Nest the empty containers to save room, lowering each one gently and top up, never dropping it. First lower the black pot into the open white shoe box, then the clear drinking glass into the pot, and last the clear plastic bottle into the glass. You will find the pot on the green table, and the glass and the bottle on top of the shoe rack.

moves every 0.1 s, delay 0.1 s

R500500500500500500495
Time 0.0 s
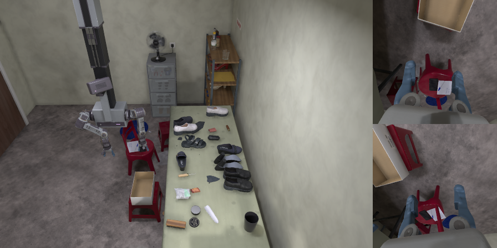C537 R316916690500600500400500498072e270825697 L391925718500600500400500498072e395809712

R493496499 L506496496500499500500
R483491497500499500486 L515491490500498500500
R469484494 L527485480500497500500
R456478492500498500486 L537481471500496500500
R448474490500498500500 L544480464500496500500
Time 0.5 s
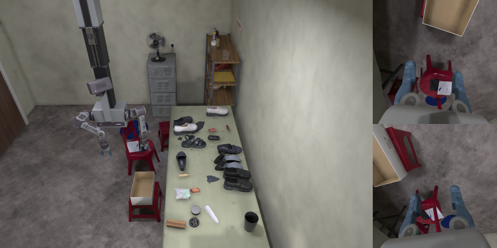C537 R309912689500600500400500498057e265823697 L397922714500600500400500496072e396806715

R444472490500498500487 L548480460500496500500
R443471490500498501500 L549480459500496500500
R443471491501497501488 L549480459500495499500
R443471490e451486525 L549479460500495499500
R443472490501497500496 L549478461500495499500
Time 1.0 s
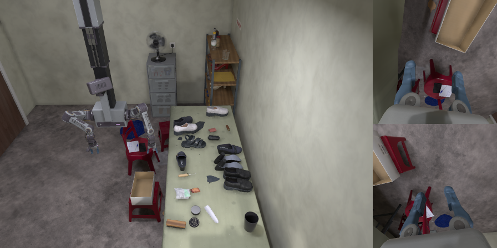C537 R285900685500600500400500494034e243813703 L418913697499600500401499489072e399803720

R442472490 L548474464499495500500
R443472490500498501500 L548469468499494500500
R443471490500498501500 L544461478499493499500
R444471490500497501500 L538453491500492499500
R449474491 L530447504500492499500
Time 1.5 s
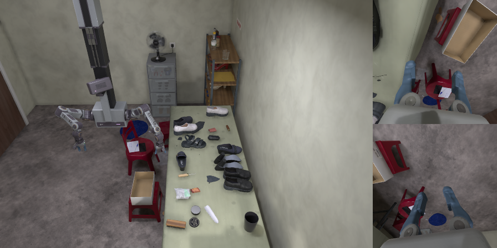C537 R263889680501600500400501491033e225808716 L436901684499600500402499482072e404806721

R457479493500498501500 L523444514500491500500
R471486496 L520449515500492500500
R484493498 L520459509500493500500
R494497499 L516473503
hold
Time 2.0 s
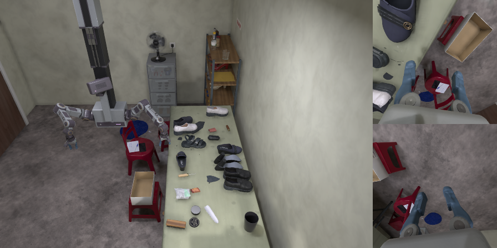C537 R246881678501600500401501488033e219807724 L448878688500600500405499469072e403799729

hold
hold
hold
hold
hold
B505502505
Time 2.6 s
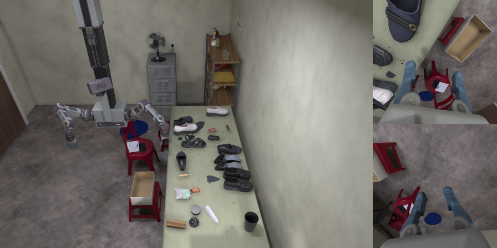C537 R246881678500600500401500488033e219806724 L450876688500600500405500469072e403799730

B512505513
B520509522
L502498497 B528513530
R501500498 B535516537
B541519544
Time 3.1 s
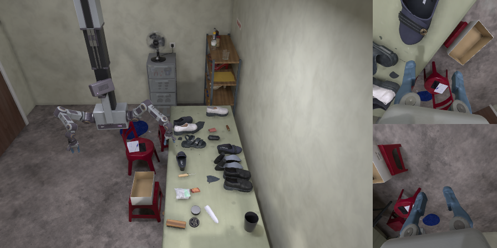C537 R258881663500600500402500481033e225806711 L460876689500600500408500462072e409799727

B547523551
B552525557
B555527561
B558529565
B561531567
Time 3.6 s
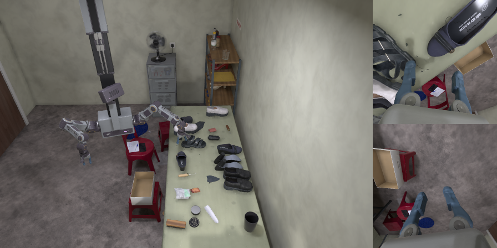C537 R296881627500600500408500461033e253806669 L488876694500600499418499443072e430799722

B562531568
B562531569
B561531568
B560530566
B557529563
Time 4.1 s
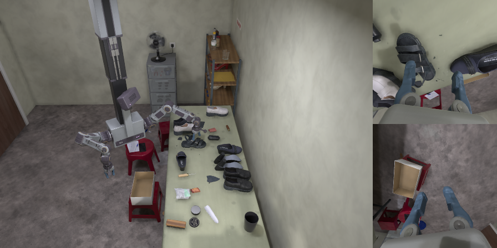C537 R353881595500600500421500438033e300806625 L521876710500600499435499424072e458799721

B553527559
B549524554
B544521548
B538518542
B531514534
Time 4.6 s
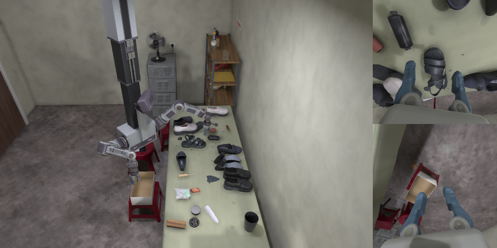C537 R403881581500600500436500423033e348806598 L545876728500600499452499412072e480799726

B524511526
B517507518
B509504510
B504500505
B507497507
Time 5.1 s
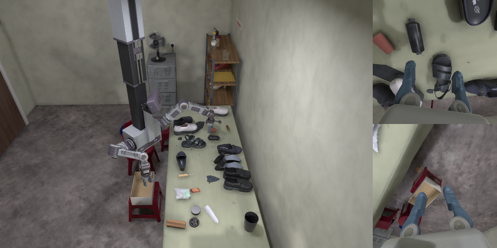C537 R422881579500600500442500419033e369806590 L552876736500600499459499409072e489799730

R499500500 B515493515
B523490525
B531487533
B538485541
B545482547
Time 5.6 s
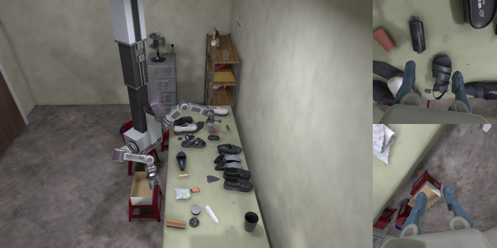C537 R436881570500600500449500414033e380806579 L552876737500600500467500406072e491799727

B550480553
B555479558
B559478563
B562477566
B564476568
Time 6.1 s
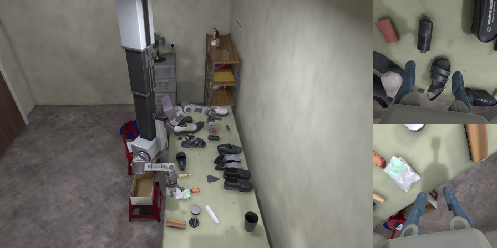C537 R477881554500600500469500405033e419806551 L554876742500600499488499401072e496799719

B565475569
B566475569
B565476568
B562477566
B559478563
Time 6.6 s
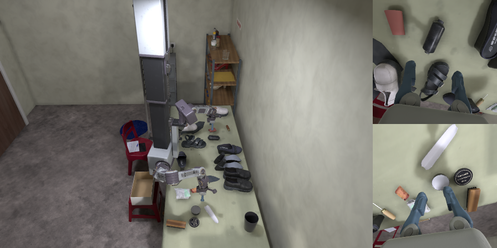C537 R530880546500600500494500400033e474806529 L556876748500600499514499401072e505799710

B555479559
B550481553
B544482547
B538484541
B531487534
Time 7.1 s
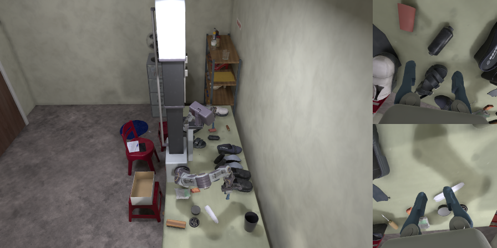C537 R572880550500600500515500401033e523806521 L556876753501600500534499406072e514799706

B524491526
B514494517
B504497508
hold
hold
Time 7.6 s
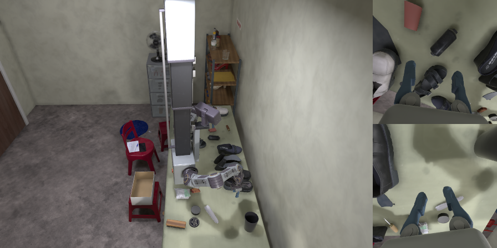C537 R585880554500600500522500402033e542806522 L555876755500600500541499409072e517799705

hold
hold
hold
hold
R506497490499501500500
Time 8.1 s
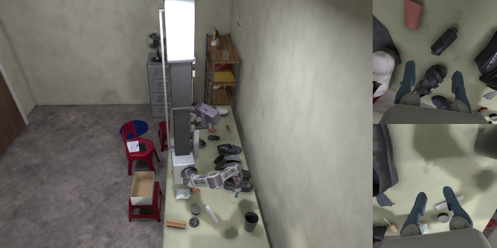C537 R585881553500600500522500402033e541806522 L554876755500600500541500409072e517799705

R515493479499502500500
R523486466498503500500
R528480458497504499500
R532479452497505499500e504490517
R534483450496506499500
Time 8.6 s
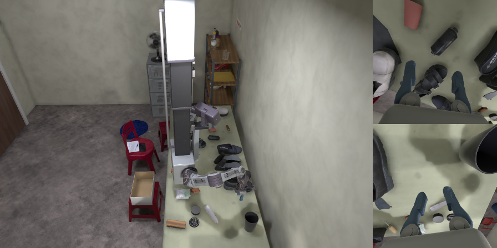C537 R591877544500600499519499402033e541805523 L554876755500600500541500409072e517799705

R534494449496507499500
R531506453496507499500
R523516463496506499500
R515521476497505499500
R507520488498504499500
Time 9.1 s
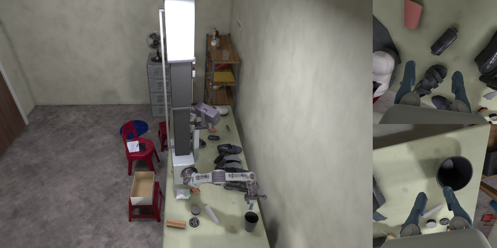C537 R605876523500600494509494401033e548807530 L554876755500600500541500409072e517799705

R503515494
R501509498
R501505499499501500500
hold
hold
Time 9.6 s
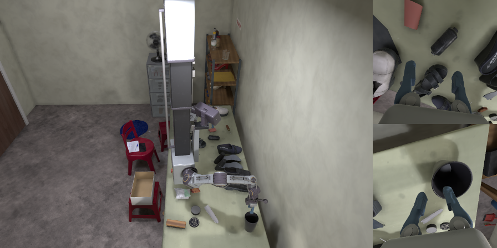C537 R607881521500600492505492400033e550810529 L554876755500600500541500409072e517799705

hold
R499509501500500500497
R499518502500500500492
R499526501
R499528500500500500488
R500528499
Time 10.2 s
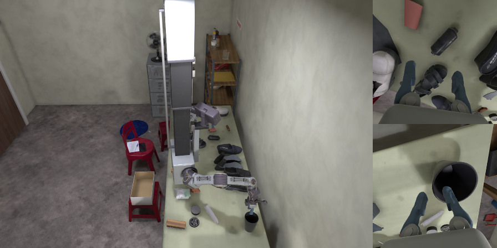C537 R607886521500600492505492400028e551812528 L554876755500600500541500409072e517799705

R500525498
R500517498
hold
hold
R500500500500500499479
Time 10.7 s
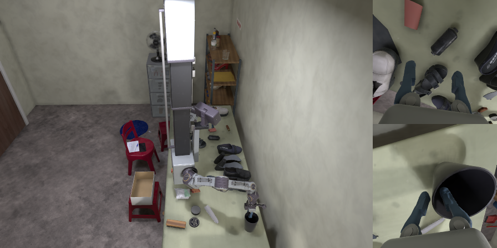C537 R607895521500600492505492400021e553817526 L554876755500600500541500409072e517799705

hold
hold
hold
hold
hold
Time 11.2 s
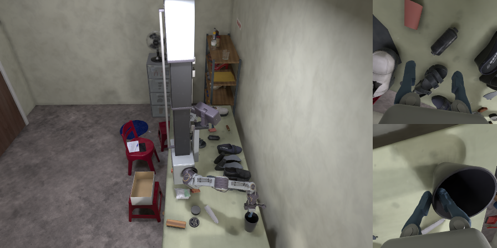C537 R607895521501600492505492400006e552816525 L554876755500600500541500409072e517799705

hold
hold
hold
hold
R500490500
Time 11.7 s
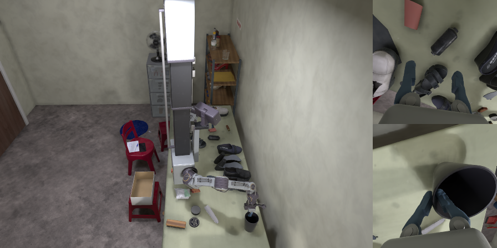C537 R607895521501600492505492400002e552816525 L554876755500600500541500409072e517799705

R500478501499499501500
R503462505
R506451510498498500500
R508451516
R509458518499498500500
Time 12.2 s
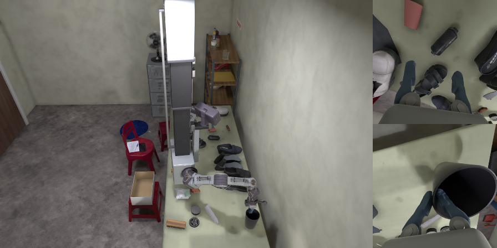C537 R607885522501600491506491401002e551811529 L554876755500600500541500409072e517799705

R507471515
R506481511
R503489506
R501494503
hold
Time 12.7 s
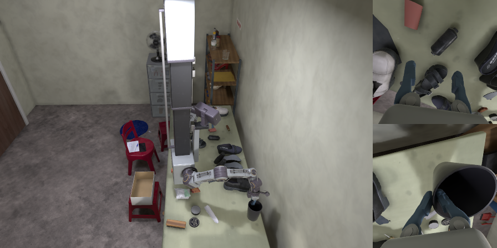C537 R610872528501600490508490401002e552807537 L554876755500600500541500409072e517799705

hold
hold
hold
B498503498
B494507494
B489512489
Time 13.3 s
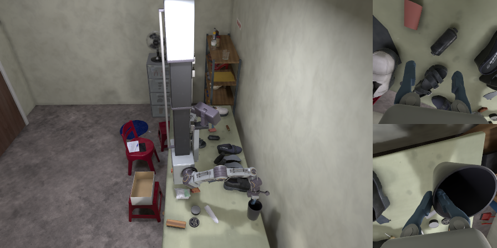C537 R609871528501600490508490401002e551806538 L554876755500600500540499408072e517799705

B485518485
B482523481
B478527477
B474532473
B471536470
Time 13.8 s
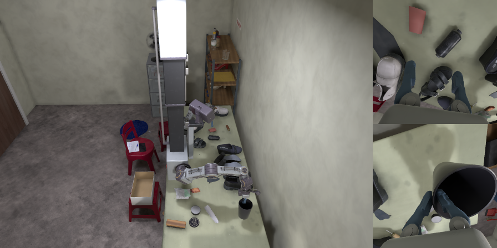C537 R592871531500600490501490400002e537806544 L554876761500600500534500406072e513799712

B469540467
B466544464
R501500501 B463547461
B461550458
B459552456
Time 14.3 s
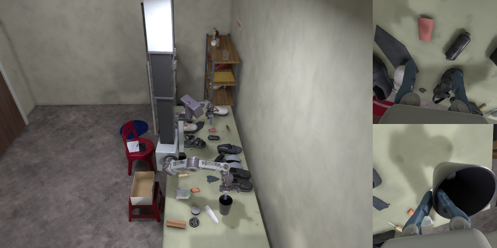C537 R564871538499600490489490401002e508806559 L553876771500600500522500403072e507799729

B458554455
B457556454
B456557453
B456557452
B456557452
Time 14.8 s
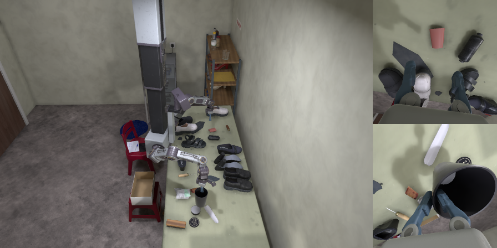C537 R521871556497600491470490405002e474806584 L554876787500600500503500400072e501799752

B456557453
B457556454
B458555455
B459553456
B461550458
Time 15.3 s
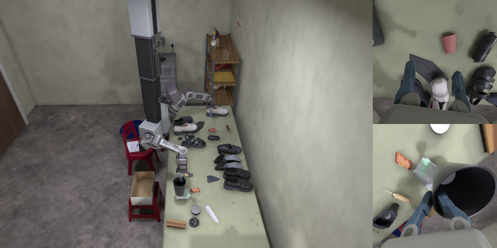C537 R485871580496600491454490412002e443806616 L558876802500600500486500401072e500799776

B463547461
B465544463
B468541466
B471537469
B474532473
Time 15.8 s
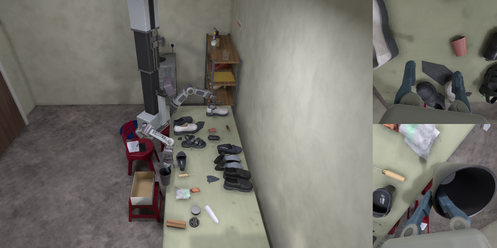C537 R459871604495600492442490419002e422806646 L563876813500600500472500404072e503799796

B477527477
B481523480
B485519484
B489513489
B493508493
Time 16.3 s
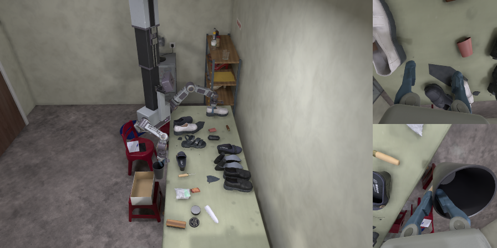C537 R447871617494600492436490424002e412806665 L567876818500600500465500406072e505799808

hold
hold
hold
hold
hold
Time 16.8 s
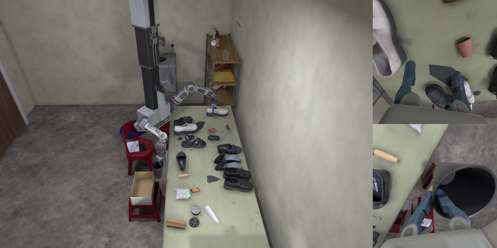C537 R446871619494600492435490425002e411806668 L567876818500600499464500407072e506799809

R494511506500503500500
R488522512500506500500
R479537519500510500500
R474546525500513500500
R471551529500514500500
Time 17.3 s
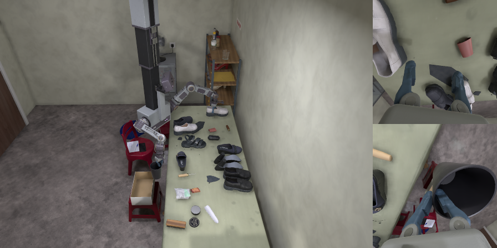C537 R441880624493599493429490430002e405807665 L567876818500600499464500407072e506799809

R470551531500515500500
R469551532500515499500
R468550532501515499500
R467549533501515500500
R466548533501516500500
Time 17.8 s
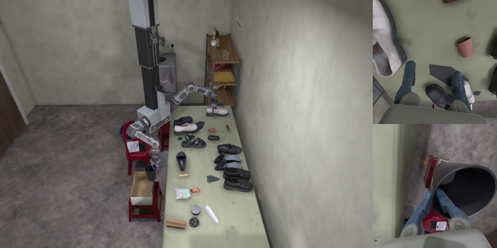C537 R429900635492599494417490446002e389815658 L567876818500600499464499407072e506799809

R465548534500516500500
R464548534500516500500e473532493
R465549533500517500500
R466550531501517500500
R469552528501518500500
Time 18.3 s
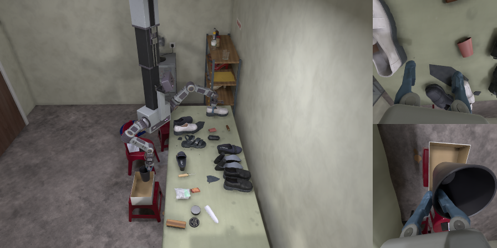C537 R412924651491600497405490470002e377828654 L567876818500600500464500407072e506800809

R474552525500518500500
R481547518500516500500
R488539511500513500500
R494527506500509499500
R497518503500506500500
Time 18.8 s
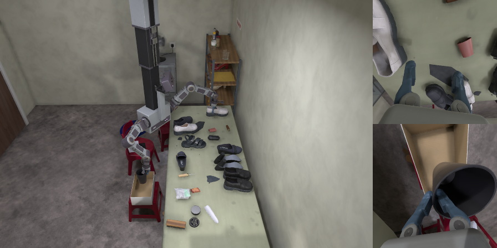C537 R403945659490599499401490493002e377840652 L567876818500600500464500407072e506800809

R499510501
R499505500500502500500
R500502500
hold
hold
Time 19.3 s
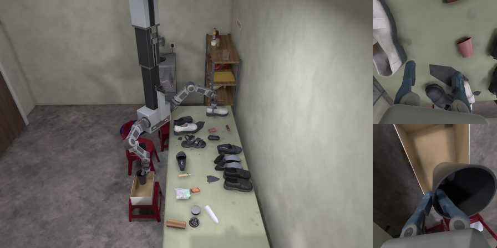C537 R402949660490600500401490498002e379843651 L567876818500600500464500407072e506800809

hold
R500513500
R500527499
R500540500
R501545500
R501548500
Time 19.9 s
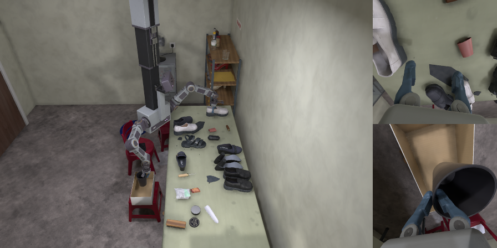C537 R402956660490599500401490498002e385847650 L567876818500600500464500407072e506800809

R500548500
R500544500
R500538501
R500527501
R500517501
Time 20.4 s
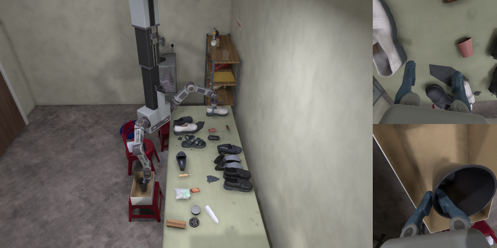C537 R402976660490599500401490498002e396863652 L567876818500600500464500407072e506800809

R500510500
R500508499
R500505500
hold
hold
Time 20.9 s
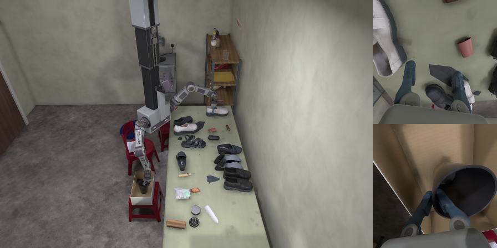C537 R402982660490600500401490498002e398868653 L567876818500600500464500407072e506800809

hold
R499501500500499500516
hold
R500501500500500500500
hold
hold
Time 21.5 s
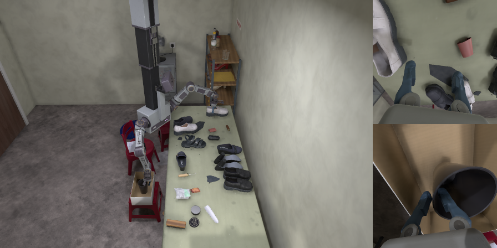C537 R402982660490600499401490497018e398868653 L567876818500600500464500407072e506800809

R500500500
R500493500 L499499493499501499500
R502481500e491485495 L497497481498503496500
R503469500 L497497464497506493497
R504460499500499500500 L499499449496508490500
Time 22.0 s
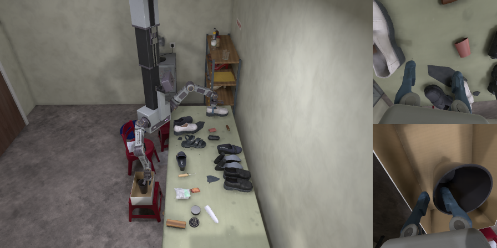C537 R403978660490600500401490497022e397866653 L567875815503600498462499408072e505799809

R505452499500496500500 L503504439495509489495
R507443499500492499500 L507509435494509488500
R510437499501489499500 L510513435493509488500
R513435499501488499500e473455502 L512515434492510488500
R517434499501488499500e476459505 L512515434492510488496
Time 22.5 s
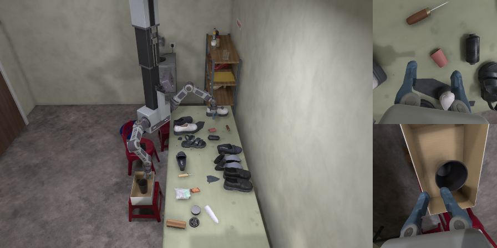C537 R406955659492600499401492488022e388848650 L569878789518598490450500413067e502796803

R521435499500489499500e481462507 L510513433491510488500
R523435499500489499500e487464508 L506508432490511488500
R525436498500489500500e495464509 L501502431489512487500
R527436497500489500500e501463510 L494493433488512487496
R528437497501490500500e504464511 L487483437488512486500
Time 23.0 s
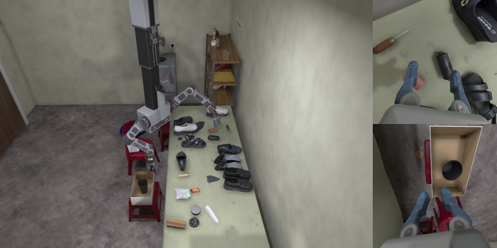C537 R415927659495600498404494471022e379832653 L573882760532591473436500423062e506799795

R529437497501490500500e506464512 L479473442487512487500
R530437498501490500500 L473466448487512488500
R532438498501490499500 L468460455487511489497
R533438498501490499500 L465456461488511490500
R534438498501490499500 L463453466489510491500
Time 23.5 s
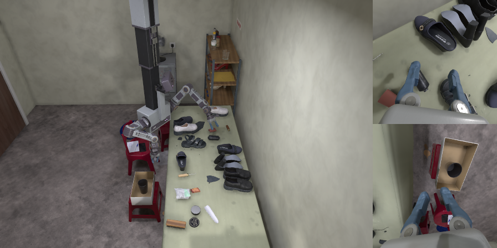C537 R428900658496600498410496457022e381816658 L562869736542577451424500435056e499794792

R534438498500490500500 L462452469489510492500
R534438498501491499500 L461451472489509493500
R534438498501491499500 L460451473489509493500e475487520
R534438498501490499500 L460452474489509494500e500499543
R534438498501490499500 L459451475489509494500e518510553
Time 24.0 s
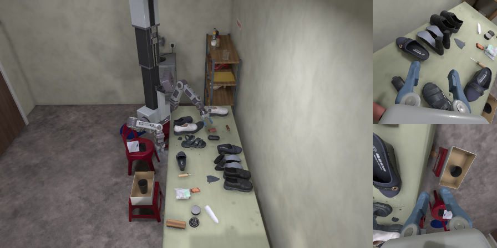C537 R442873657498600498416497445022e389802667 L546848723542562434416500446056e485786797

R535439499501490499500 L460448476488509494500e523514547
R534438498501490499500e540475542 L461446476488509493500e515511529
R533438497501490499500e547478548 L460449472487510494500e511508514
R532437497501490499500 L461452468486511494500e513508504
R530442498500491499500 L466458468486510495500e516508497
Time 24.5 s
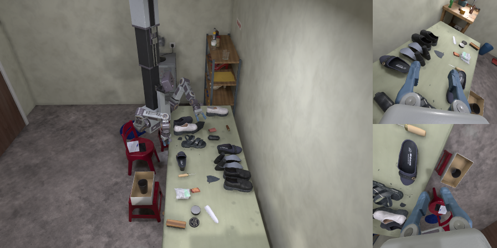C537 R456847656498600500425499434022e404791683 L528827711537545419409500458056e491790813

R526450499499492498500 L473466471487509495500e516508493
R518464500499494499500 L481477478490507497500e513507493
R510480501 L489487487494504498500e508505495
R504492501500498500500 L495495495
hold
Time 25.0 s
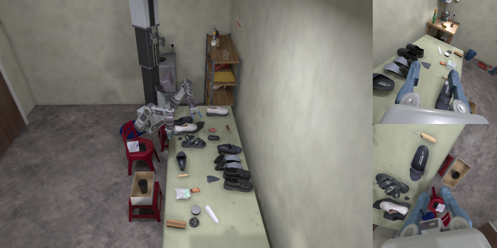C537 R464830656500600500431500427022e421791699 L519815701531531410405500468056e497793811

hold
hold
R500499500 L500500500
R500496500e501497500 L500497500e500496500
R500492500e501493500 L500492500e500492500
R500487500e501487499 L500487500e500486500
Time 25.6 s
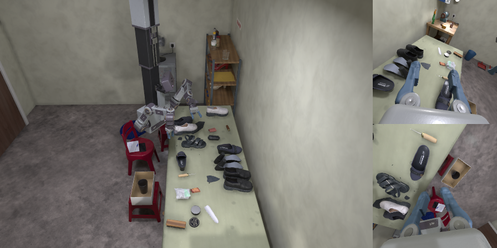C537 R464829656500600500432500427022e422791699 L519814701531530410405500468056e497793811

R500483500e500482499 L500483500e500482500
R500478500e500478499 L500479500e500478500
R500474500e501476500 L500474500e500475500
R500470500e502474502 L500470500e499473500
R500468500e502474502 L500467500e498472500
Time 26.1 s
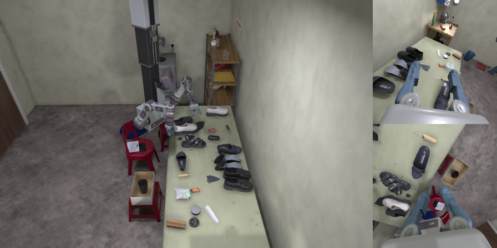C537 R464820656500600500432500427022e422783699 L519805701531530410405500468056e497785811

R500470500e501474501 L500470500e499473500
R500473500e500474500 L500473500e500474500
R500475500e500474499 L500475500e500474500
R500474500e500474499 L500475500e500474500
R500474500e500474500 L500474500e500474500
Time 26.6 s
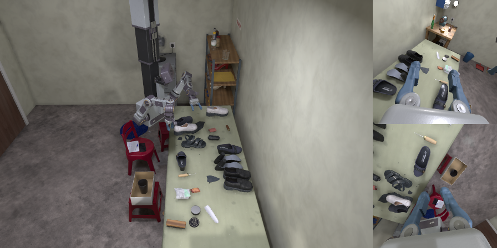C537 R464808656500600500432500427022e423772700 L519793701531530410405500468056e496773811

R500473500e500474500 L500473500e500474500
R500474500e500474500 L500474500e500474500
R500473500e500474500 L500473500e500474500
R500474500e500474500 L500474500e500474500
R500475500e500474499 L500475500e500474500
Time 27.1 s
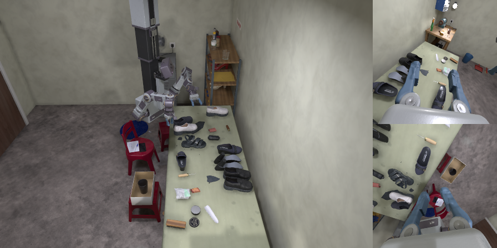C537 R464796656500600500432500427022e423761700 L519781701531530410405500468056e496762811

R500474500e500474500 L500474500e500474500
R500474500e500474500 L500475500e500474500
R500474500e500474500 L500475500e500474500
R500474500e500474500 L500474500e500474500
R500475500e500474499 L500474500e500474500
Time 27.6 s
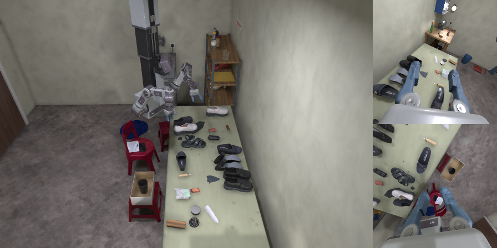C537 R464785656500600500432500427022e423749700 L519770701531530410405500468056e496750811

R500474500e500474500 L500473500e500474500
R500475500e500474499 L500475500e500474500
R500474500e500474500 L500475500e500474500
R500474500e500474500 L500475500e500474500
R500474500e500474500 L500474500e500474500
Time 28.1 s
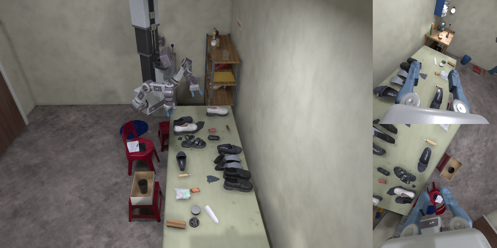C537 R464774656500600500432500427022e423738700 L519759701531530410405500468056e496739811

R500473500e500474500 L500473500e500474500
R500474500e499474499 L500474500e500474500
R500475500e499474499 L500475500e500474500
R500475500e500474499 L500474500e500474500
R500474500e500474500 L500473500e500474500
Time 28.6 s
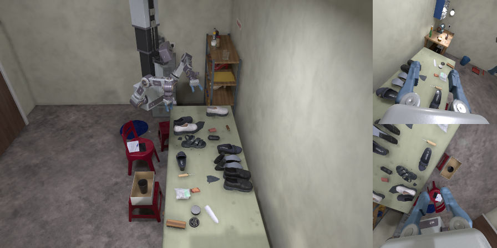C537 R464764656500600500432500427022e423727700 L519749701531530410405500468056e496728811

R501474500e500474500 L500474500e500474500
R500475500e500474499 L500476500e501474500
R500478500e498473498 L500479500e502474500
R500482500e498476497 L500482500e502477500
R500487500e498482498 L500487500e501483500
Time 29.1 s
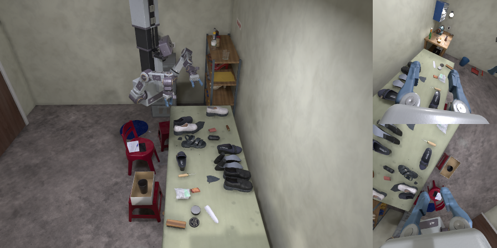C537 R464752656500600500432500427022e422715700 L519737701531531410405500468056e497717811

R500492500e499490499 L500492500e500491500
Re500496500 L500496500
hold
hold
hold
B500501502
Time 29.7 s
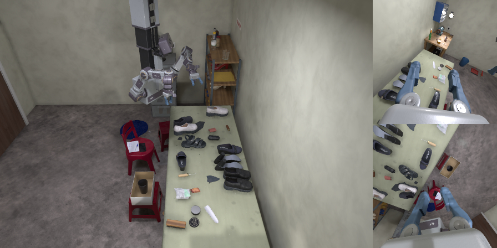C537 R464750656500600500432500427022e422711699 L519734701531530410405500468056e497712811

B501507510
B502517521
B502526533
B501535544
B501542554
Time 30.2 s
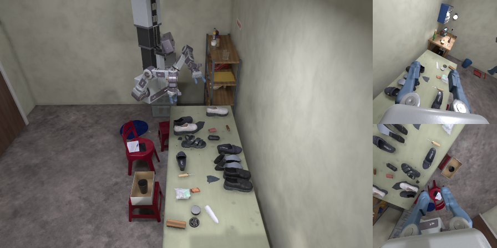C537 R475749663500600500436500423022e430711704 L527734712536530412407500462056e498712820

B502548562
B502553569
B501557573
L500500501 B501559576
B501560577
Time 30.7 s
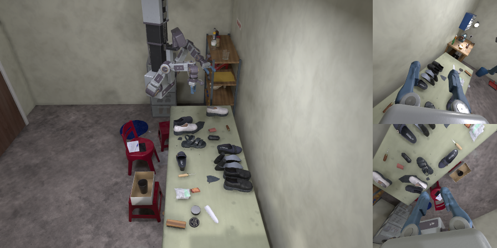C537 R514749701500600500456500410022e461711730 L552734761556530423419500441056e499712859

B501560577
B501557574
B501553569
B501549563
B502543555
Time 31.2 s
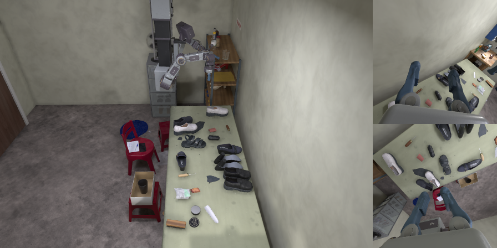C537 R546750756500600500483500401022e487711769 L567734825575530441439500421056e488712904

B502535546
B501527535
B501518524
B501509512
B502504506
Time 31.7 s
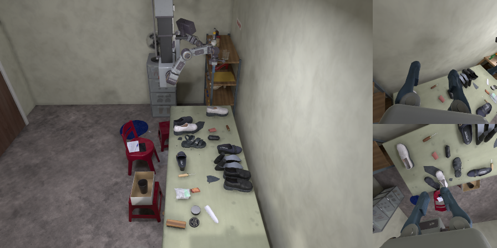C537 R557750791500600500499500400022e497711794 L566734861584531454452500412056e476712927

B507505511
B514511523
B520519535
B526525546
B531530555
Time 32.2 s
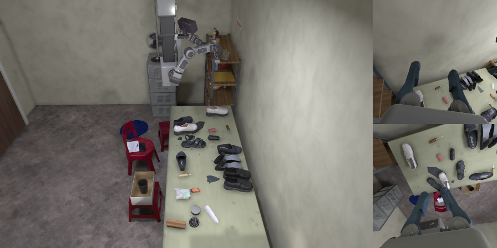C537 R565749804500600500506500400022e505711803 L569734874587530460458500409056e475712934

B535534563
B539538569
B541540574
B542541577
B542542577
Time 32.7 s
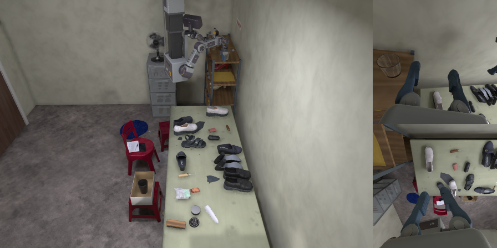C537 R588749854500600500530500405022e529711839 L574734924594530482482500402056e468712959

B542542576
B540540573
B538537569
B535533563
B530529555
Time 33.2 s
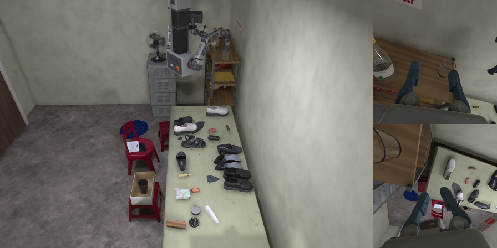C537 R597749918500600500556500417022e545711886 L565734981595530509510500400056e453712984

B525524545
B520518534
B514512523
B507506512
hold
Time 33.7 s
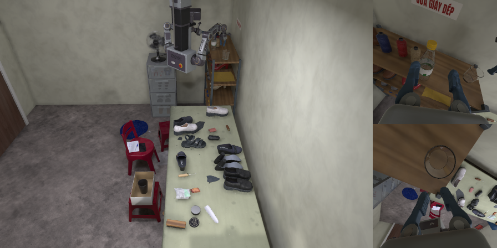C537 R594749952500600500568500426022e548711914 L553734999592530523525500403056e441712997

hold
hold
hold
R502500501
R511502507500499500500
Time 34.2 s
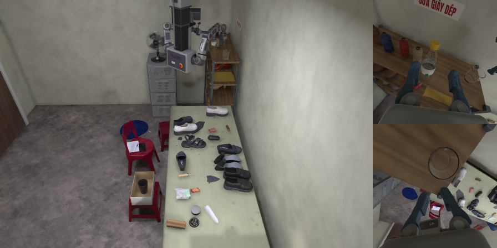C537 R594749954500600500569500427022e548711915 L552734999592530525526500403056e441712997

R520505513500497500500
R524514515500497500500
R522522512500497500500
R515523508
R508518504
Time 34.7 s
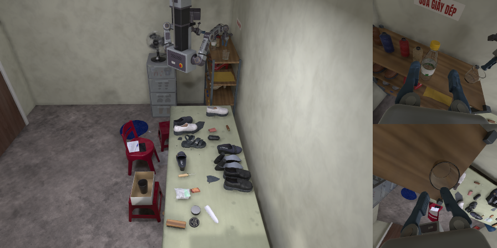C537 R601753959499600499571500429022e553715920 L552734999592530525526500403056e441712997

R503511502
R501506501
R501503500
hold
hold
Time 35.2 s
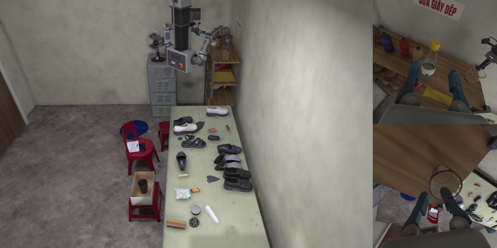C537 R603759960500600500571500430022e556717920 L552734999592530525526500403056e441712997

hold
R500489495
R500479489
R500477482
R501486479
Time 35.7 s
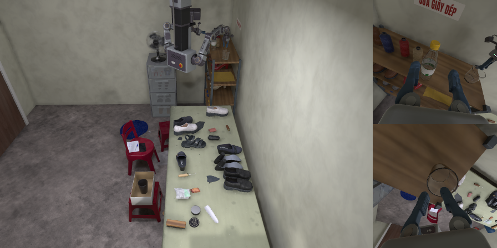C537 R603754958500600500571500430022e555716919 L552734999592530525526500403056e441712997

R502502483500499500500
R502515490
R502519496
R501515498
R500509499
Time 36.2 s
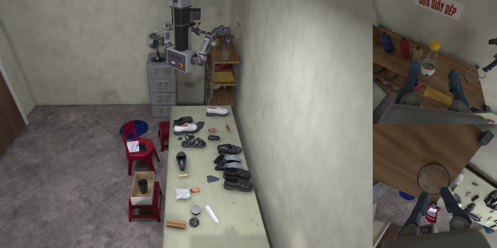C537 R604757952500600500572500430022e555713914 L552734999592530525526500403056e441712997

R500505500
hold
hold
hold
R504510503
R507519507
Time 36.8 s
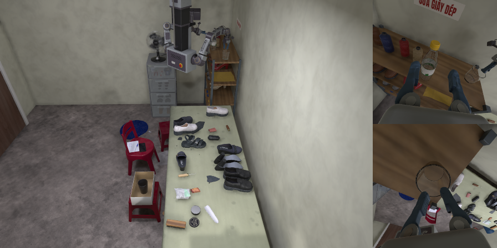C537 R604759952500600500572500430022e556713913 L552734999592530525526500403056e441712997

R507528507
R505530505
R502530502e519508492
R500527501500500499521
R500518500
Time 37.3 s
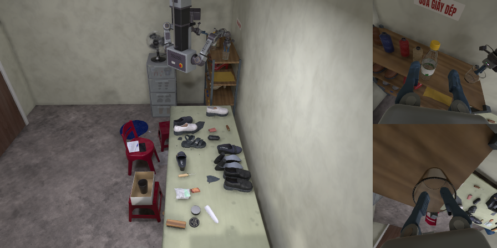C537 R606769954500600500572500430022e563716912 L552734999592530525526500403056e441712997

hold
R500502500
hold
hold
hold
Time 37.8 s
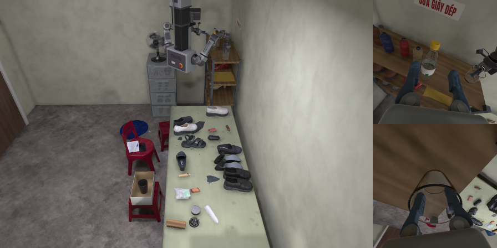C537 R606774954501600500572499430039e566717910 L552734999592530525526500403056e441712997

hold
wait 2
R500491500 L507505499500496500500e510499500
R499480500501501501500 L516509499500492500500e523498498
R497465501501505500500 L530508502500488500500e540494491
R492456502501509500500 L539504506500486500500e551494485
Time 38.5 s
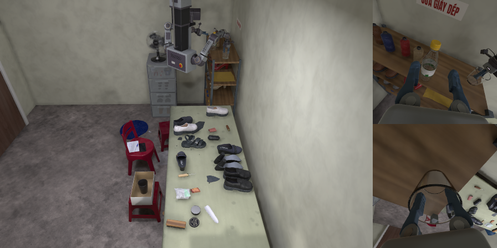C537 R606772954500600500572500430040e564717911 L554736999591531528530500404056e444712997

R478458508500515500500 L539502508500488500500
R464467514500519500500 L532501508500492500500
R456485524500521500500e475495512 L521501507
R456499532500521500500e482498511 L513501506500498500500
R466507534500518500500e488504514 L508501504
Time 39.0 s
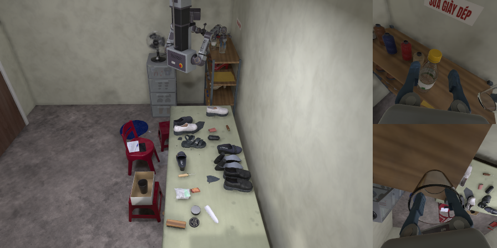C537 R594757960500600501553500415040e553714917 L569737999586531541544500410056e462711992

R477507530500514501500e492507516 L505501502501499499500
R486505522500509501500e494506513
R491502515500505500500e495503508
R495500509500503500500
R497499505
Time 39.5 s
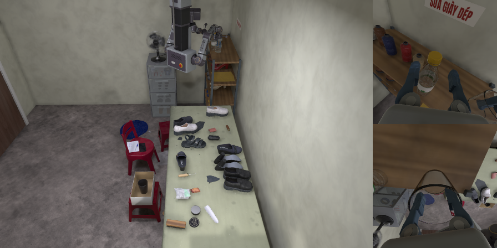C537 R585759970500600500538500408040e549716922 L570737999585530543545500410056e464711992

hold
hold
hold
L507503506
L514506511499500500494
R500499500 L520509514
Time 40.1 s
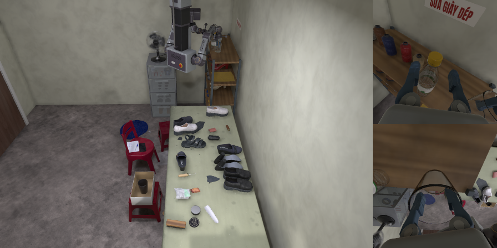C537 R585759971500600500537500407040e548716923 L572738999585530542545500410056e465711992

L522509514500500500491
L523509512
L521508511
L515505507
hold
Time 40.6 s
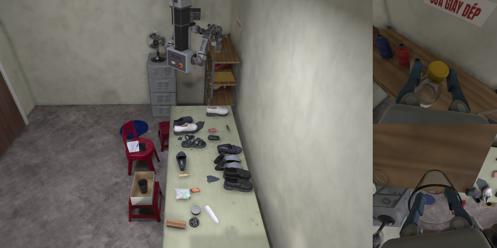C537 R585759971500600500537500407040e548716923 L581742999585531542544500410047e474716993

hold
L500500501500500500472
L500500500
hold
hold
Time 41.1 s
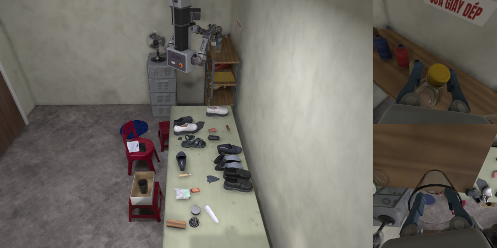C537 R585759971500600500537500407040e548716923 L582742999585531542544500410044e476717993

hold
hold
hold
L500500500500500500496
hold
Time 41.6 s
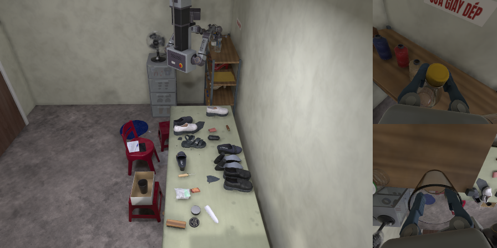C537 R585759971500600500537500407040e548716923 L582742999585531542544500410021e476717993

hold
hold
hold
L501491501
L500481500
L496468495500503500500
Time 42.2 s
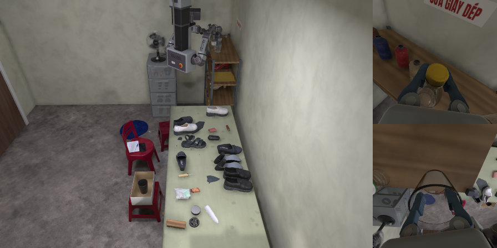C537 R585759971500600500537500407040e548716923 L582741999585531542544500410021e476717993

L491460490500506500500
L490459484500511500500
L492464482500515500500
L502475488500515500500
L511486496500512500500
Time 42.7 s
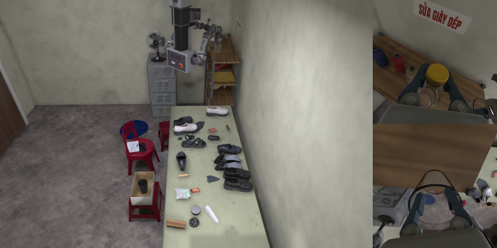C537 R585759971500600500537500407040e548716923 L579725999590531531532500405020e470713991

L514493501500509500500
L510496501
L505497501500503499500
L502498500500502499500
L501499500
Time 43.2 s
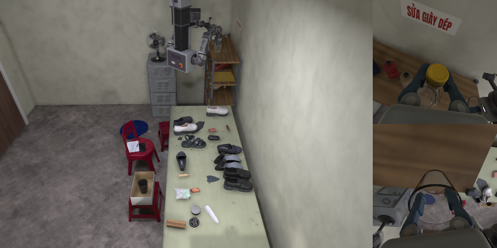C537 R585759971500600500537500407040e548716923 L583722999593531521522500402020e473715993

hold
hold
B498499498
B492495491
B485490482
B477485472
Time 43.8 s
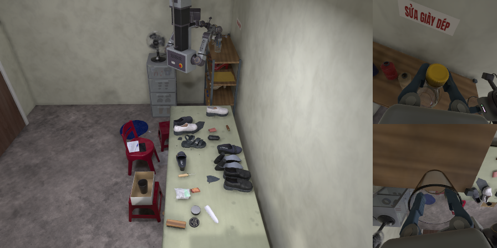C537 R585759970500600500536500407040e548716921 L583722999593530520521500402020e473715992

B469480463
L500500499 B461477455
B455473448
B451471441
B447469437
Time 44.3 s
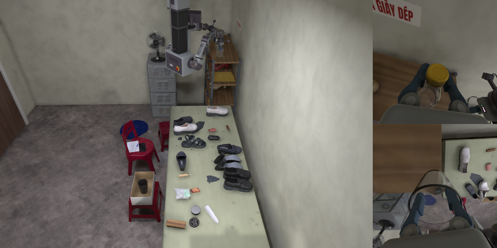C537 R587759932500600500522500402040e543716891 L593722978595531505506500400020e480715972

B443467433
B441466431
B441466430
B441466431
B443467433
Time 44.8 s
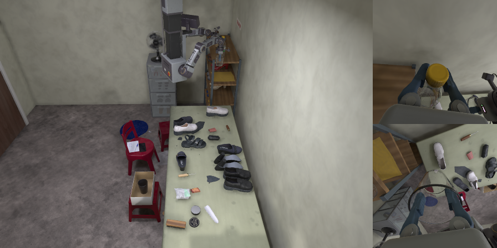C537 R578759871500600500496500400040e525716841 L595722913593531481480500402020e485715936

B446468437
B450471441
B455474447
B461477454
B468480462
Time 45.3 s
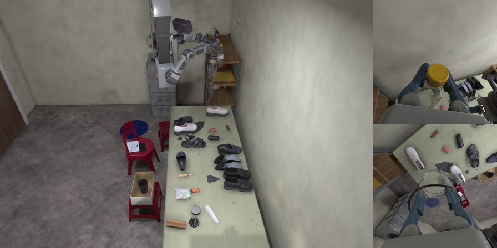C537 R556759817500600500473500404040e498716801 L583722855586531460458500409020e480715903

B476484470
B484489479
B491494489
B496497496
B497494494
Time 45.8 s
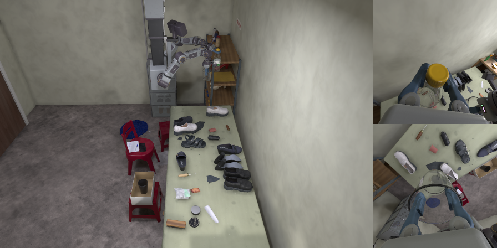C537 R543759796500600500463500407040e484716786 L573722831582531451449500414020e476715889

B494487487
B489478479
B485471472
B481464466
B477459461
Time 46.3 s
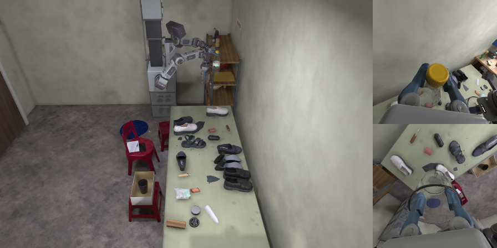C537 R537759781500600500458500409040e477716774 L570722814579531447444500417020e476715877

B474454455
B472449450
B470446447
B468443444
B466441441
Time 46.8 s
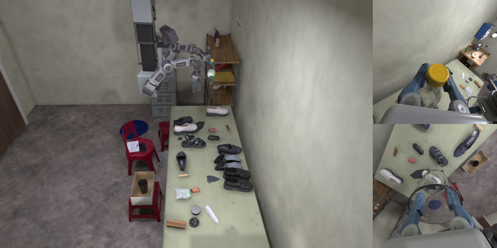C537 R518759742500600500444500417040e454716740 L555722769570531435432500427020e471715842

B465439440
B465439440
B465439440
B466441441
B467443443
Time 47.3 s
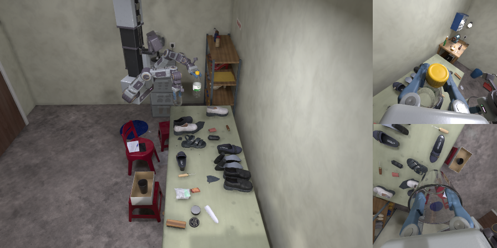C537 R474759687500600500426500433040e416716704 L517722704552531420416500446020e456715799

B469446446
B471449450
B474453455
B478458460
B481465465
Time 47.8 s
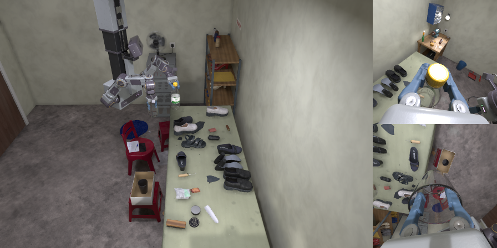C537 R430759651500600500414500449040e377716680 L475722660535531411407500463020e434715765

B484471471
B488478478
B492484485
B496492492
hold
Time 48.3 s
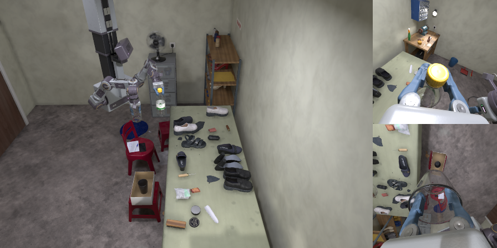C537 R405759637500600500409500458040e355716670 L451722641526530408404500473020e421715750

hold
hold
hold
hold
hold
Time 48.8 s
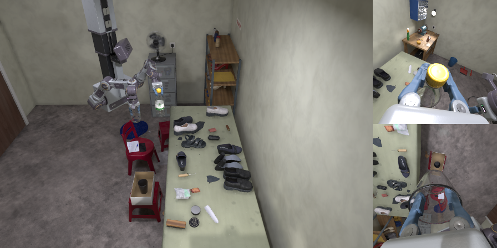C537 R404759637500600500409500458040e354716670 L450722640525530408404500474020e421715749

R500501500 L500501500
R500504500e500504500 L500504500e500504500
R500508500e500508500 L500508500e500508500
R500513500e500514501 L500513500e500514500
R500517500e500519501 L500518500e500519500
R500522500e500523501 L500523500e500523500
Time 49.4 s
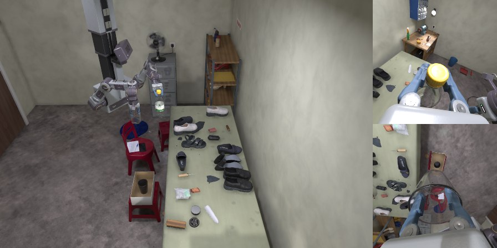C537 R404762636500600500409500458040e354718670 L450724640525531408404500474020e421718749

R500526500e499525499 L500527500e501526500
R500531500e499526497 L500531500e501527501
R500531500e499527497 L500531500e501527501
R500529500e499527498 L500530500e501527501
R500526500e500526500 L500527500e500526500
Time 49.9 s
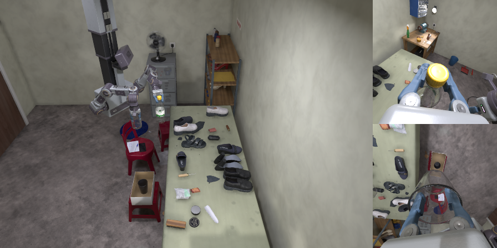C537 R404775636500600500409500458040e354729669 L450738640525530408404500474020e421729749

R500526500e500526500 L500526500e500526500
R500524500e500526501 L500524500e500526500
R500525500e500526501 L500525500e500526500
R500525500e500526500 L500526500e500526500
R500525500e500526500 L500526500e500526500
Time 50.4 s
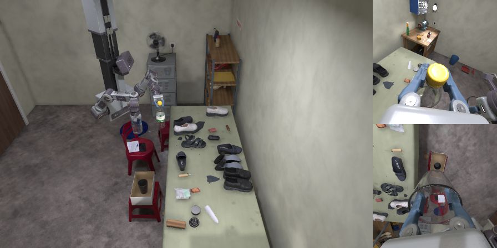C537 R404786636500600500409500458040e354740669 L450749640525530408404500474020e421740750

R500524500e500526501 L500525500e500526500
R500525500e500526501 L500526500e500526500
R500525500e500526501 L501526500e500526500
R500526500e500526500 L500527500e500526500
R500525500e500526500 L500525500e500526500
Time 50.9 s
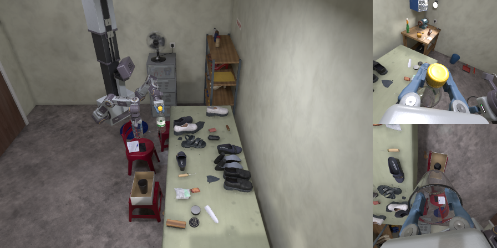C537 R404798636500600500409500458040e354752669 L450761640525530408404500474020e421751750

R500524500e500526501 L500525500e499526500
R500525500e500526501 L500525500e499526499
R500525500e500526501 L500526499e500527500
R500526500e500526500 L500527499e500526500
R500526500e500526500 L500526500e500526500
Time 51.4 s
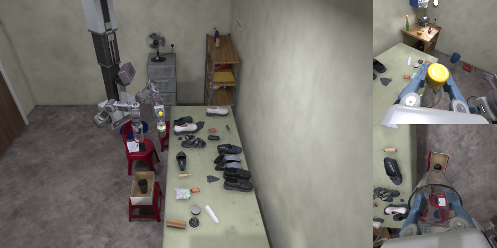C537 R404809637500600500409500458040e354763669 L450772640525530408404500474020e421763750

R500525500e500526500 L500526500e500526500
R499525500e500526500 L500526500e500526500
R500524500e500525501 L500525500e500526500
R500525500e500526501 L500525500e500526500
R500525500e500526501 L500525500e500526500
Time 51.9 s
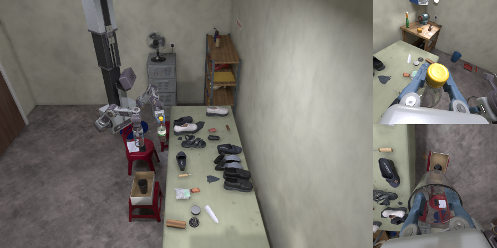C537 R404820637500600500409500458040e354774669 L450783640525530408404500474020e421774750

R500526500e500526500 L501526500e500526500
R500524500e500526501 L500525500e500526500
R500522500e501526503 L500523500e499526499
R500517500e502524505 L500518500e498524499
R500512500e501518504 L500513500e498517499
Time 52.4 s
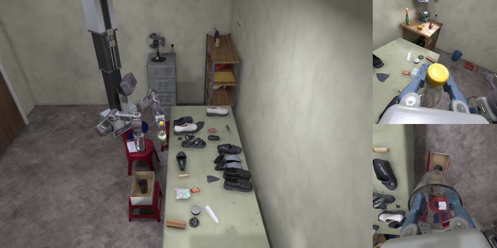C537 R404831637500600500409500458040e354786669 L450794640525531408404500474020e421785750

R500506499
hold
hold
hold
R500503501500499500500
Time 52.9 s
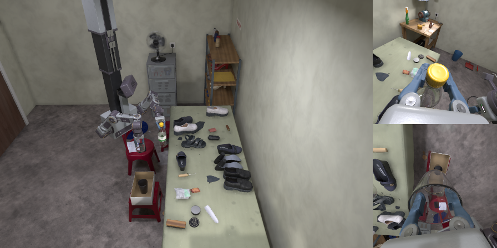C537 R404833636500600500409500458040e354790670 L450796640525530408404500474020e420790749

R498514503500495500500
R497527505500491500500e483496480
R495543508500485500500
R493554512500480500500
R492560515500477500500
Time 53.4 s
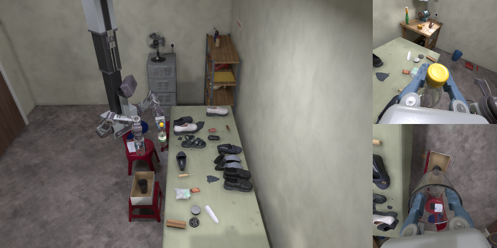C537 R403844638500600500415500448040e350789664 L450796640525530408404500474020e420790749

R492563517500476499500
R492564518501476499500
R491565518501476499500
R490566518501477500500
R490566518501478500500
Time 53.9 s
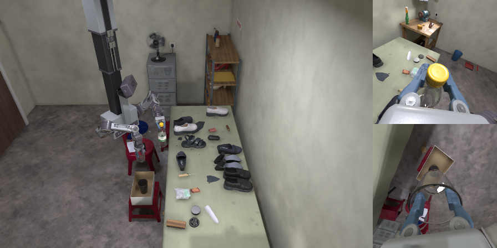C537 R400872645500600499438500421040e344795648 L450796640525531408404500474020e420790749

R490566517501479500500
R490566517500479500500
R491567516500480501500
R491567516500481501500
R492567514500482500500e525539495
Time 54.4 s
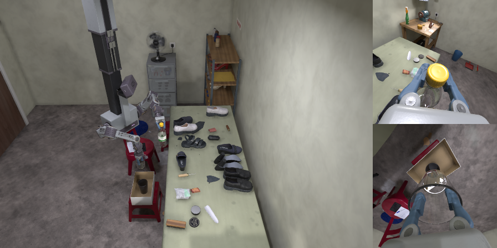C537 R396898652501600500463500407040e350807642 L450796640525531408404500474020e420790749

R492567513500482500500e524544496
R493568511500483500500e524546500
R494569509500483501500e524547505
R495568508500484501500e522549508
R496566506500485500500e519551510
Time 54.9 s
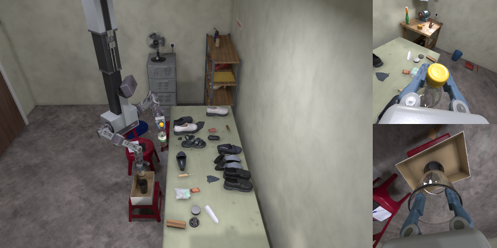C537 R393931658500600500491500400040e361825642 L450796640525531408404500473020e420790749

R497557503500488500500e514545510
R498546501499490500500e508538508
R499532500499493500500e505526507
R499520500
R500511499500498500500
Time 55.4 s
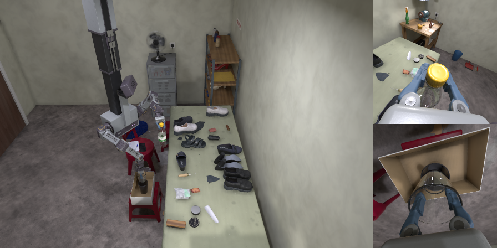C537 R392952660500600500507500400040e367844646 L450796640525531408404500474020e420790749

R500506499
R500502499500499500500
hold
hold
R500509499
R500519499
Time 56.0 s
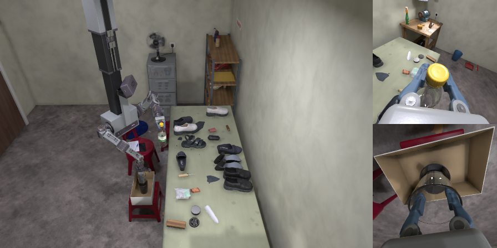C537 R392955659500600500508500400040e367846646 L450796640525530408404500474020e420790749

R500527499
R500530500
R500533500
R500537500
R500540500
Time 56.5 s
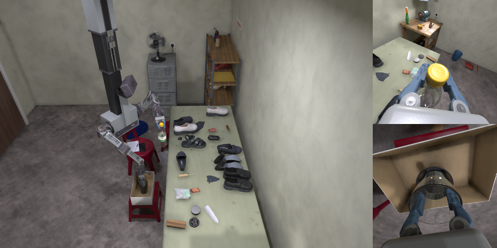C537 R392966659500600500508500400040e368856650 L450796640525531408404500474020e420790749

R500542500
R500538500
R500531500
R500521500
R500513500
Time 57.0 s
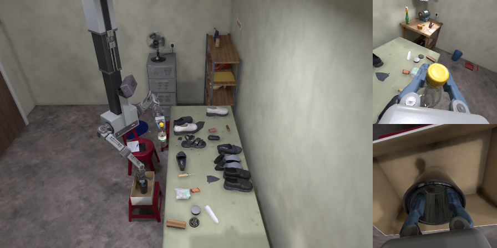C537 R392983659500600500508500400040e365873658 L450796641525531408404500474020e420790749

R501509499
R501507499
R501505500
hold
hold
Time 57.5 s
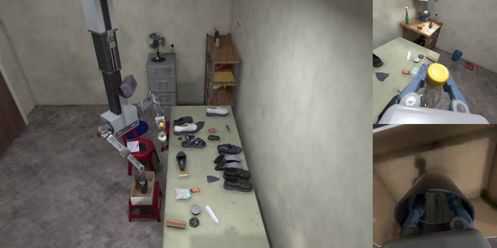C537 R392987659500600500508500400040e363878662 L450796640525530408404500474020e420790749

L501500500
R500502500
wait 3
R500502500500500500490
R500502500500500500490
R500502500500500500490
R500501500500500500493
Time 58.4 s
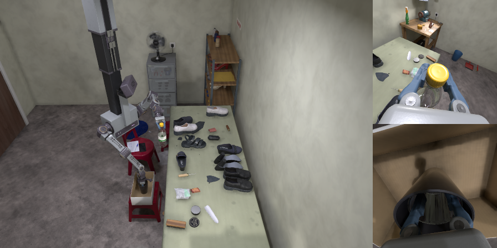C537 R392987659500600500508500400034e363879662 L450796640525530408404500474020e420790749

hold
hold
R500493500 L497506501500501500500
R500482500 L491517502500503500500
R500469500 L483531503500505500500
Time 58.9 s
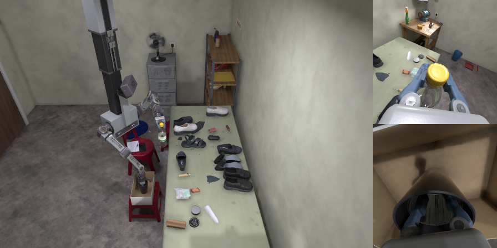C537 R392987659500600500508500400027e363879662 L450797640525530408403500474020e421790749

R500461500 L476545505500507500500
R499456500500500500505 L470553506500509500500
R497452500500499499500e503454473 L467557507501510500500
R490450499500499497515 L465557508501510500500
R478448497500498496500 L464557508500510501500
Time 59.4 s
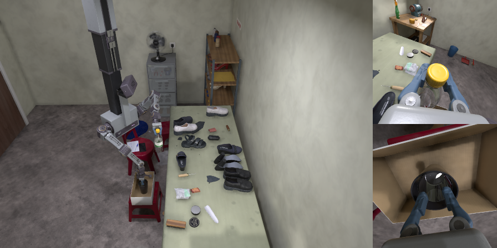C537 R392971659501600500508500400032e367861652 L440815642516530406401500484020e425791754

R464451496501498494516 L462557508500510501500
R452457496501498493500 L462556508500510501500
R445464496502497492522 L462556509501510500500e514518489
R441470496502496490500 L462556509501510500500
R446474497502495489500 L463556509500510500500
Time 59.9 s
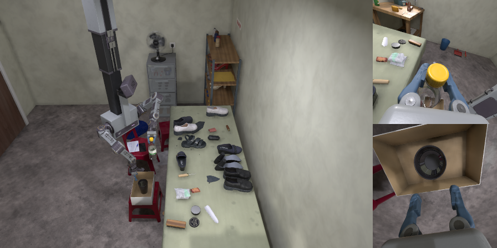C537 R377951657510599500511499401061e358841636 L424839646502530405400500498020e431797753

R457477499502495489500 L463557509500510500500
R471481500502496491500e456488480 L464557508500509500500
R483486501e467493487 L466558509500509500500
R490491500501499497500e479496493 L468558508500509500500
R494495500 L470559508500510500500
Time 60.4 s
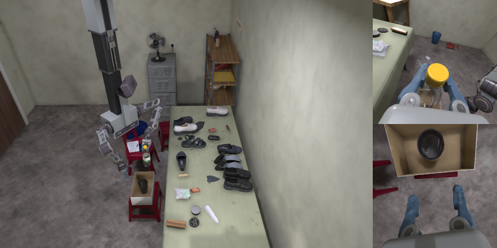C537 R360942656524597504518500402068e339834626 L408864649489530405401500512020e436809744

R497497500500499499500 L472561508500510500500
L474562507500509500500
L477563507500509500500
L480563506500509500500
L484564505501509500500e494556489
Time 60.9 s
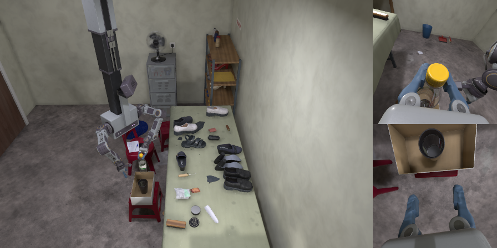C537 R358940656525597505519500402068e336833625 L397888652477530408403500524020e437830733

L487564504501508500500
L491558504500507500500
L493548503500506500500
L497535502
L499523501501502500500
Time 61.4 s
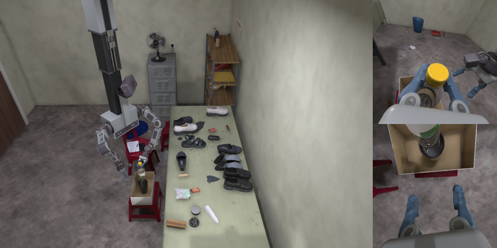C537 R358940656525597505519500402068e336833625 L390916653465530411407500537020e434853729

L500513501
L500507500500501500500
L500504500
hold
hold
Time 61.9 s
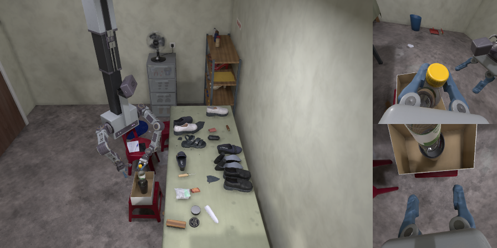C537 R358940656525597505519500402068e336833625 L390923654463530412408500539020e432859729

hold
L501507499
L502515499
L501522500
L500525500
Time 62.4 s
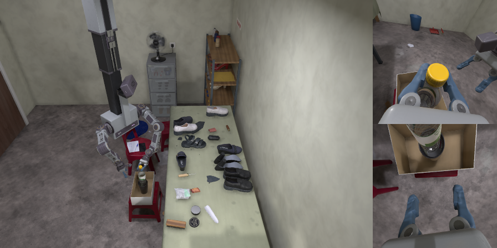C537 R358940656525597505519500402068e336833625 L390926653463530412408500539020e431861729

L500526500
L500528500501500500500
L500533501
L500539501
L500540501
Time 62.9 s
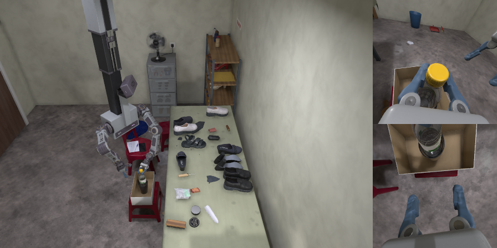C537 R358940656525597505519500402068e336833625 L390939653462530413408500540020e426871730

L500536500
L500526500
L501517500
L501511501
L501508501
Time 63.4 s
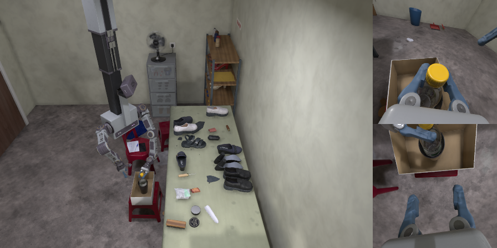C537 R358940656525597505519500402068e336833625 L390951653462531413408500540020e415885734

L500506501
hold
hold
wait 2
L500502501500500499530
hold
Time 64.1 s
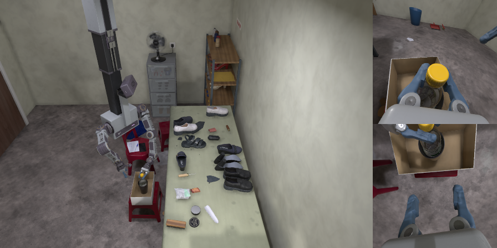C537 R358940656525597505519500402068e336833625 L390952653462531413408500539020e412888735

hold
L500502501
hold
hold
hold
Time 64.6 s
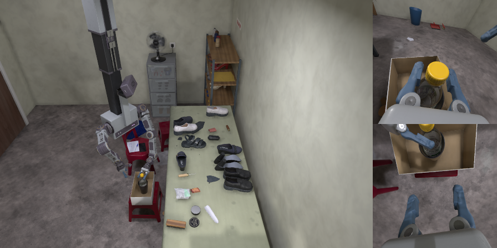C537 R358940656525597505519500402068e336833625 L390953654463531413408500539044e412888735

hold
L502496503
L505490509
L508482516500500500503
L511475521
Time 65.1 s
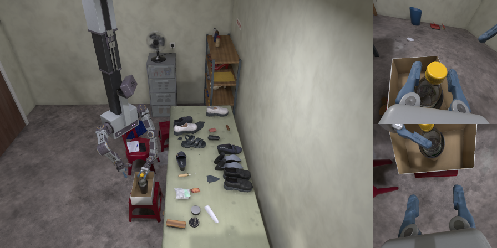C537 R358940656525597505519500402068e336833625 L391951655463531412408500539050e415886735

R500500500 L511468524500500500511e541463501
L512460525
L510458524500500501508
L509461521
L506472515
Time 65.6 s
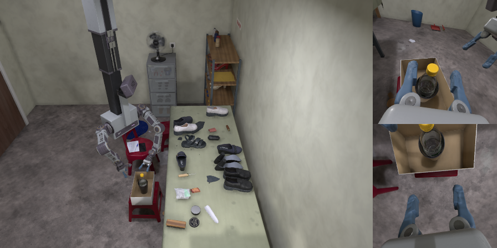C537 R358940656525597505519500402068e336833625 L396936666463531412408500539065e432870735

L503484508
hold
L500498500
hold
hold
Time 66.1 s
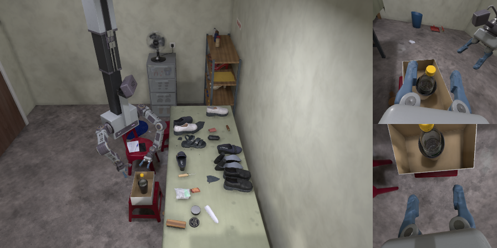C537 R358940656525597505519500402068e336833625 L397931669463531412408500539065e436863736

hold
hold
hold
hold
hold
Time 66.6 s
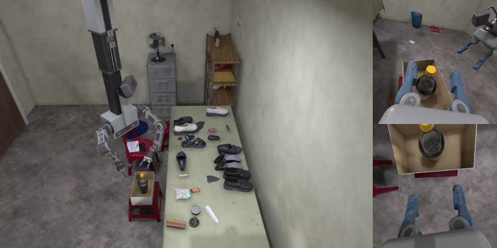C537 R358940656525597505519500402068e336833625 L397931669463531412408500539065e436863736

hold
hold
hold
hold
hold
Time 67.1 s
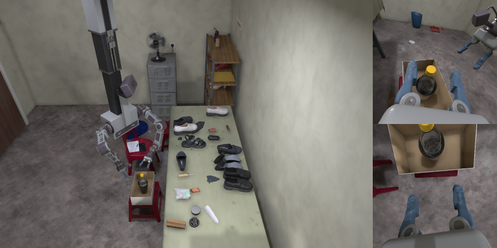C537 R358940656525597505519500402068e336833625 L397931669463531412408500539065e436863736

done
